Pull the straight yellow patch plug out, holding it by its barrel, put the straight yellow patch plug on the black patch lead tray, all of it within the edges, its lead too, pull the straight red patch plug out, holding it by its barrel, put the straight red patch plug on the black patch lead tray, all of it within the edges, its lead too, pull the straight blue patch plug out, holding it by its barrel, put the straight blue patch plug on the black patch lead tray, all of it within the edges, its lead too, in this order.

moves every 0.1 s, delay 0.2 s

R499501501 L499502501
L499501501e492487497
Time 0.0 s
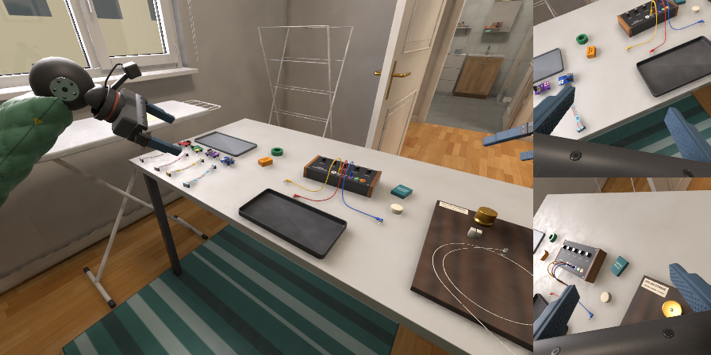C531 R641561382474562574594534505110e674625269 L445554387561562549536534413110e337602301

Le484474492
Le480467488
Le480465487
Le481464487
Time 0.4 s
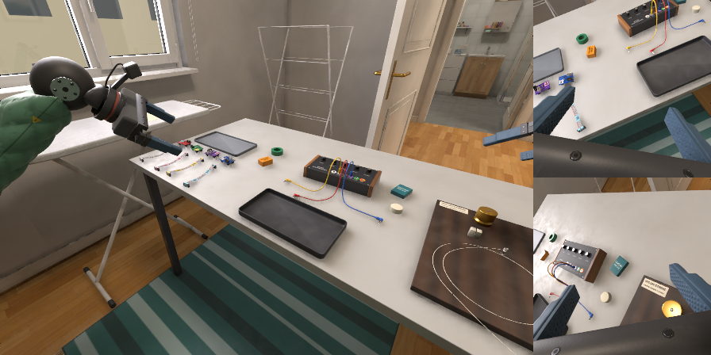C531 R642561382474562574594534505110e674625269 L445554387561562550536534413110e334598299

Le482465487
Le484465487
Le486465487
Le487464487
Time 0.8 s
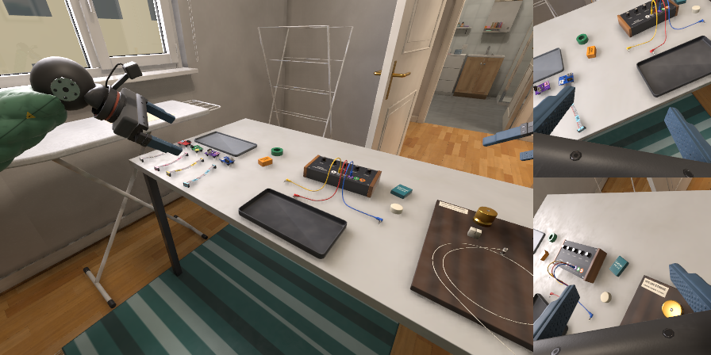C531 R642561382474562574594534505110e674625269 L445554387561562550536534413110e327585294

Le488467487
Le490467488
Le490466487
Le492467488
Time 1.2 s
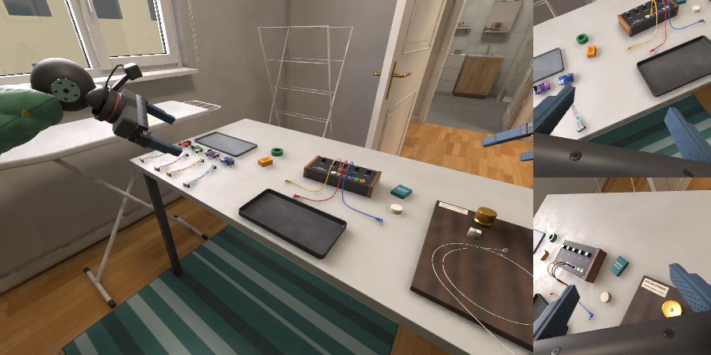C531 R642562382474562574594534505110e674626269 L445554387561562550536534413110e322573290

Re498505497 Le492468487
Le493468487
Le494468487
Le495468487
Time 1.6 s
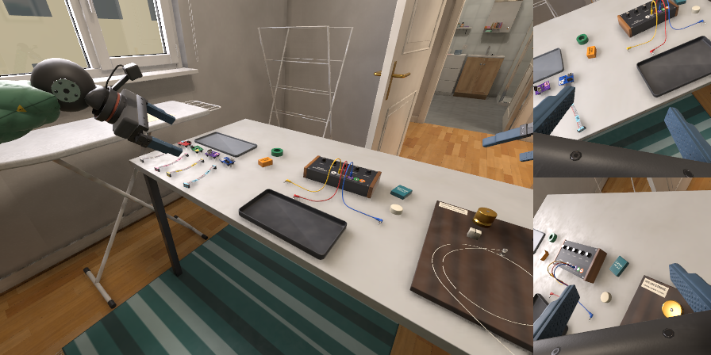C531 R642562382474562574594534505110e674626269 L445554387561562549536534413110e320561286

Le495472487
Le497471488
Le497476489
hold
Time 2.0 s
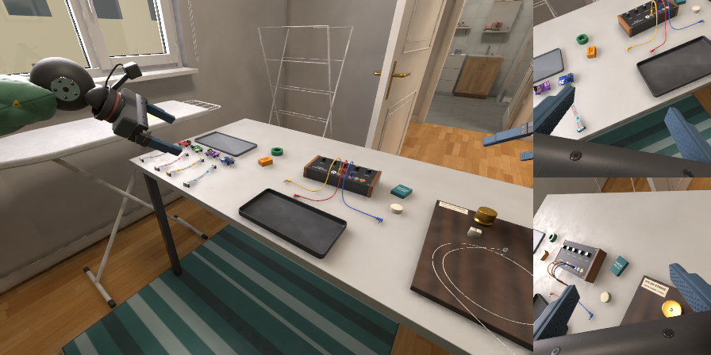C531 R642561382474562574594534505110e675625269 L445554387561562549536534413110e318550283

hold
hold
hold
hold
L504503503500500500460
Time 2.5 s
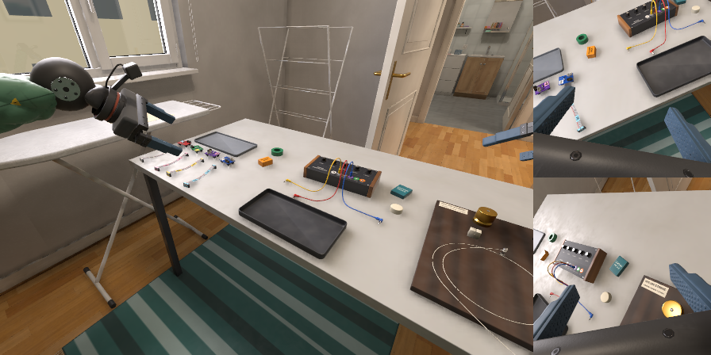C531 R642561382474562574594534505110e675625269 L445554387561562549536534413110e318545282

L512504507499500500460
L524507513498501499460
L535509518497502499500e518490529
L544511522496504499500e524490537
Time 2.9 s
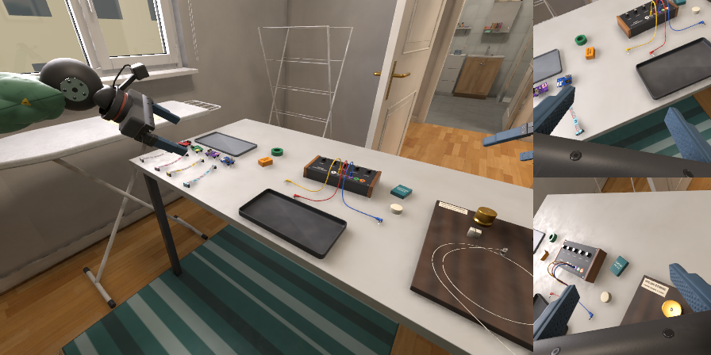C531 R642561382474562574594534505110e675625269 L449554389561562549535533413110e320545285

L549512524495505499500e531491543
L551513524494505499460e535491544
L550512524494504499460
L551512524494504500468
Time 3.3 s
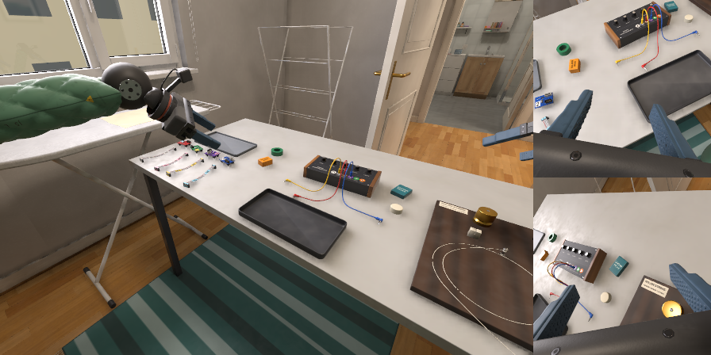C531 R642561382474562574594534505110e674625269 L469559399565565540530527408060e331544303

L552514524493505500500
L552515524494505500500
L550514524494504500500e546493535
L551515523494504501500
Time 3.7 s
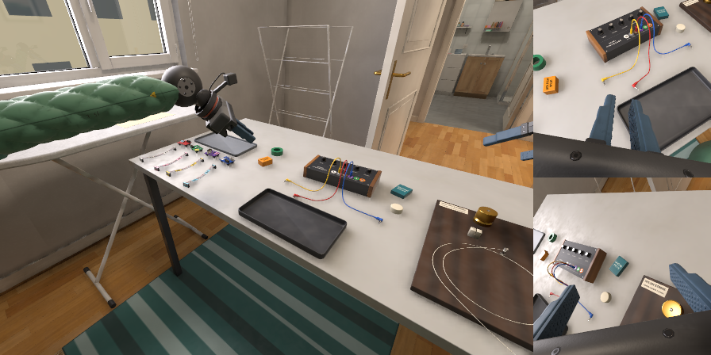C531 R641561382474562574594534505110e674625268 L492564409568568528523517404018e349545323

L550515523495504501500
L550517522494504501500
L550518522494504501500
L550520521495504501500
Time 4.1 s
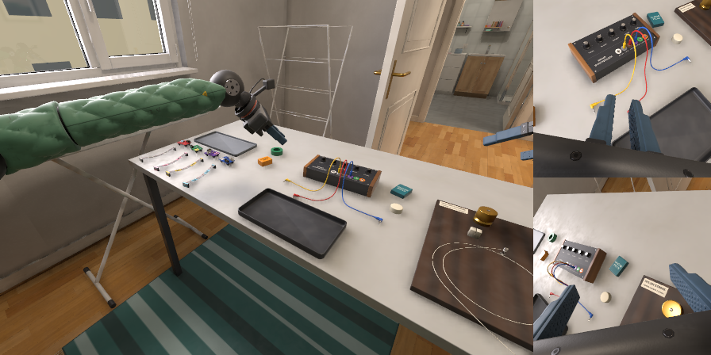C531 R641561382474562574594534505110e674625268 L515570418568571517516508402018e371548339

L547522519496503501500
L539521516497502501500e543496514
L530519512e533496510
L518513507
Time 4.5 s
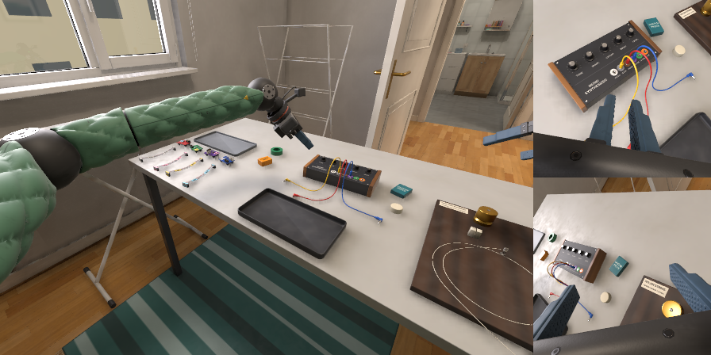C531 R641561382474562574594534505110e674625268 L536579426568573507511500401018e395553350

L511510503
R498501501 L504506502
hold
hold
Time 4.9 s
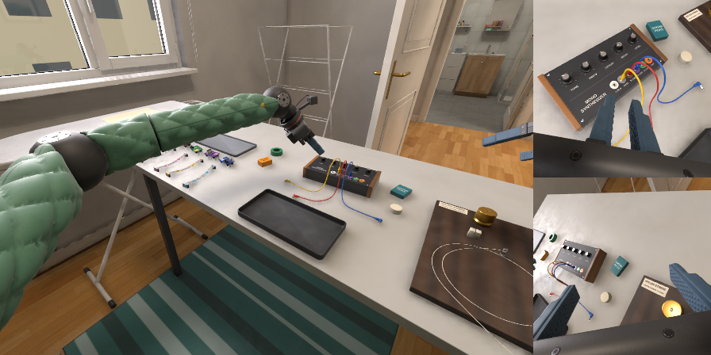C531 R641562381474562574594534505110e674625268 L544584429567574507510500401018e405556353

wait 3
L497502503
L497503503
hold
hold
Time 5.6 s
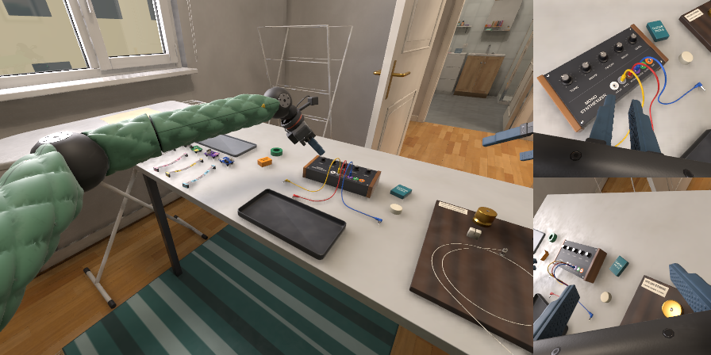C531 R641562382474562574594534505110e674625268 L544585429567574507510500401018e405556353

L509509500
L518517500500500501500
L521522501
L519522502
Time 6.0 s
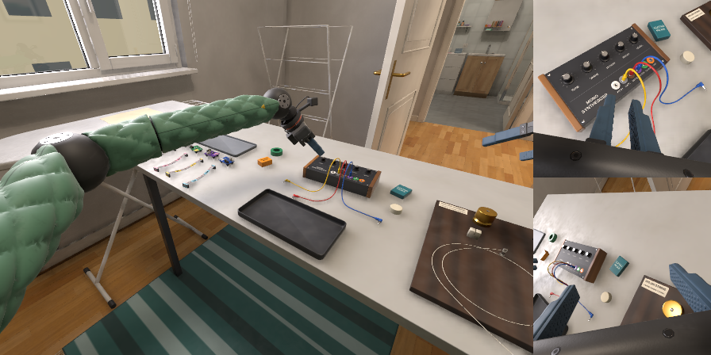C531 R641562382474562574594534505110e674625268 L545586429567574507511500401018e406557353

L520525503
L521526504
L519522502
L514518502
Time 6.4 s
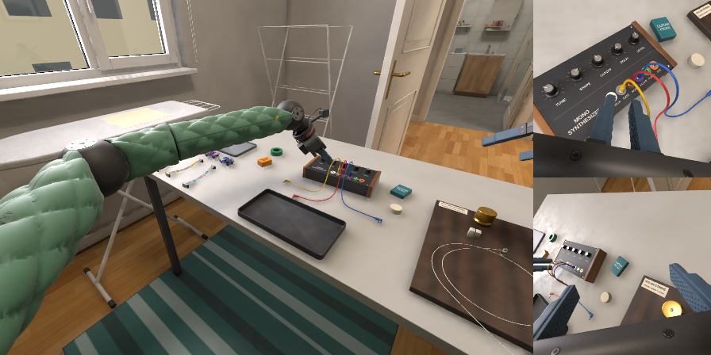C531 R640562382474562574594534505110e674625268 L554596430567574507510500401018e414561355

L508512502
L505508502
hold
hold
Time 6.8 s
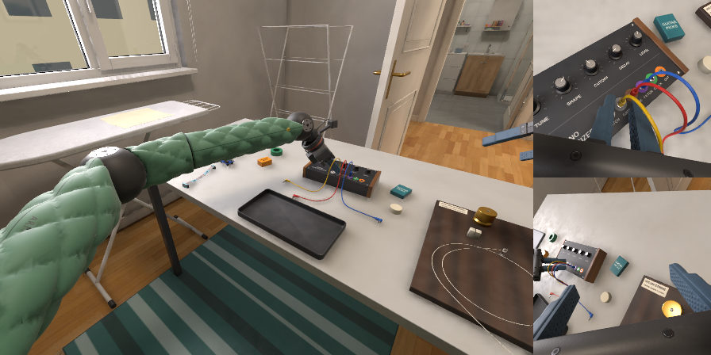C531 R640562381474562574594534505110e673625268 L561603430567574507510500401018e421565356

L499501502500500500482
hold
hold
hold
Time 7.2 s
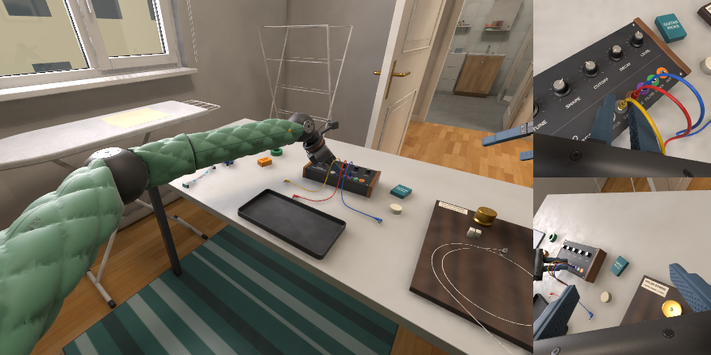C531 R640562382474562574594534505110e673625268 L562604430567574507510500401018e421566356

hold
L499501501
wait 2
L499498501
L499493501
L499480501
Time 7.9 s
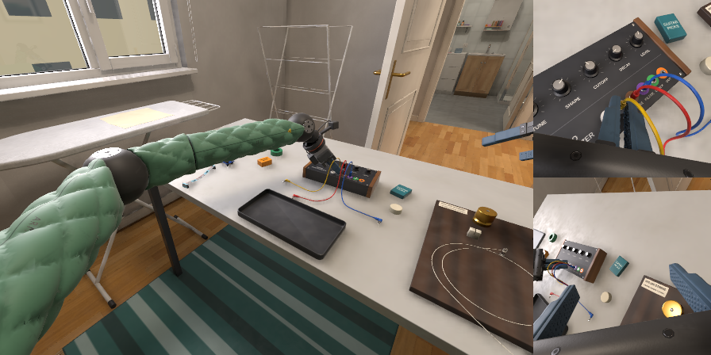C531 R640562382474562574594534505110e673625268 L562604430567574507510500401007e421566356

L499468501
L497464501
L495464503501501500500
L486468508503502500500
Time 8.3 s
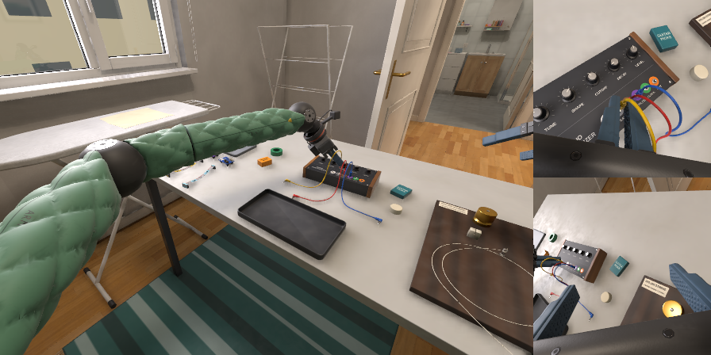C531 R640562381474562574594534505110e673625268 L562594430566574507510500401008e421561356

L476476511505504501500
L463479515508506502500e476478494
L456482517511507502500
L453483519512508503500
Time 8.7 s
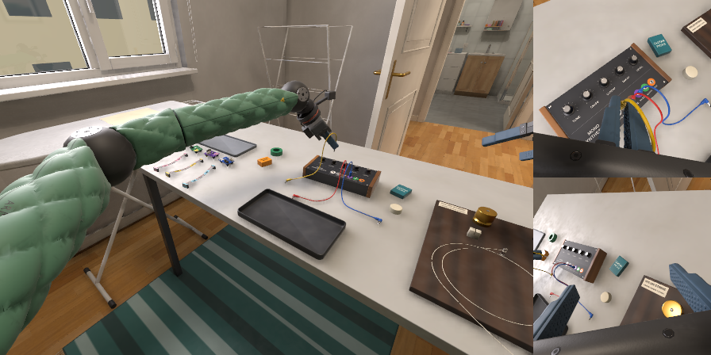C531 R640562382474562574594534505110e673625268 L554580433566575509506507400007e418554355

L454483519512508504500
L457483518512508504500
L464482516511508504500
L474476512512508505500
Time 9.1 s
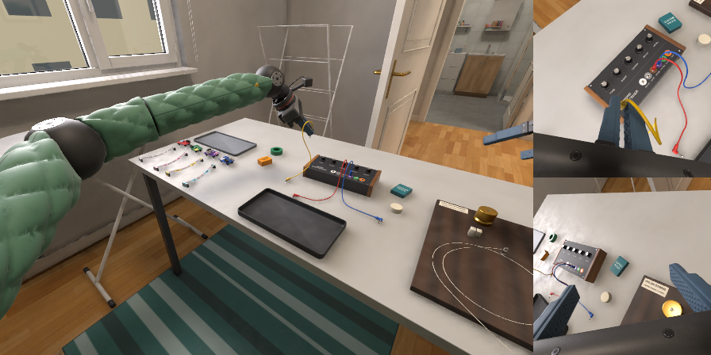C531 R641561381474562574594534505110e674625268 L534571441564576515494525403007e406550353

R499501501 L486472507512508505500
L494466501512508505500
L496464496511508505500
L494469487510508506500
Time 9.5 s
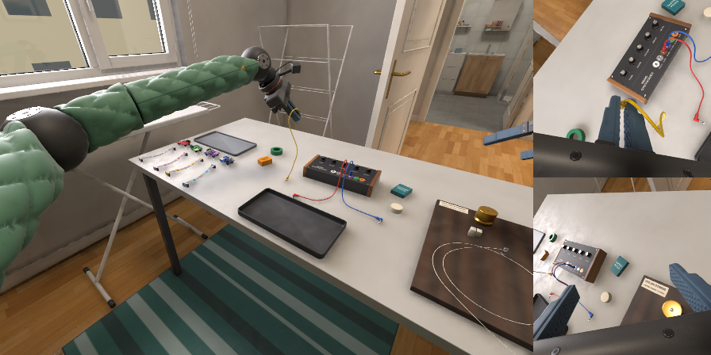C531 R641561381474562574594534505110e674625268 L525560445560577521479541411007e401544351

L490476478511509506500
L486484470511509506500e472473485
L483490464510509506500e468475483
L483495460509509506500e467478482
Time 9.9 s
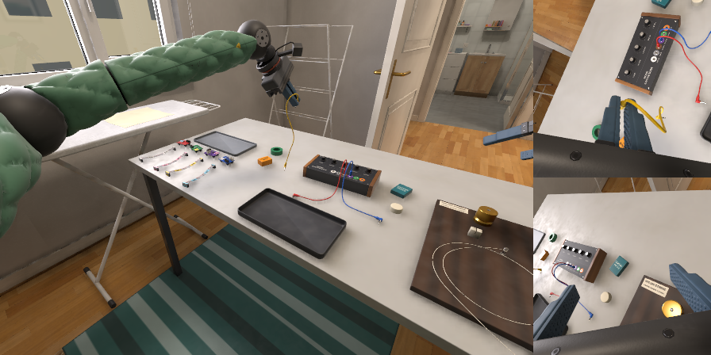C531 R641561381474562574594534505110e674625268 L522547437556578527464553423007e396535348

R499501502 L483499460509509507500
L482500459509509507500
L482500460508509507500
L484502465507508507500
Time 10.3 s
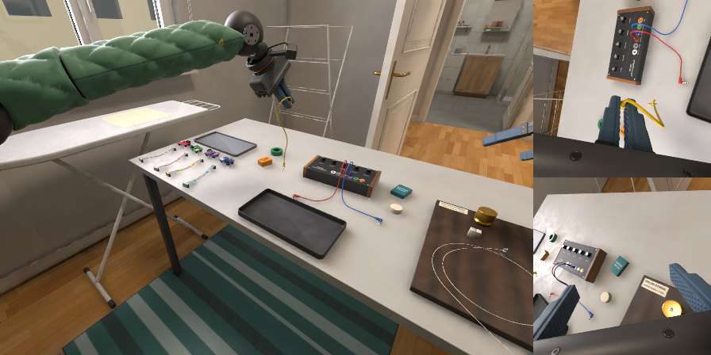C531 R641561382474562574594534505110e674625268 L515544419552579532449559437007e382529341

L487504472506507506500
L491508481504505504500
L494509489502503502500
L497507496501502501500
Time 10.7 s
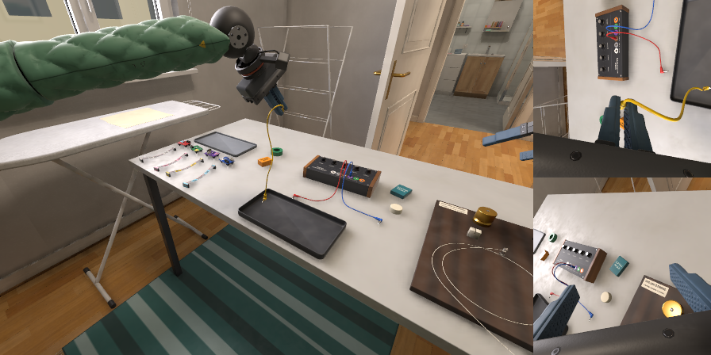C531 R641561382474562574594534505110e674625268 L509545405549580536437560450007e371526335

hold
L499501501
hold
hold
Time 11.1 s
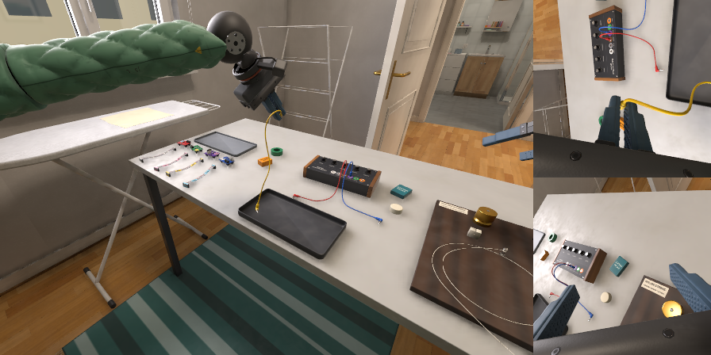C531 R641561382474562574594534505110e674625268 L509547402548580536435560453007e369527333

hold
hold
hold
L500501501
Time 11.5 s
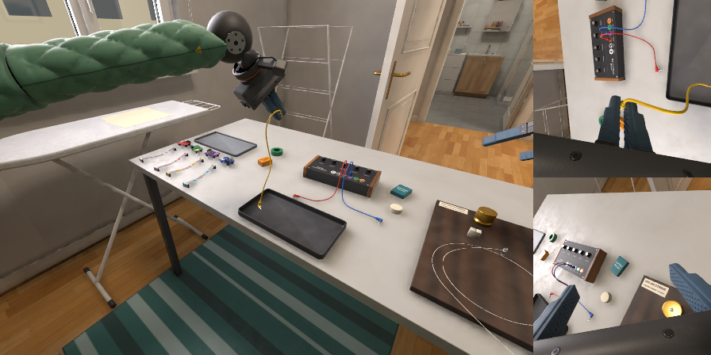C531 R641561382474562574594534505110e674625268 L509547402548580536435560453007e369527333

hold
hold
hold
hold
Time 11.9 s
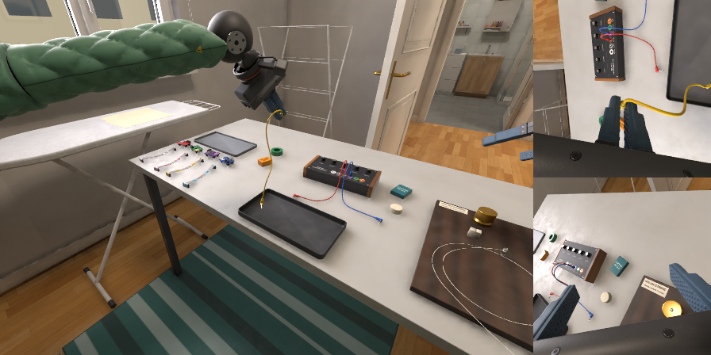C531 R641561382474562574594534505110e674625268 L509547402548580536435560453007e369527333

hold
hold
hold
hold
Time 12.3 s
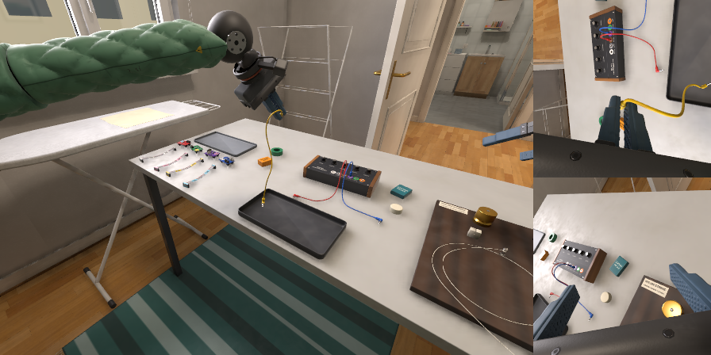C531 R641561382474562574594534505110e674625268 L509547402548580536435560453007e369527333

hold
L499509500
L500518498
L504529494e500498499
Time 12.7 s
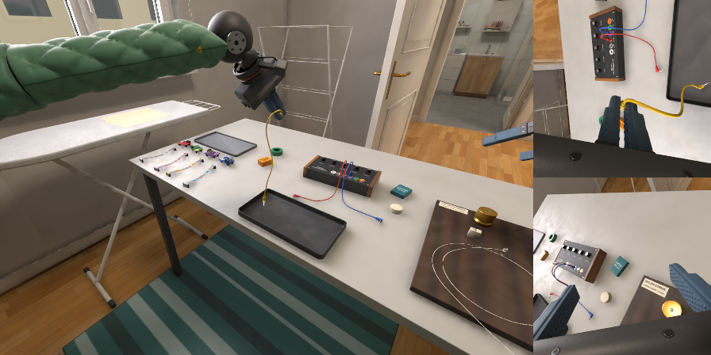C531 R641561382474562574594534505110e674625268 L509547402548580536435560453007e369527333

L508539489
L512544484
L515544481
L517544479
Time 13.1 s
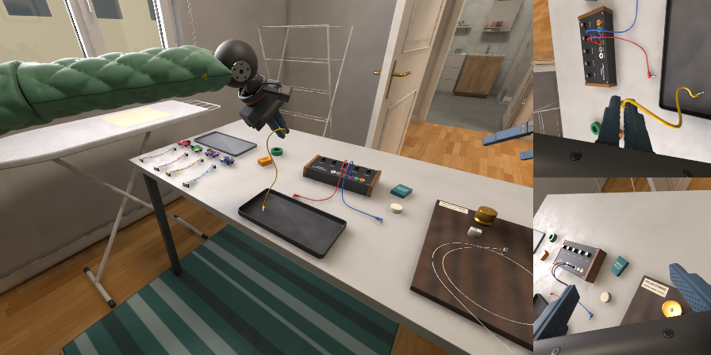C531 R641561382474562574594534505110e674625268 L512560399548580536435560453007e369530334

L518542478
L519544478e514504509
L518543478
L517544479
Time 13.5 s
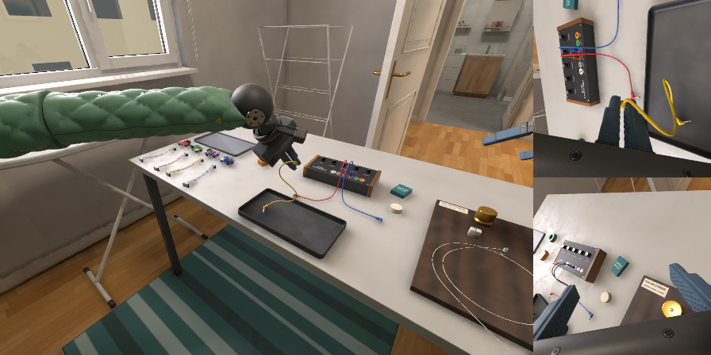C531 R641561382474562574594534505110e674625269 L520579389548580536435560453007e371537337

L516544480
L515540483
L512538486e516510509
L509533489
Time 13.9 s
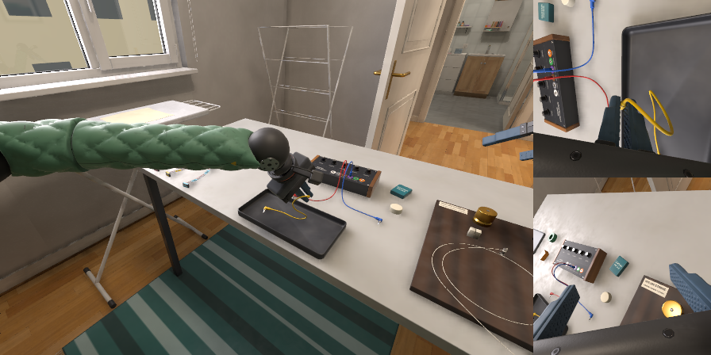C531 R641561382474562574594534505110e674625268 L528597380548580536435560453007e376545341

L506527493
L503519497
L501512499
L500506500
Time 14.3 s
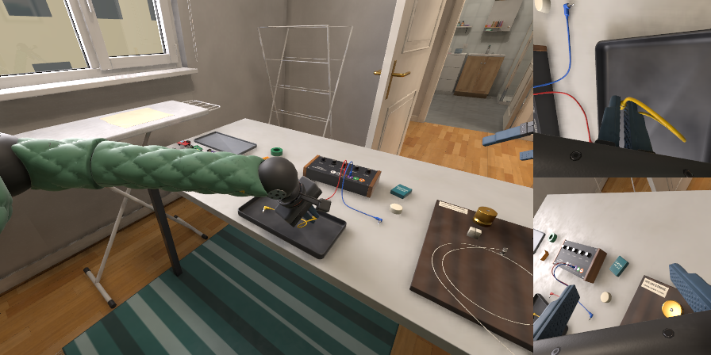C531 R641561382474562574594534505110e674625268 L532610375548580536435560453007e380553344

hold
hold
hold
hold
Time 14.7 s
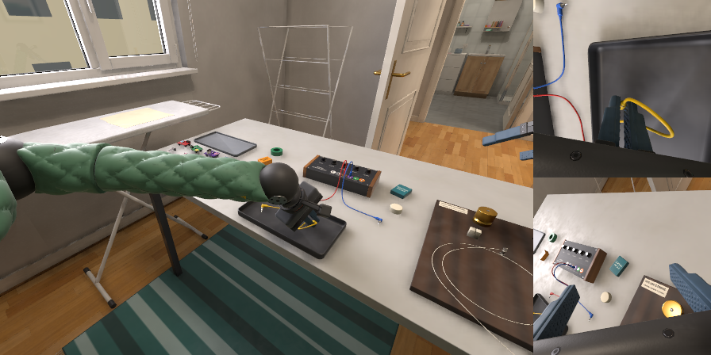C531 R641561382474562574594534505110e674625268 L532612375548580536435560453007e380555344

hold
hold
hold
hold
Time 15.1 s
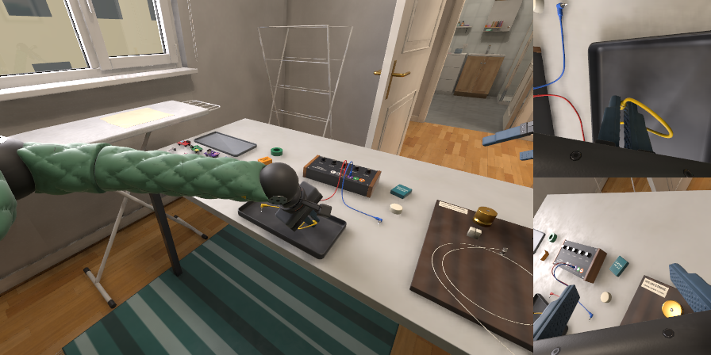C531 R641561382474562574594534505110e674625268 L532612375548580536435560453007e380555344

hold
hold
hold
hold
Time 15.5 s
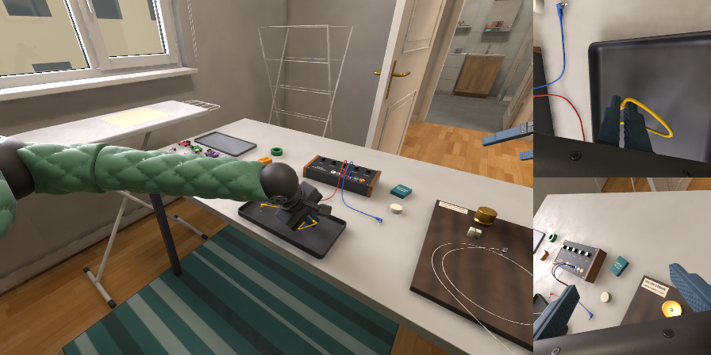C531 R641561382474562574594534505110e674625268 L532612375548580536435560453007e380555344

hold
hold
hold
hold
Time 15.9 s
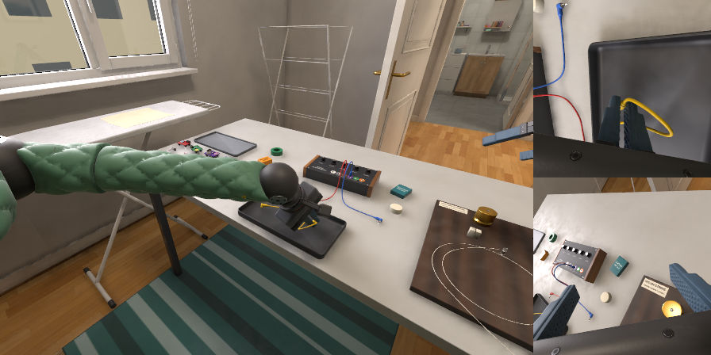C531 R641561382474562574594534505110e674625268 L532612375548580536435560453007e380555344

hold
hold
hold
hold
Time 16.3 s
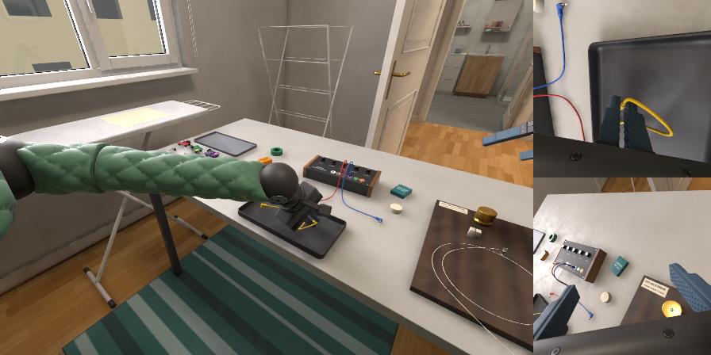C531 R641561382474562574594534505110e674625268 L532612375548580536435560453007e380555344

hold
hold
hold
hold
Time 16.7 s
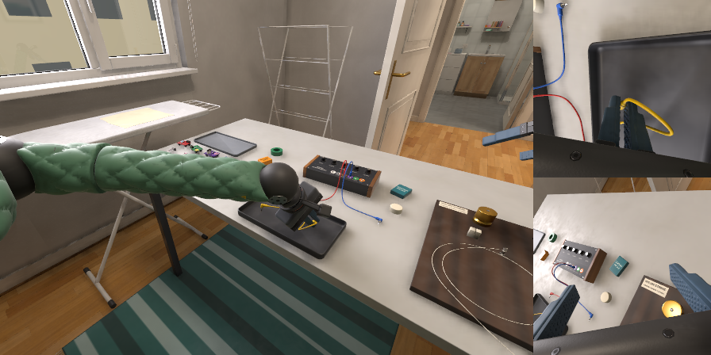C531 R641561382474562574594534505110e674625268 L532612375548580536435560453007e380555344

hold
hold
hold
hold
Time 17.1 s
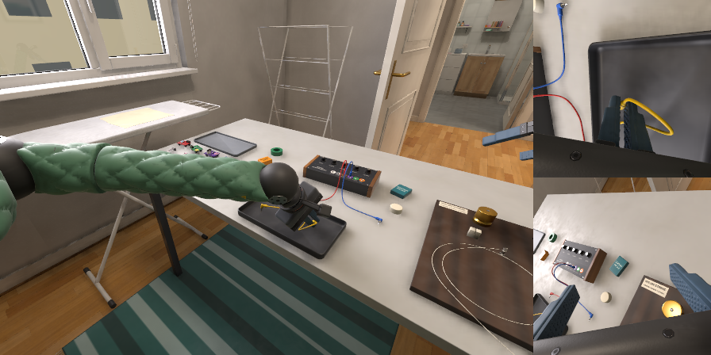C531 R641561382474562574594534505110e674625268 L532612375548580536435560453007e380555344

hold
hold
L499501501500500500510
L499501501500500500507
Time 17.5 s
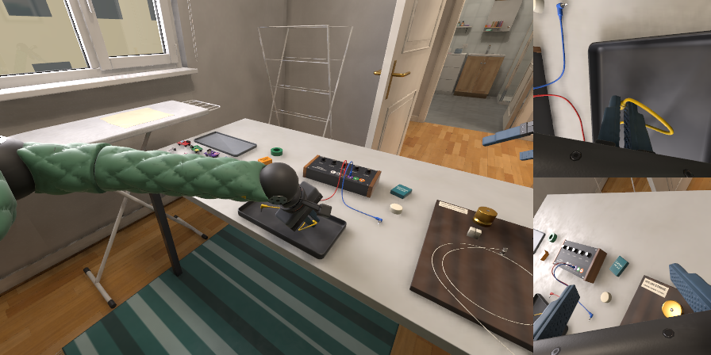C531 R641561382474562574594534505110e674625268 L532612375548580536435560453007e380555344

hold
hold
L498499500500500500504
L494493497
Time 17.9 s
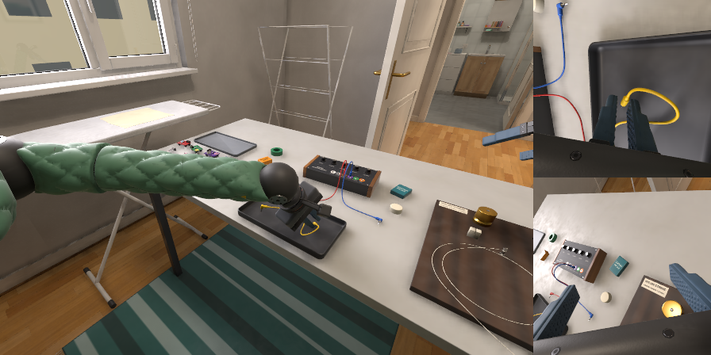C531 R641561382474562574594534505110e674625268 L532612375548580536435560453014e380555344

L492481496499499499500
L491466499496496497500e494475495
L494456506492493494510e495474495
L500452516487488490500e500482498
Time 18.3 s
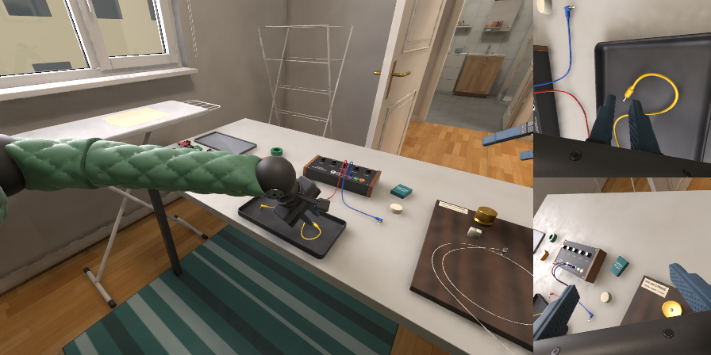C531 R641561382474562574594534505110e674625268 L530606374549580536437560451018e378552343

L505456526483485488490e507489502
L509464535482485488500e511493505
L512470541481484488500
L514479544481485489500
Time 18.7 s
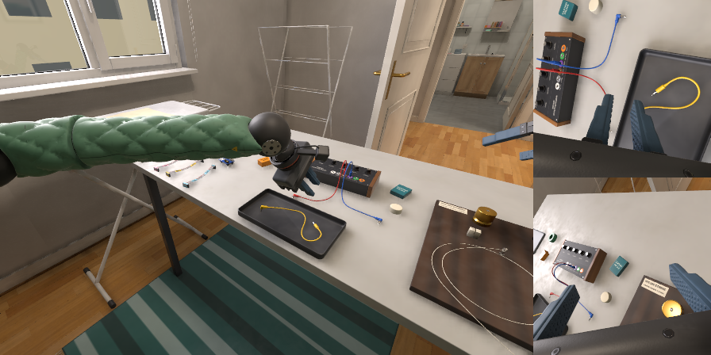C531 R641561382474562574594534505110e674625269 L531585382554579529457556429018e376547342

L515485549480485490500
L517493550480485491500
L518500550480485492500
L520507549479485492500
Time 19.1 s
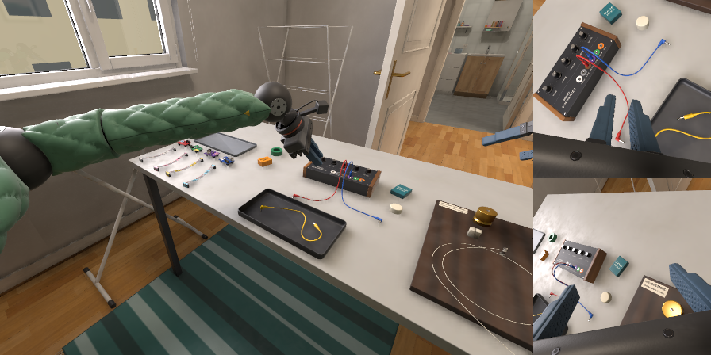C531 R641561382474562574594534505110e674625268 L537577401561577519483536408018e385551346

L520515544480486494500
L520521536485489496500
L518523526491493497500
L513519514496497499500
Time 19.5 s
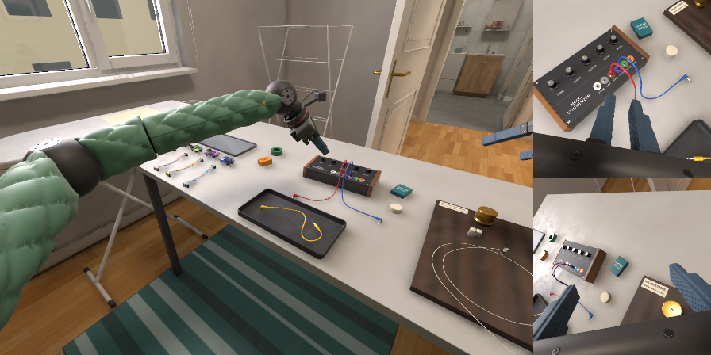C531 R641561382474562574594534505110e674625268 L546580421566575508506506400018e401559352

L506513506499499500500
L502506502
L499503502
hold
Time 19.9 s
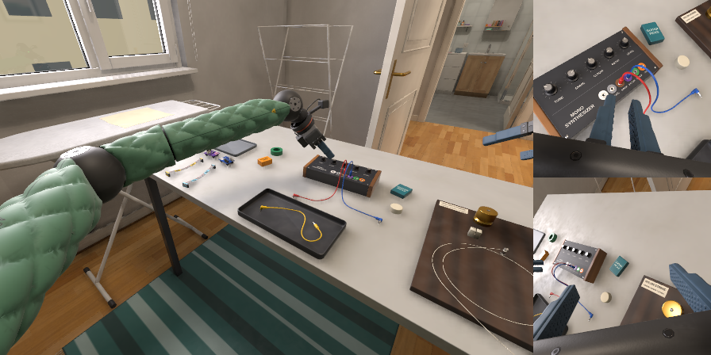C531 R641561381474562574594534505110e674625268 L551587426567574506510499400018e410564354

hold
L510514502500499500500
L521526504501499499500
L524530504
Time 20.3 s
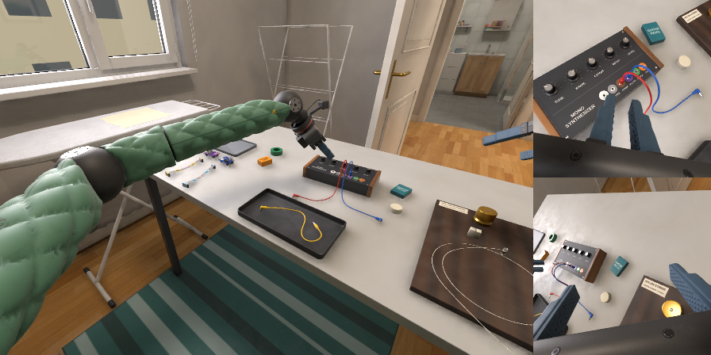C531 R641561382474562574594534505110e674625268 L552587426567574507510500401018e411564354

L522528503
L518523503
L514517502
L509512502
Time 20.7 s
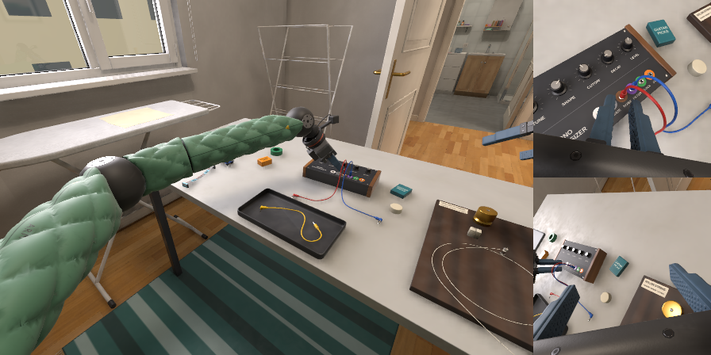C531 R640561382474562574594534505110e674625268 L562599427567574507511500401018e419570355

L506508501
L502504501
hold
L499501502500500500482
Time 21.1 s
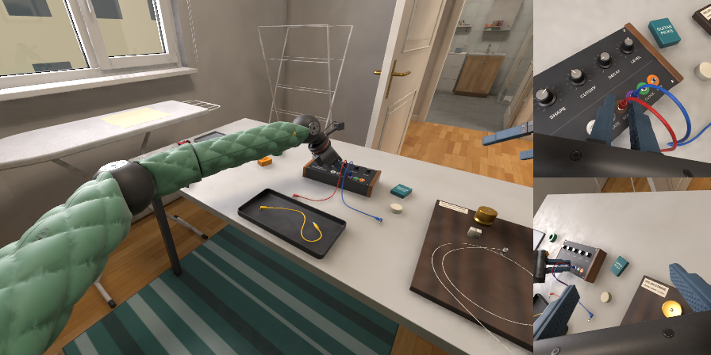C531 R640561382474562574594534505110e674625268 L566604427567574508511500401018e423573356

hold
L499501501
hold
hold
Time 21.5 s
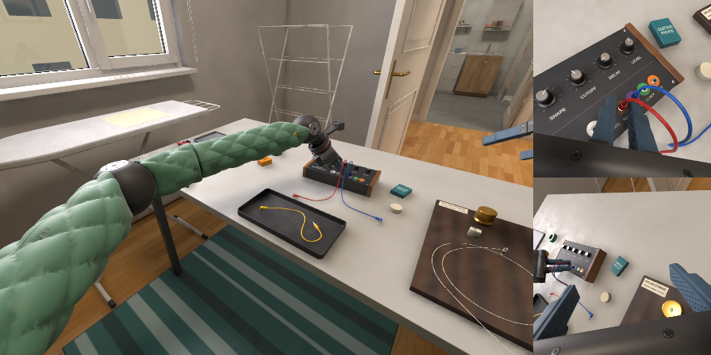C531 R640561382474562574594534505110e674625268 L566604428567574508511501401008e424573356

hold
hold
hold
L499498502
L499493502
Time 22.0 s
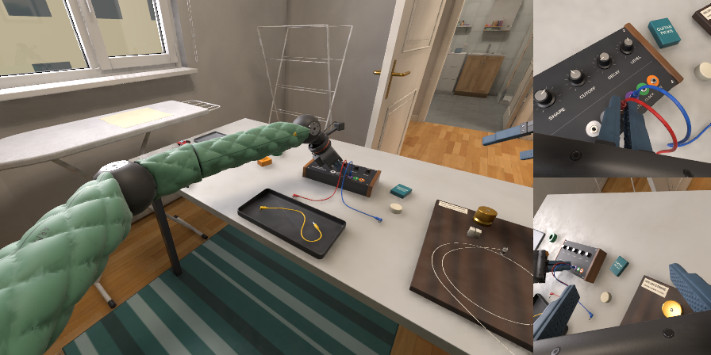C531 R640561382474562574594534505110e674625268 L566604428567574507511500401007e424573356

L499481501
L498468501
L497461501
L495462501501501500500
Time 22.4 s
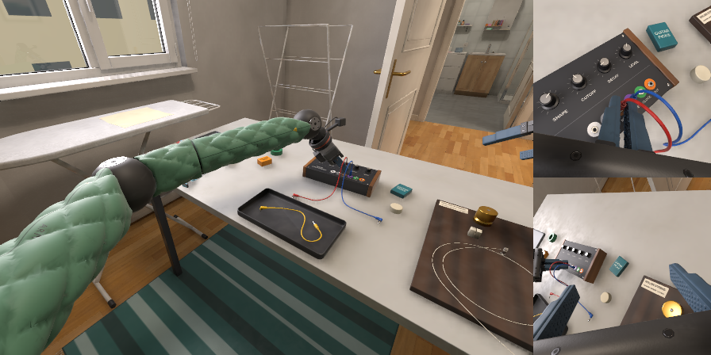C531 R640561381474562574594534505110e674625268 L566598427567574507511500401007e424571356

L486469500503502501500e489470499
L475474498505504501500
L463478496508507501500
L456482494511509502500
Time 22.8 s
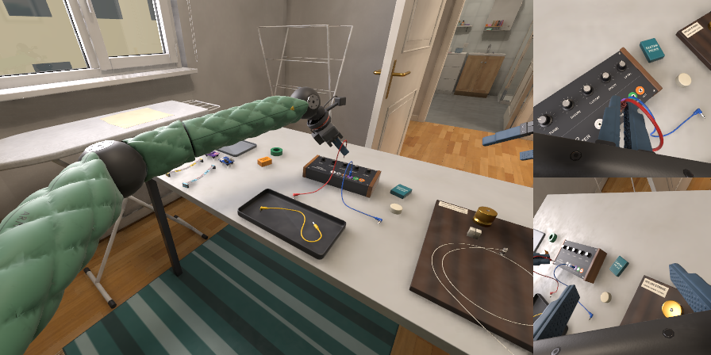C531 R640562382474562574594534505110e673625268 L561583427566574509509504400007e421562356

L453483494512510503500
L452483494512510504500
L457483495511510504500
L465481496511511504500
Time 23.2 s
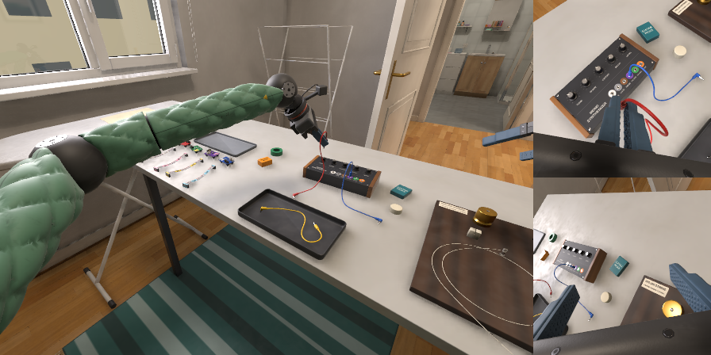C531 R641562382474562574594534505110e674625268 L543574424565575513495521402007e404558353

L477476498512511504500
R499501501 L488471499512510504500
L495466499511510505500
L496463498511511505500
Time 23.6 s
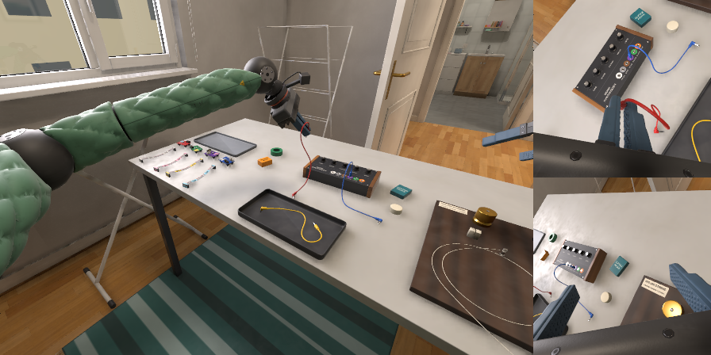C531 R641562382474562574594534505110e674625268 L530564422563576517478538410007e392553349

L493469495511511505500
L488477491511510504500
L483484487511510504500
R498500501 L479491484511511505500e481480489
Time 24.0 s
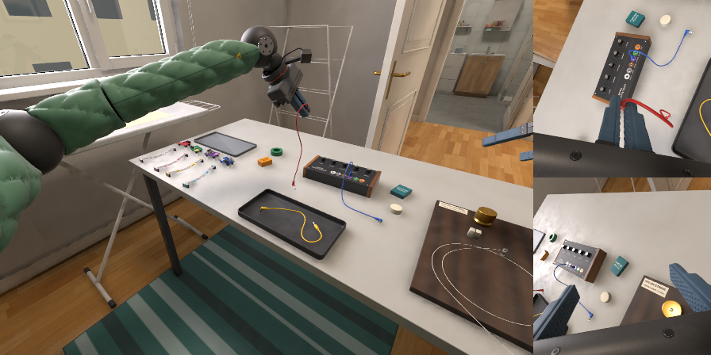C531 R641562382474562574594534505110e673626268 L528549420560578520461550423007e391544348

R498501502 L479495482511511505500e479483488
L479497482510511505500
L478499482510511506500
R499501501 L478500482510511506500
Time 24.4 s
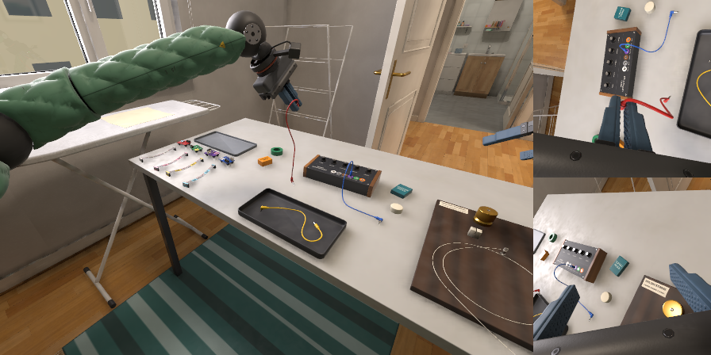C531 R641561382474562574594534505110e674625268 L520544412558578524446559440007e383540344

L481502485509509505500
L485504488507508505500
L490507492505506504500
L494509495503504502500
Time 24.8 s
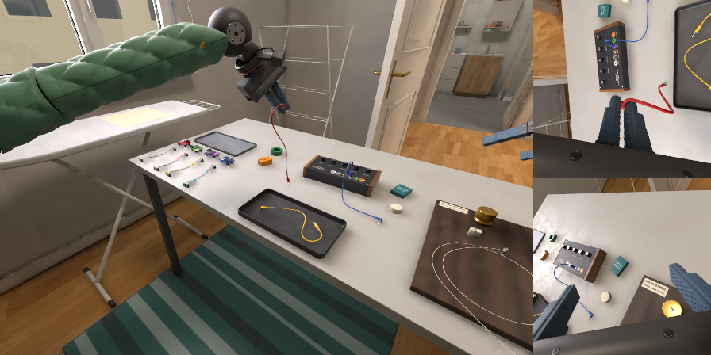C531 R641561382474562574594534505110e674625268 L511544405555579527433561458007e373539339

L496506498
L498503500
hold
hold
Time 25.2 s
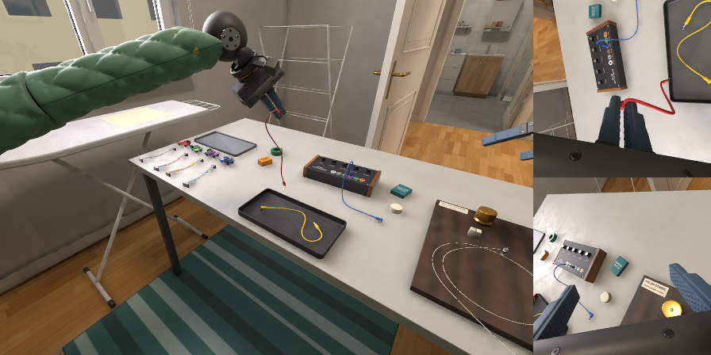C531 R641561382474562574594534505110e674625268 L509546402554579528429561464007e370540337

hold
hold
hold
hold
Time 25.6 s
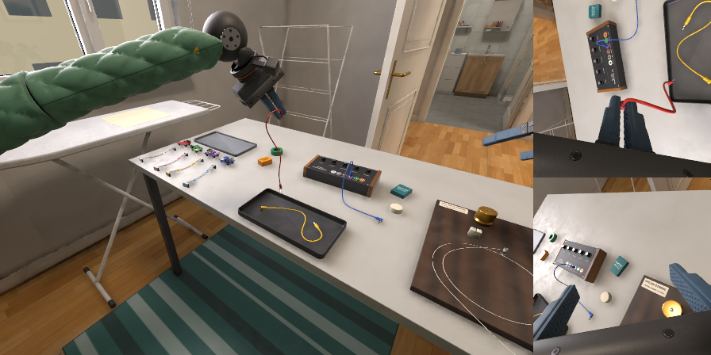C531 R641561382474562574594534505110e674625268 L509546402554580528429561464007e370540337

hold
hold
hold
hold
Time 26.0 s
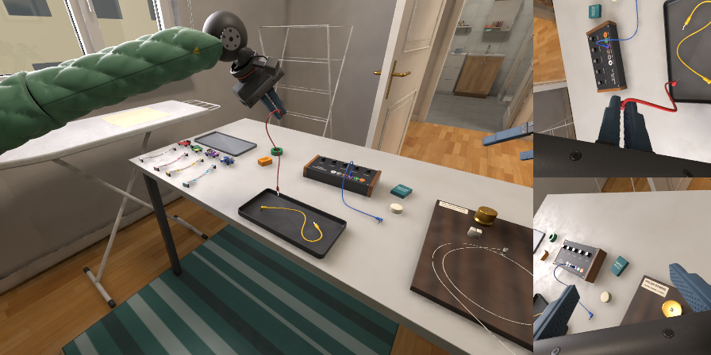C531 R641561382474562574594534505110e674625268 L509546402554580528429561463007e370540337

hold
hold
hold
hold
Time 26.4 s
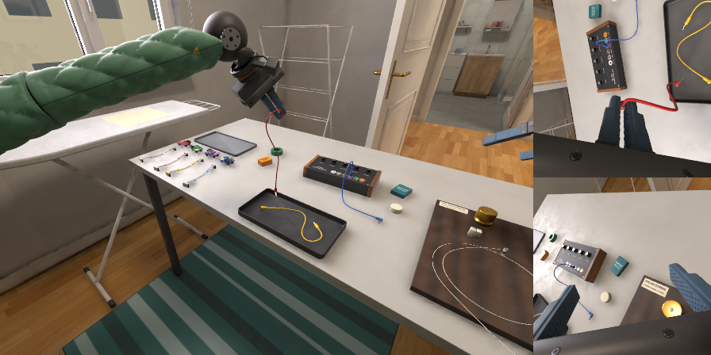C531 R641561382474562574594534505110e674625268 L509546402554580528429561463007e370540337

hold
hold
hold
hold
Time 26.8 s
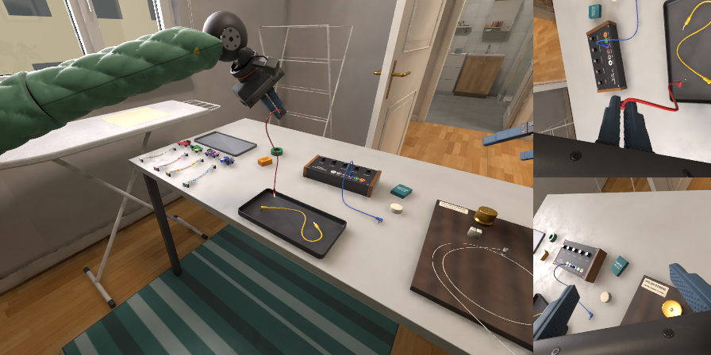C531 R641561382474562574594534505110e674625268 L509546402554580528429561463007e370540337

hold
hold
hold
hold
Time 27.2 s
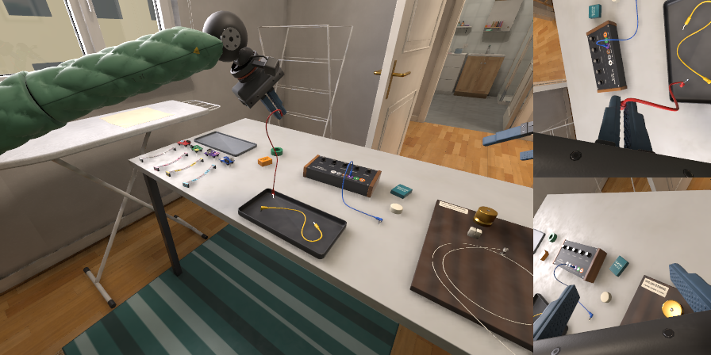C531 R641561382474562574594534505110e674625268 L509546402554580528429561463007e370540337

hold
hold
hold
hold
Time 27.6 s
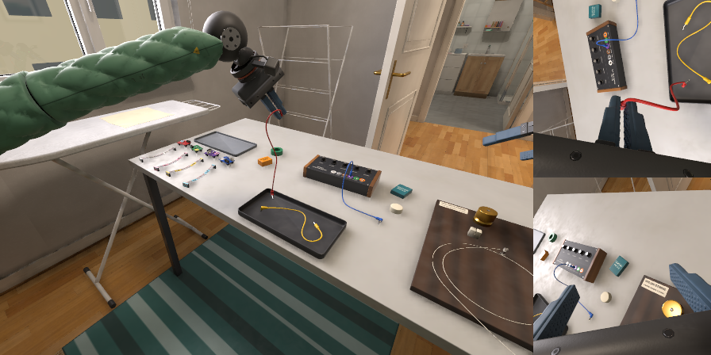C531 R641561382474562574594534505110e674625268 L509546402554580528429561463007e370540337

hold
hold
hold
hold
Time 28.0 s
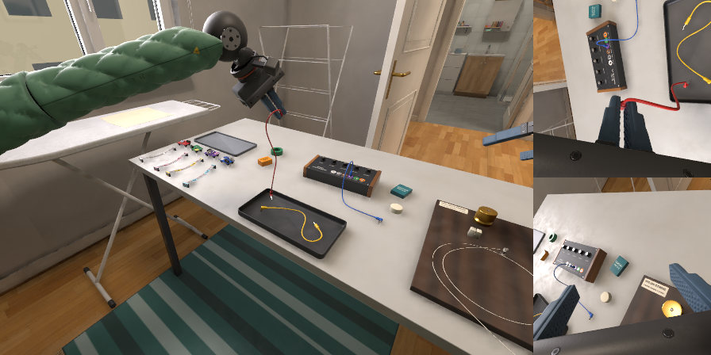C531 R641561382474562574594534505110e674625268 L509546402554580528429561463007e370540337

hold
L498502501
L498508499
L498517496
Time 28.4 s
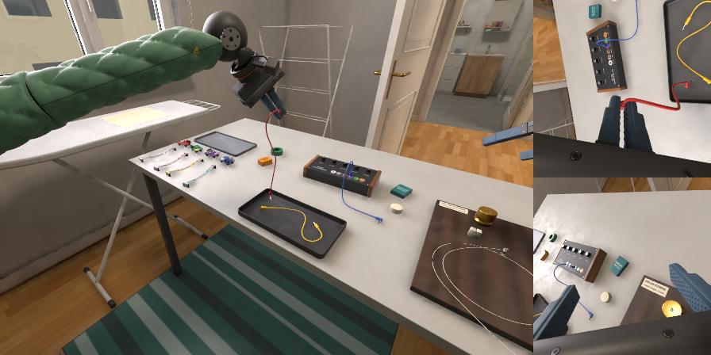C531 R641561382474562574594534505110e674625268 L509546402554580528429561464007e370540337

L500529491
L504539486
L509543482e497506499
L513544479
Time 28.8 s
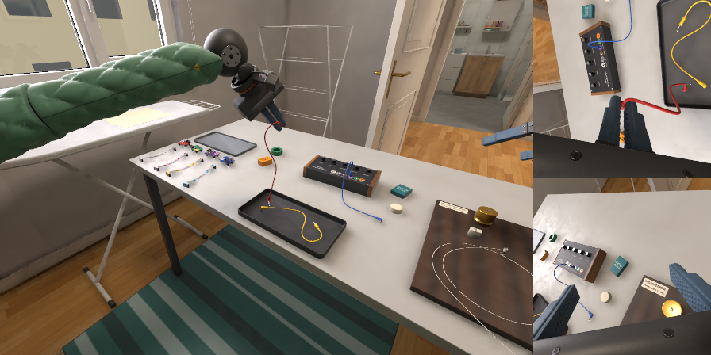C531 R641561382474562574594534505110e674625268 L510555399554579528429561464007e368544337

L515543478
L516544478
L517544479
L516543480
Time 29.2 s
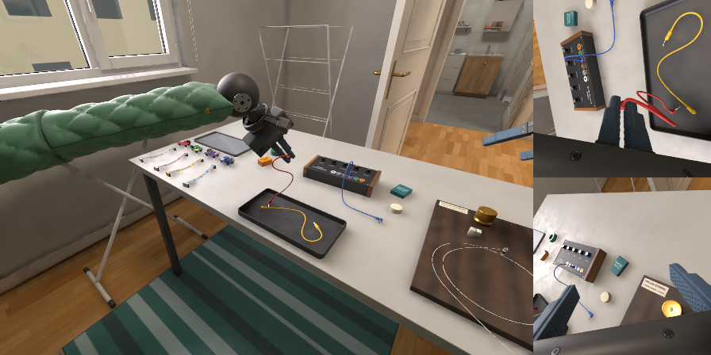C531 R641561382474562574594534505110e674625268 L516574390554580528429561464007e367551337

L516544480
L517544481
Re497506497 L515542483e514511507
L512539487
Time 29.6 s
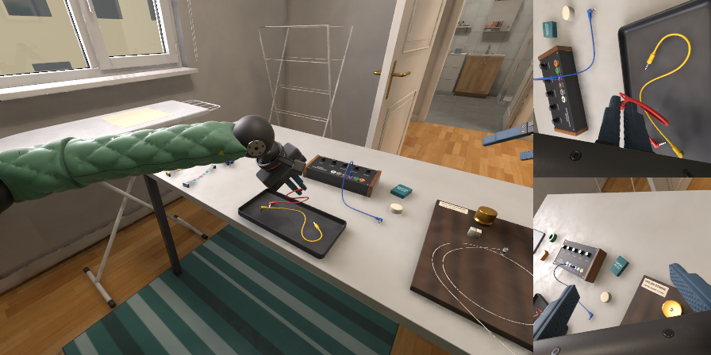C531 R641561382474562574594534505110e674625268 L524593380554579528429561464007e370560339

L508534490
L506527493
L503519497
L501512499
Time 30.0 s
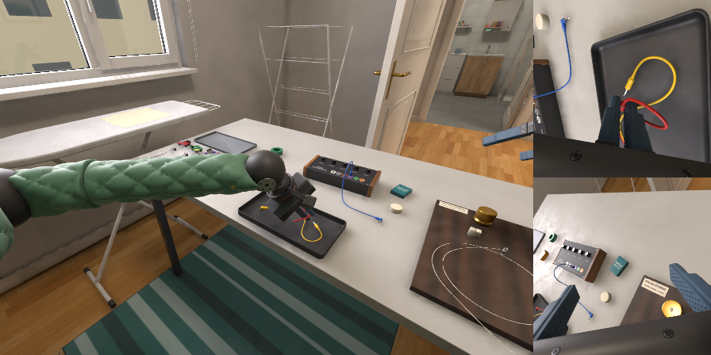C531 R641561382474562574594534505110e674625268 L529608375554580528429561463007e374569341

L500506500
hold
hold
hold
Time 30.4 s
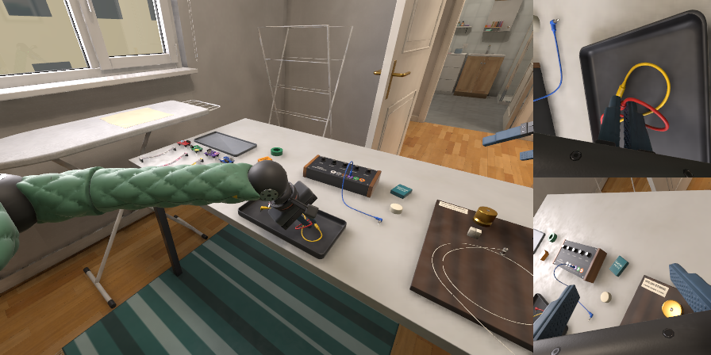C531 R641561382474562574594534505110e674625268 L530612374554579528429561464007e375572341

hold
hold
hold
hold
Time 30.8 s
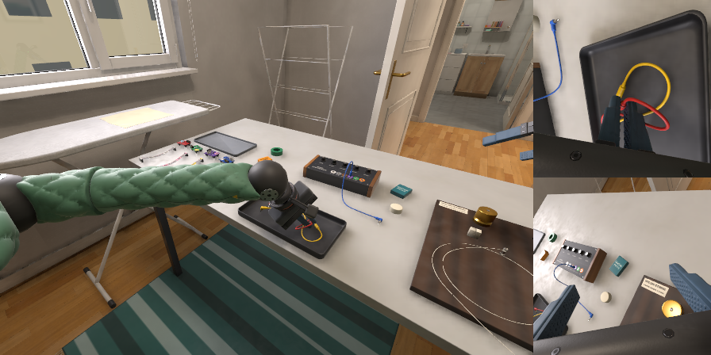C531 R641561382474562574594534505110e674625268 L530612374554579528429561464007e375572341

hold
hold
hold
hold
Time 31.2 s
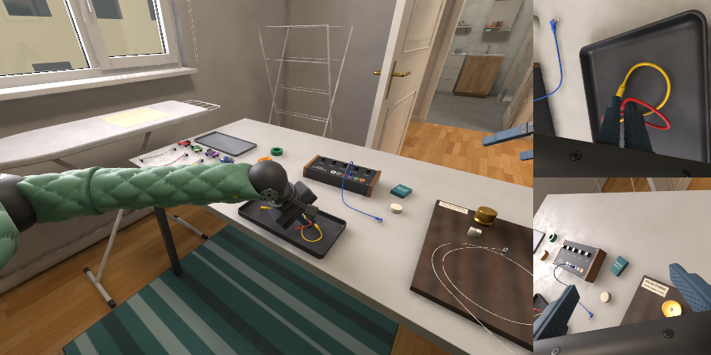C531 R641561382474562574594534505110e674625268 L530612374554579528429561464007e375572341

hold
hold
hold
hold
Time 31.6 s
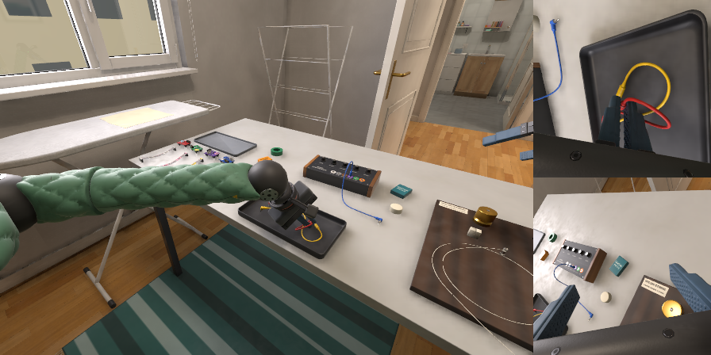C531 R641561382474562574594534505110e674625268 L530612374554579528429561464007e375572341

hold
hold
hold
hold
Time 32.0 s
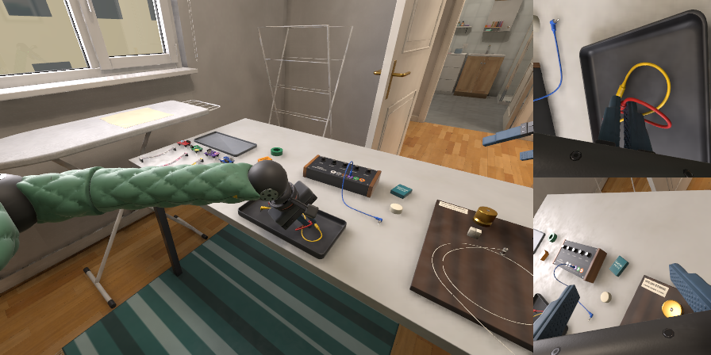C531 R641561382474562574594534505110e674625268 L530612374554579528429561464007e375572341

hold
hold
hold
hold
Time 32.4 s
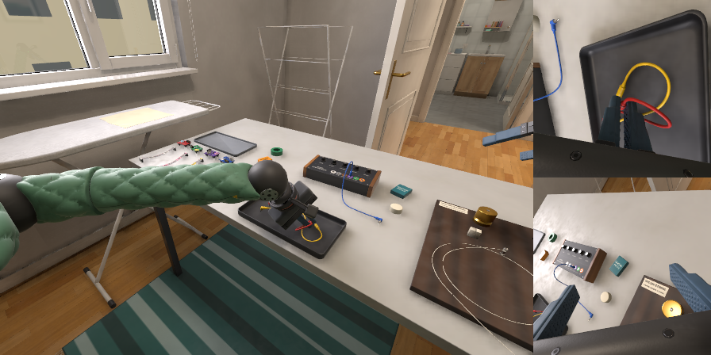C531 R641561382474562574594534505110e674625268 L530612374554579528429561464007e375572341

hold
hold
hold
hold
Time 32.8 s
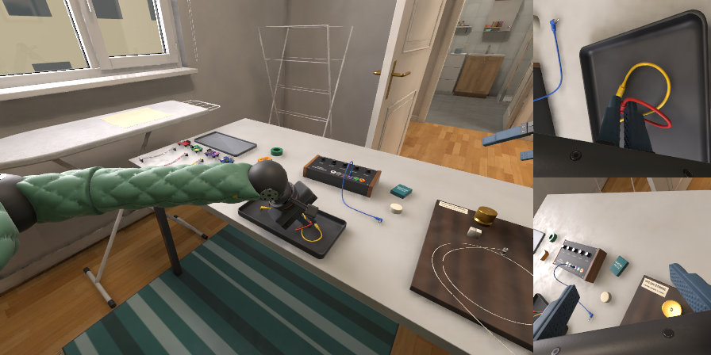C531 R641561382474562574594534505110e674625268 L530612374554579528429561464007e375572341

hold
hold
L499502501500500500510
L499502501500500500507
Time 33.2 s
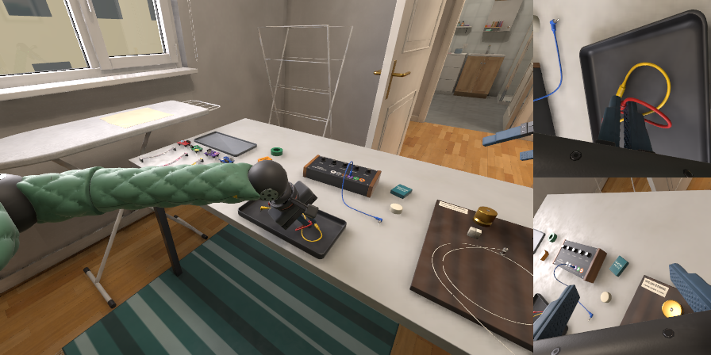C531 R641561382474562574594534505110e674625268 L530612374554579528429561464007e375572341

L499501501
hold
L499501501500500500504
L496496499
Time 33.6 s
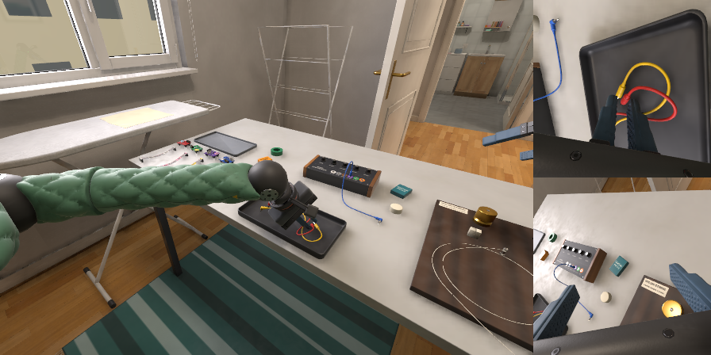C531 R641561382474562574594534505110e674625268 L530612374554580528429561464014e375572341

L492489497
L491476497498495499500
L494463499495487497510
L500463502493480495500e509474506
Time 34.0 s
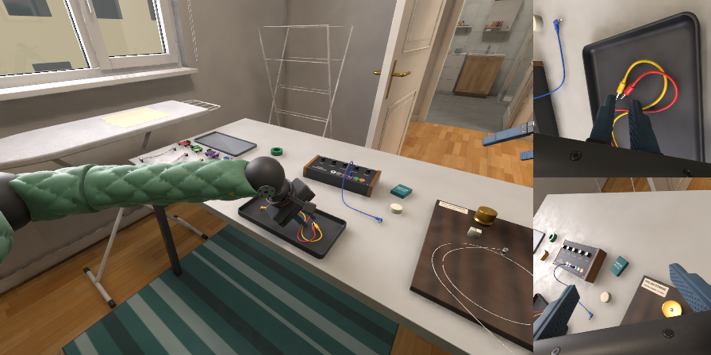C531 R641561382474562574594534505110e674625268 L528608373554580528430561462018e373570340

L505470505492476494494
L509475507492474493500
L511478509492473492500
L513480510492472492500
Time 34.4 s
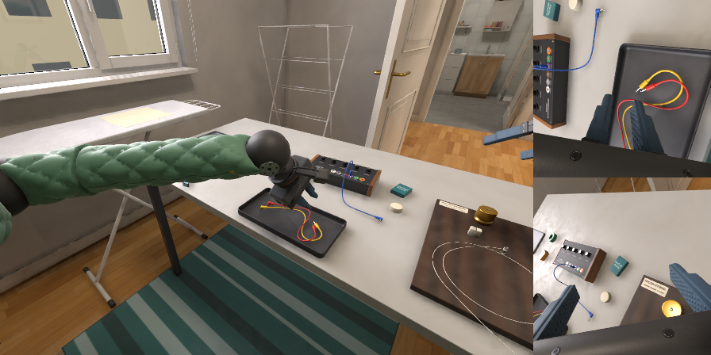C531 R641561382474562574594534505110e674625269 L529592374550579536450560437022e375563342

L515481511493472492500
L517483513493473491500
L518485514494473490500
L519488515494472490500
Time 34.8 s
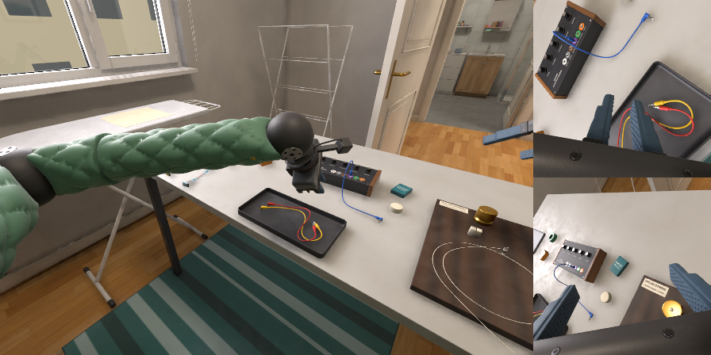C531 R641561382474562574594534505110e674625269 L535583378542578546488555418022e385561346

L520490515495473490500
L521492515495473490500
L521494516495474490500
L521496517496473489500
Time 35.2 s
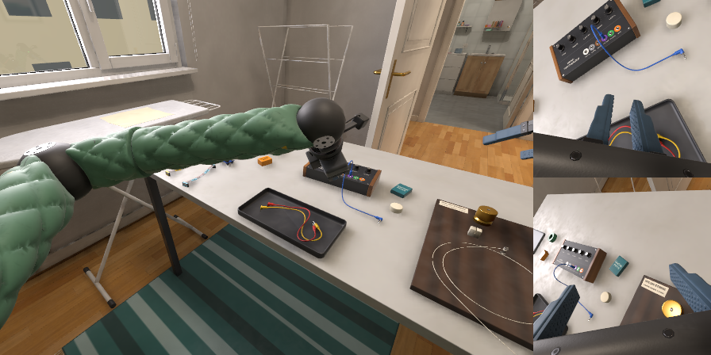C531 R641561382474562574594534505110e674625269 L544578384533577555531546417022e399561352

L521498517497473488500
L521500517498473488500
L520502518498473489500
L521504518498473488500
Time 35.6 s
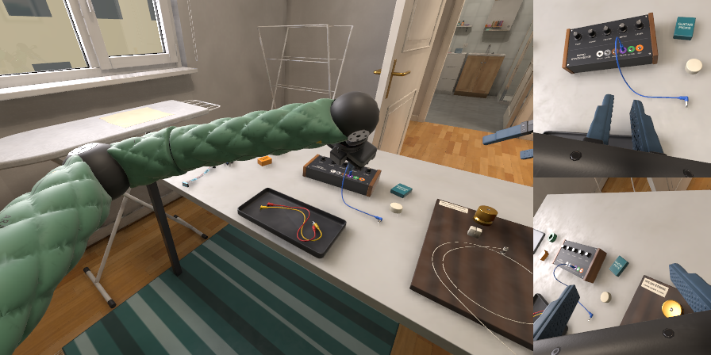C531 R641561382474562574594534505110e674625269 L553576391522576561569533435022e415563355

L520505518499474488500
L519508519500473488500e544498501
Re496506496 L518510519500474488500e540484501
R498500501 L517514519500476489500e536474501
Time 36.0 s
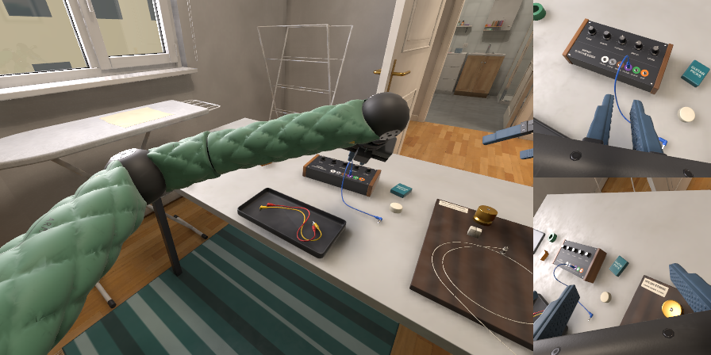C531 R640561382474562574594534505110e674625269 L562577399509575566593516468022e431567357

L515520521501480491500e533480500
L510516519501487494500e526489499
L504516513
L500511508500499499500
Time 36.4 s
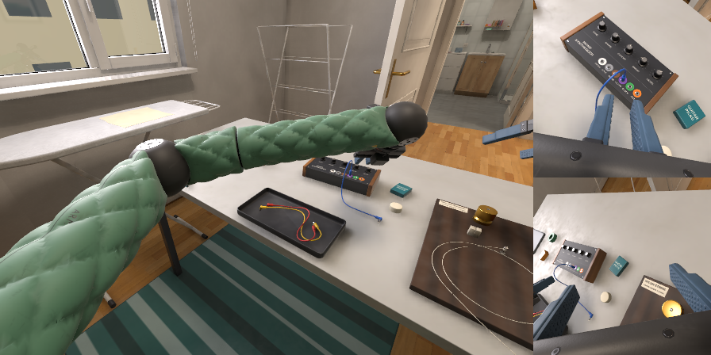C531 R640561382474562574594534505110e673625269 L570584408498574567600502501022e444562357

L500505504
hold
hold
hold
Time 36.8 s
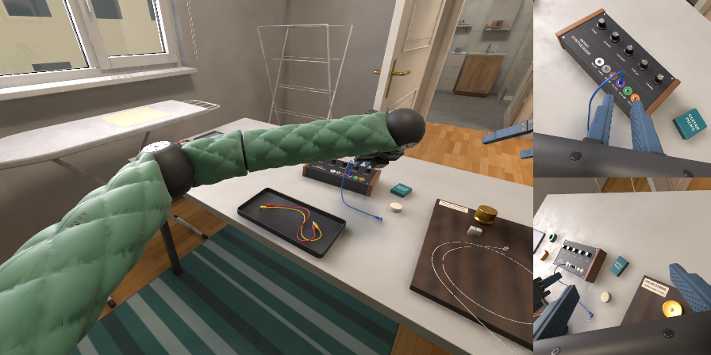C531 R640561382474562574594534505110e674624269 L570586410497574567600500504022e447563357

hold
hold
hold
hold
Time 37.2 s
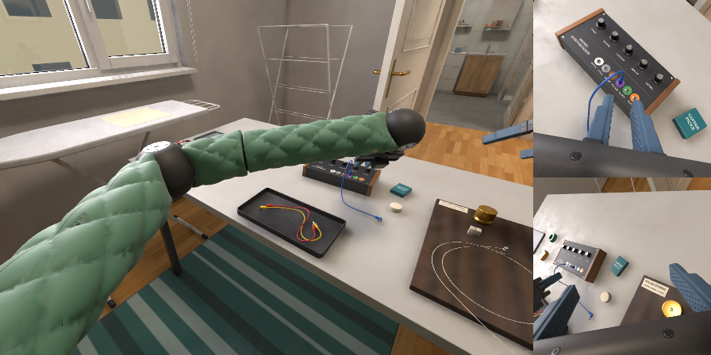C531 R640561382474562574594534505110e674624269 L570587410497574567600500504022e447563357

hold
hold
L497513512
L496524523
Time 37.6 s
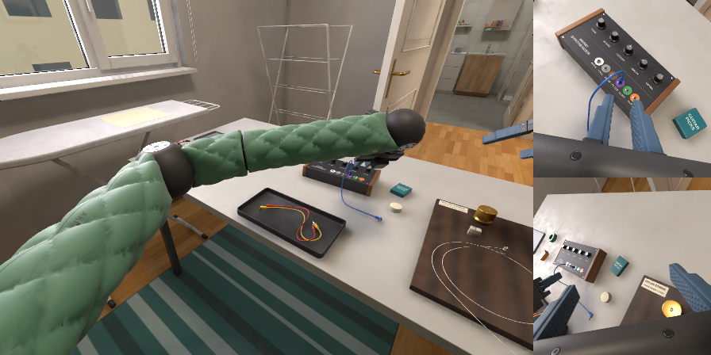C531 R640561382474562574594534505110e674624269 L570586410497574567600500504022e447563357

L497529526
L498526524500501499500
L498522519
L498517515
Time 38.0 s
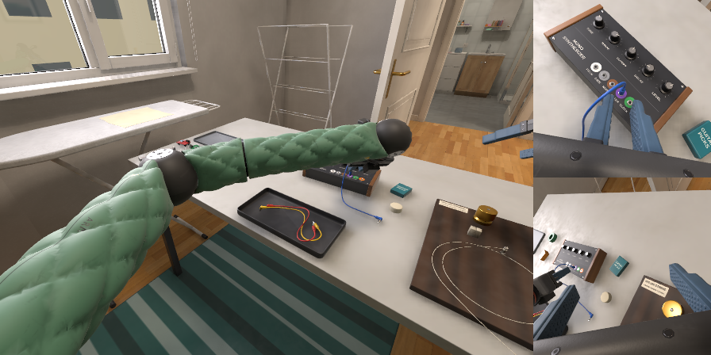C531 R640561382474562574594534505110e674624269 L570596419497574567600500504022e447567357

L499512511
L499508507
L499505504
hold
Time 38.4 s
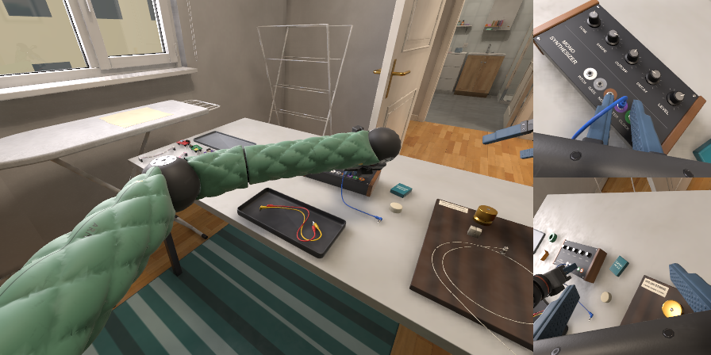C531 R640561382474562574594534505110e674624269 L569602425498574567600500503022e448570356

hold
L499501501500500500478
hold
hold
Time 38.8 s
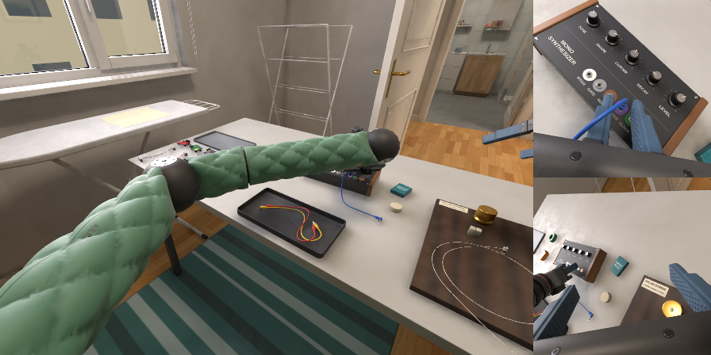C531 R640561382474562574594534505110e674624269 L569603425498574568600500503022e448571356

hold
hold
hold
hold
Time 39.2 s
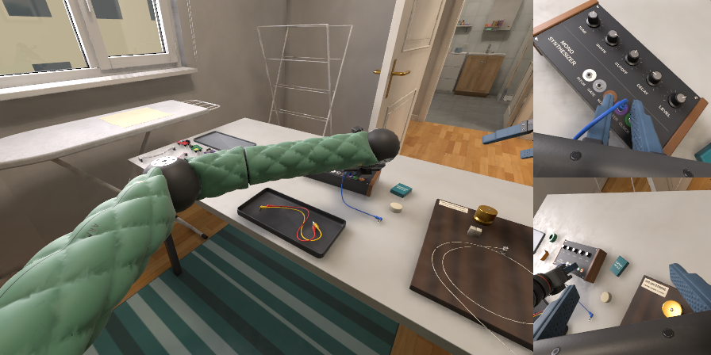C531 R640561382474562574594534505110e674624269 L569603426498574568600500503022e448571356

hold
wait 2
L499498501
L499493501
L499481500
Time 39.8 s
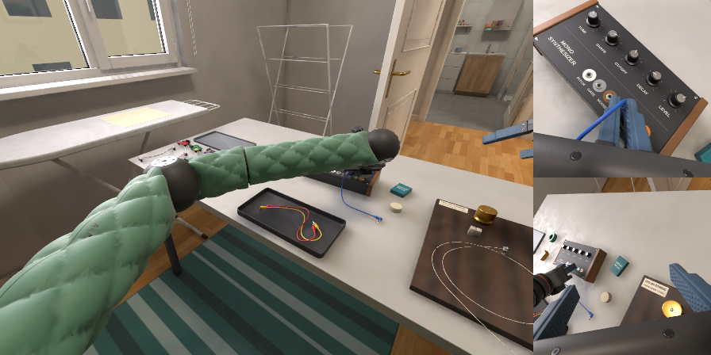C531 R640561382474562574594534505110e674624269 L569603426498574568600500503007e448571356

L499469500
L500462499
L501463497500499499500
L506468489499497496500
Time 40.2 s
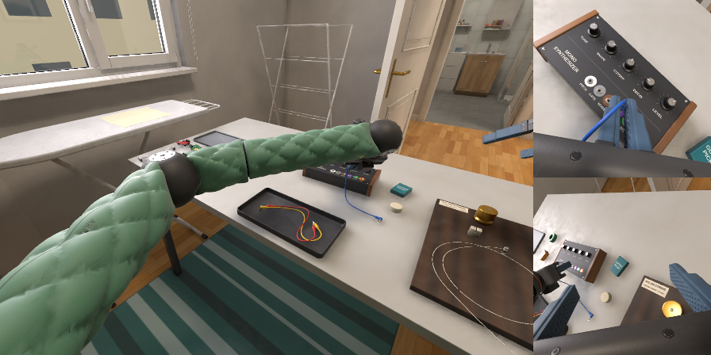C531 R640560381474562574594534505110e674624268 L569595425498574568600500503007e448567357

L510476479499495494500
L515479468499494491500
L518481460499492489500e515486498
L521482456498491488500e518477498
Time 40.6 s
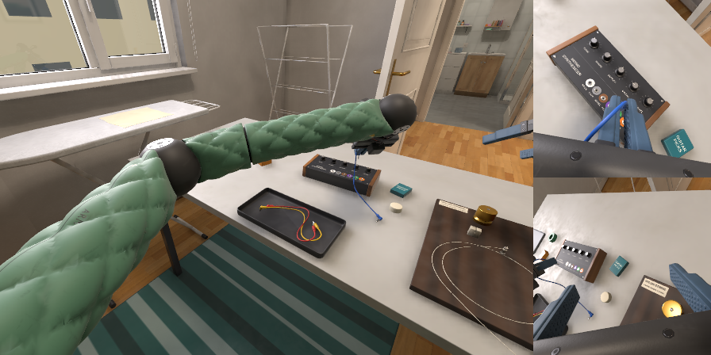C531 R640561382474562574594534505110e674624269 L572580420499574567600495507007e450560357

Re495507496 L521483457498491488500e519471497
L517482462498490487500e517469496
L514482470497490487500e516469495
L509473483496490487500e514465495
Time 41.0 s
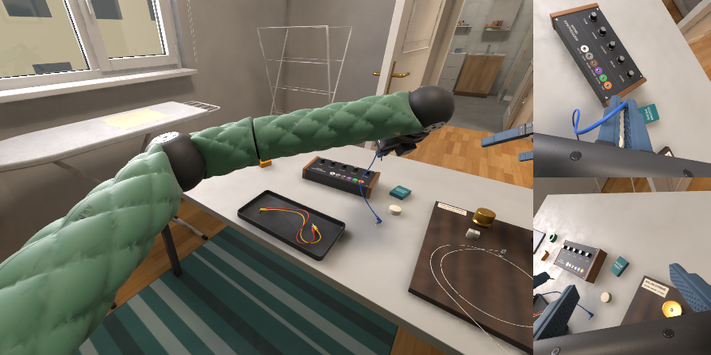C531 R640562382474562574594534505110e673626268 L581573402504575566595478520007e453556356

L504468491497490487500
L496465497497491488500e506480497
L490467499496491488500e498470496
L480471498496490488500e488472497
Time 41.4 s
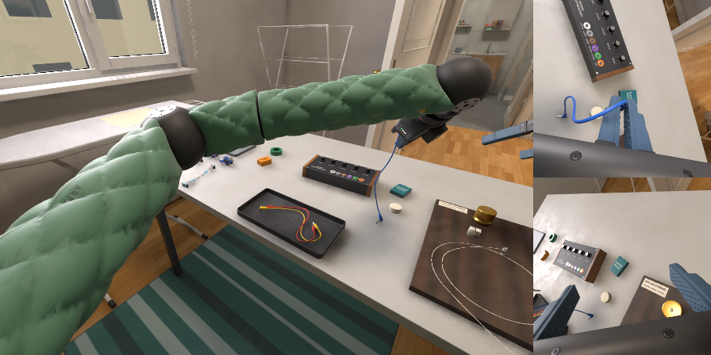C531 R640561382474562574594534505110e673625269 L585561392509576564585461535007e455545355

L471478495497490488500
L462485493496490488500
L455492491495490489500
L452496490495490489500
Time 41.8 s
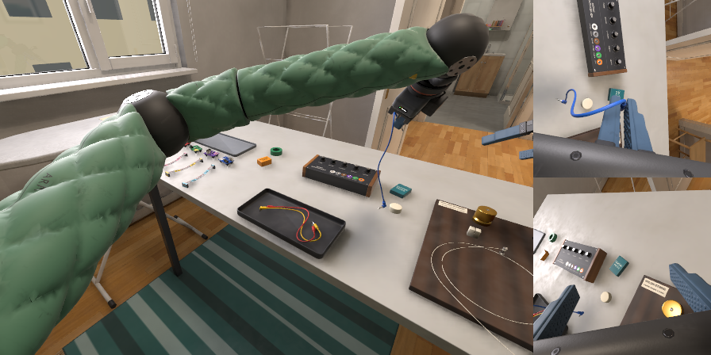C531 R640561382474562574594534505110e673625269 L578547390514577562570448549007e446538355

L450498489495490489500
L451500488495490489500
L452501488495489489500
L458503491495490491500
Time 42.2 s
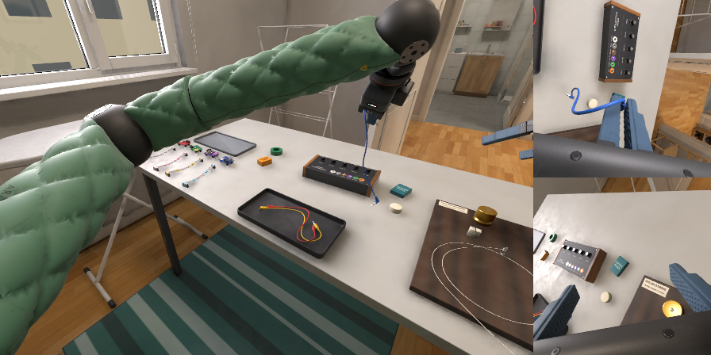C531 R640561382474562574594534505110e674625269 L558544385518578559552441562007e428546356

L466505493495492492500
L478507495497495495500
L487508498498497497500
L493506500
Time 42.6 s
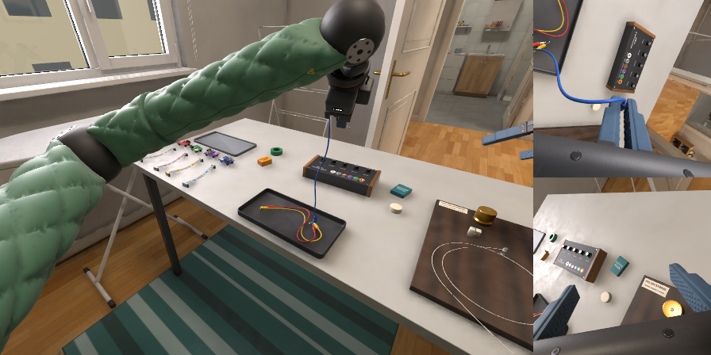C531 R640561382474562574594534505110e674625269 L541545380522579557533439572007e412555355

R499501501
hold
hold
hold
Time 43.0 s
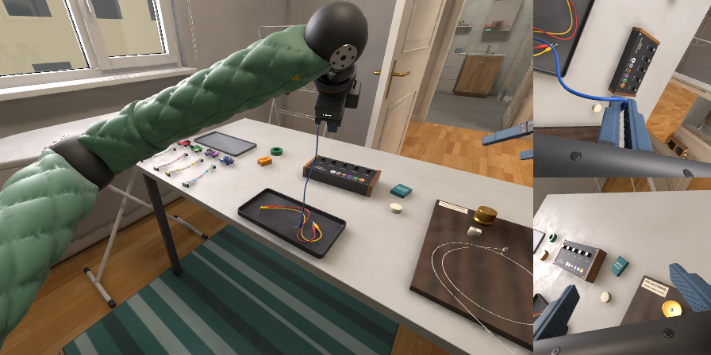C531 R641561382474562574594534505110e674625269 L537546379522580556530440574007e409557354

L499502501
hold
L499501501500499500500
hold
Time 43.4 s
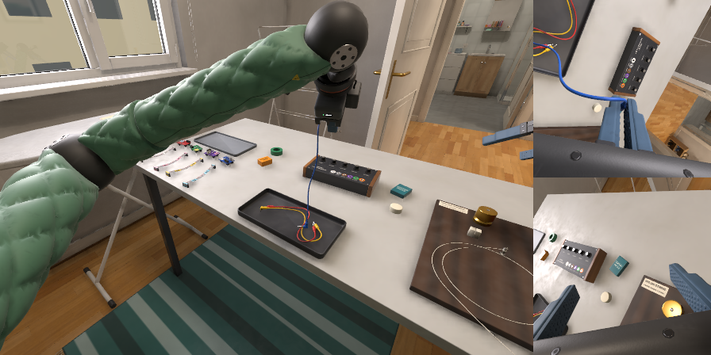C531 R641561382474562574594534505110e674625269 L537547379522580556530440574007e409557354

hold
hold
hold
hold
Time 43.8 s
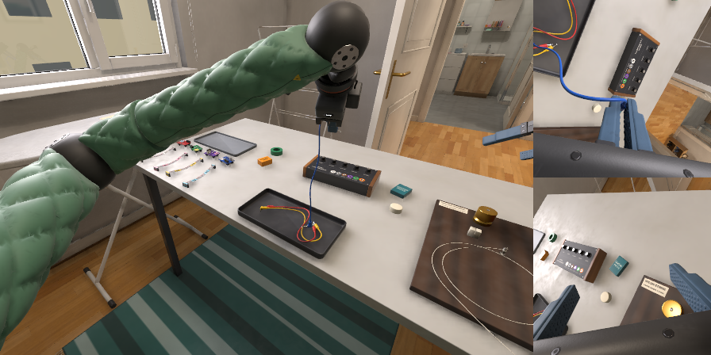C531 R641561382474562574594534505110e674625269 L537546379522580556529440574007e409557354

hold
hold
hold
hold
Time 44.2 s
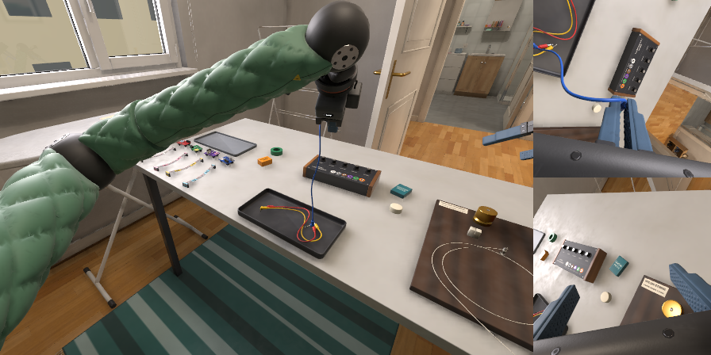C531 R641561382474562574594534505110e674625269 L537546379522580556529440574007e409557354

L498509501
L496518502
L491529505
L485538508
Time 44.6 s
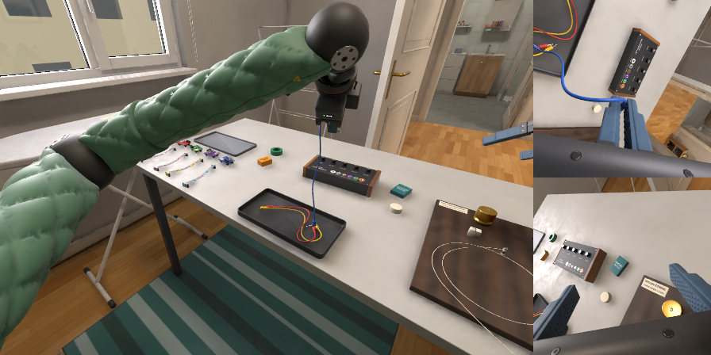C531 R641561382474562574594534505110e674625269 L537548379522580556529440574007e409558354

L479544511
L476545513
L473544513
L473542513499501500500
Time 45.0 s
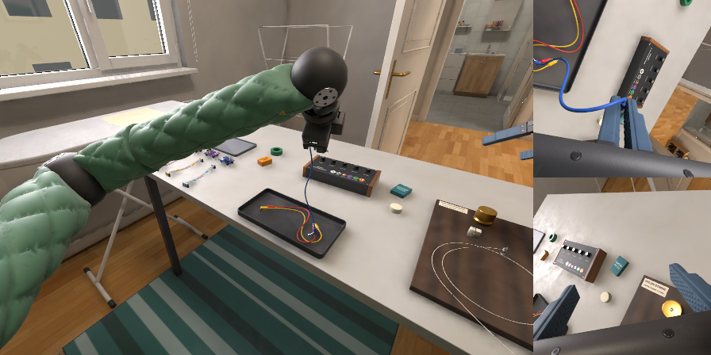C531 R641561382474562574594534505110e674625269 L531562382522580556530439574007e401568352

L474542514
L474543514e477518488
L475543513e478516488
L475543513e478517487
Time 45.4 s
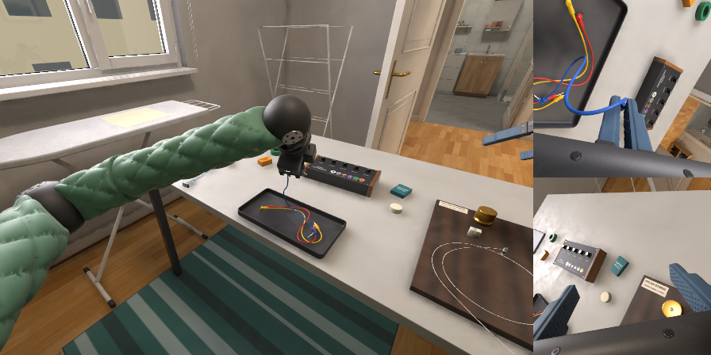C531 R641561382474562574594534505110e674625269 L520581388522580556530440574007e389581346

L478542512e483518488
L481539510e486516489
L486533507e491512492
L491527506e495508495
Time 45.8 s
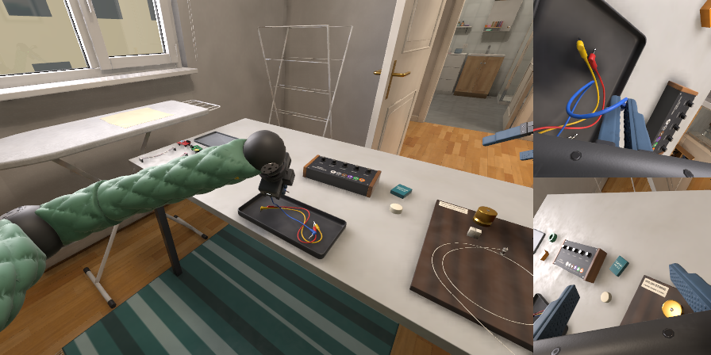C531 R641561382474562574594534505110e674625268 L510599393522580556530440574007e378591339

L494519505e499504498
L497512502e500501500
L498507501
hold
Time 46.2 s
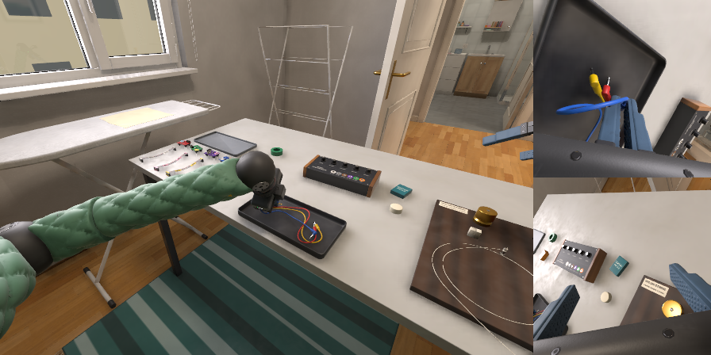C531 R641561382474562574594534505110e674625268 L506611396522580556530440574007e374597335

hold
hold
hold
hold
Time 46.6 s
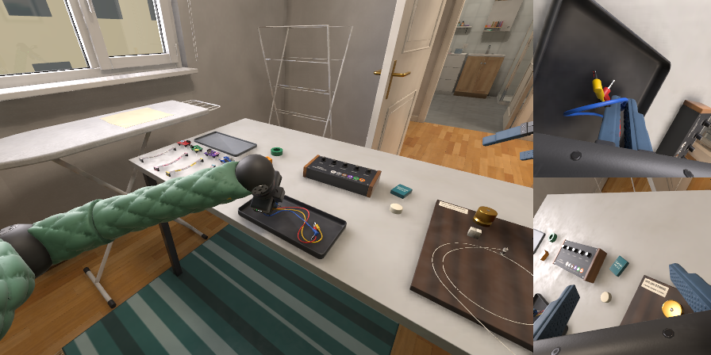C531 R641561382474562574594534505110e674625269 L506612396522580556530440574007e374598335

hold
hold
hold
L499501501500500500510
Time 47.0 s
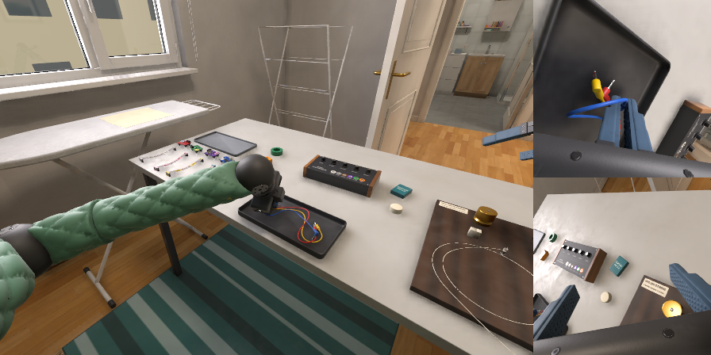C531 R641561382474562574594534505110e674625269 L506612396522580556530440574007e374598335

L499501501500500500507
hold
hold
L499501500500500499504
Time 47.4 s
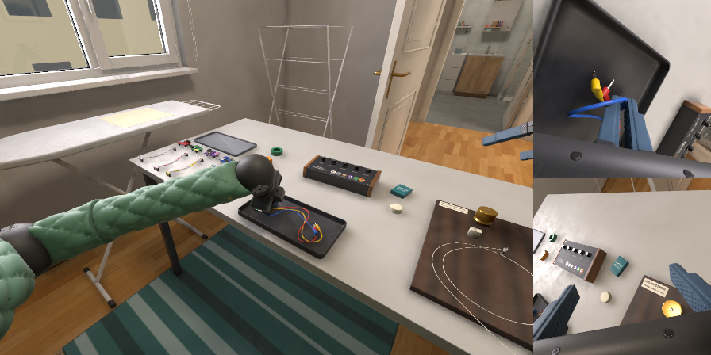C531 R641561382474562574594534505110e674625268 L505612396522580556530440574016e374598335

L498497497
L496490493500500500526
L494479488502504503500
L492469483503509506500e493468505
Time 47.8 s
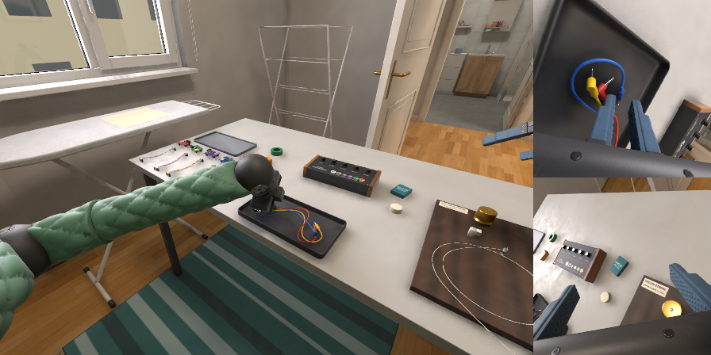C531 R641561382474562574594534505110e674625268 L505611395523580556530440574018e373598335

L491463482505513509500e490460505
L492462483506517511500e492456505
L493462485507519513500e494454505
L493460488507519513500e495453504
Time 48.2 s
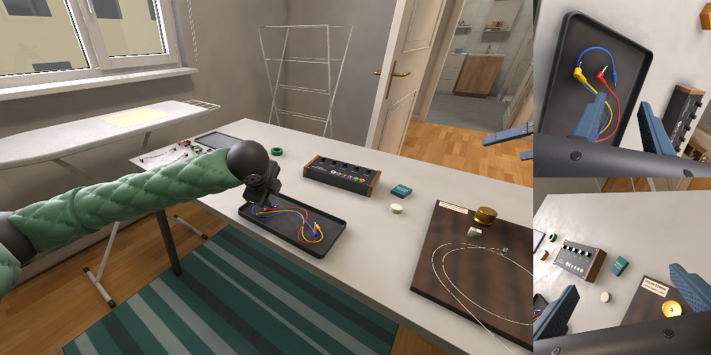C531 R641561382474562574594534505110e674625268 L502598388523579557543439567040e369588335

L495464491506516512500e498458504
L496468493505514510500e499462503
L497477495504510507500
L498484497502505503500
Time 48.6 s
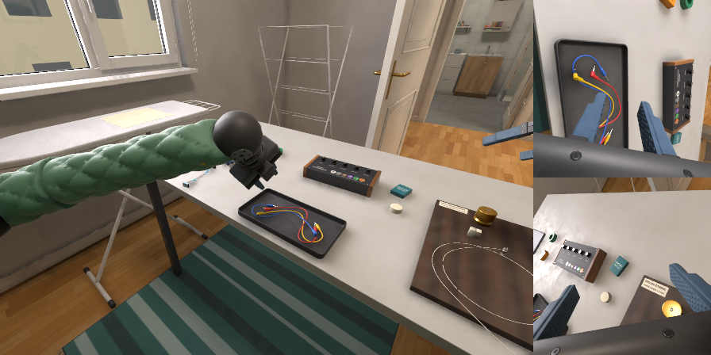C531 R641561382474562574594534505110e674625269 L500581382523577559570444545040e365571336

L498492499500502501500
hold
hold
hold
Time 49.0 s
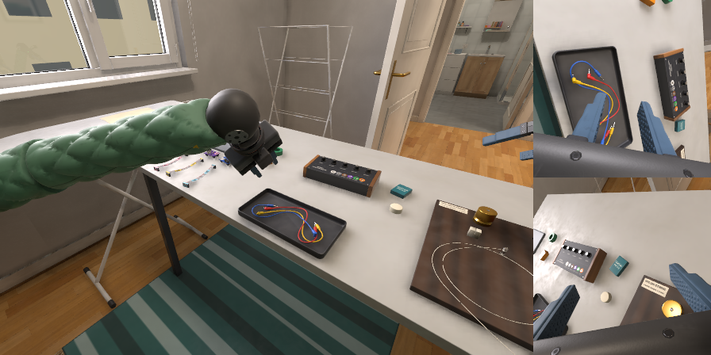C531 R641561382474562574594534505110e674625269 L499572380524577560578448535040e364564335

hold
hold
hold
hold
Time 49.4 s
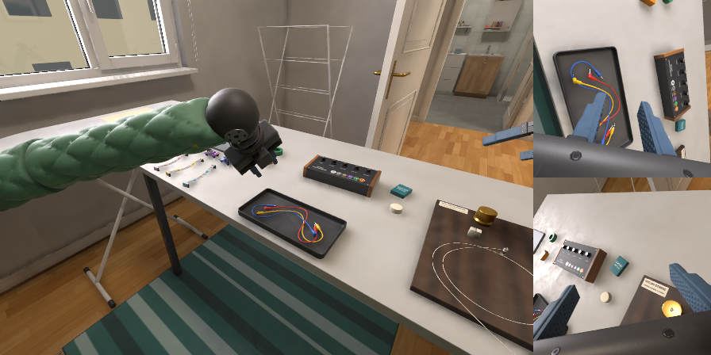C531 R641561382474562574594534505110e674625269 L499572380524577560578448535040e364564335

hold
hold
hold
hold
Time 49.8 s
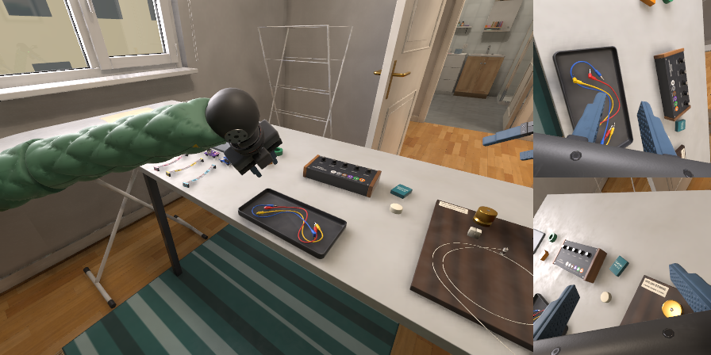C531 R641561382474562574594534505110e674625269 L499572380524577560578448535040e364564335

hold
hold
hold
hold
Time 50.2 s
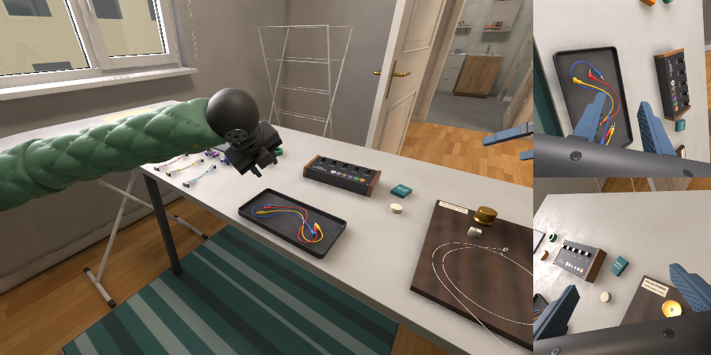C531 R641561382474562574594534505110e674625269 L499572380524577560578448535040e364564335

hold
hold
hold
hold
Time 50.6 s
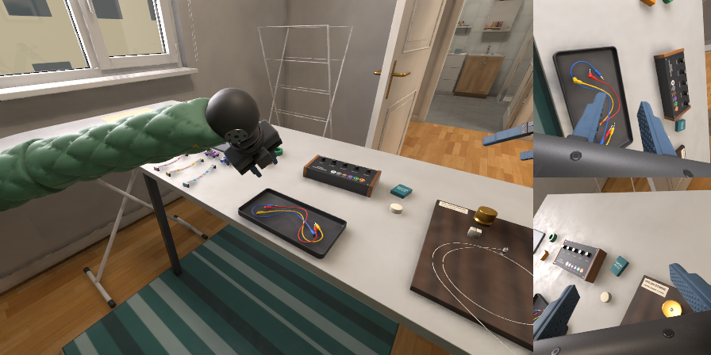C531 R641561382474562574594534505110e674625269 L499572380524577560578448535040e364564335

hold
hold
hold
hold
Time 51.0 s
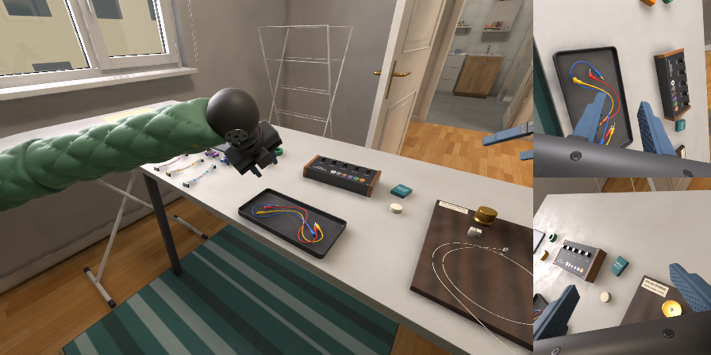C531 R641561382474562574594534505110e674625269 L499572380524577560578448535040e364564335

hold
hold
hold
hold
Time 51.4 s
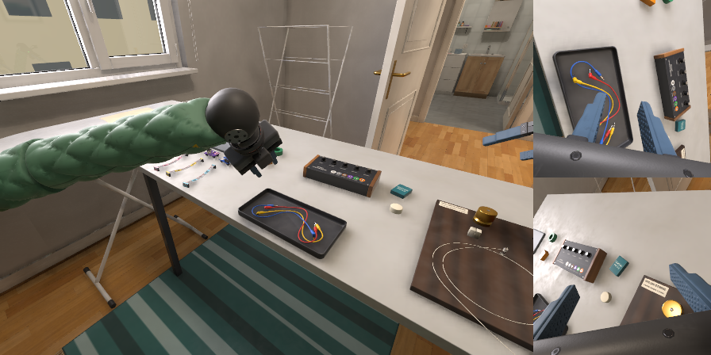C531 R641561382474562574594534505110e674625269 L499572380524577560578448535040e364564335

hold
hold
hold
hold
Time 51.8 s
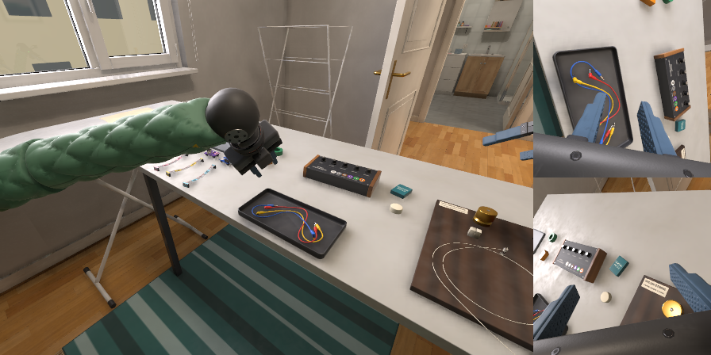C531 R641561382474562574594534505110e674625269 L499572380524577560578448535040e364564335

done
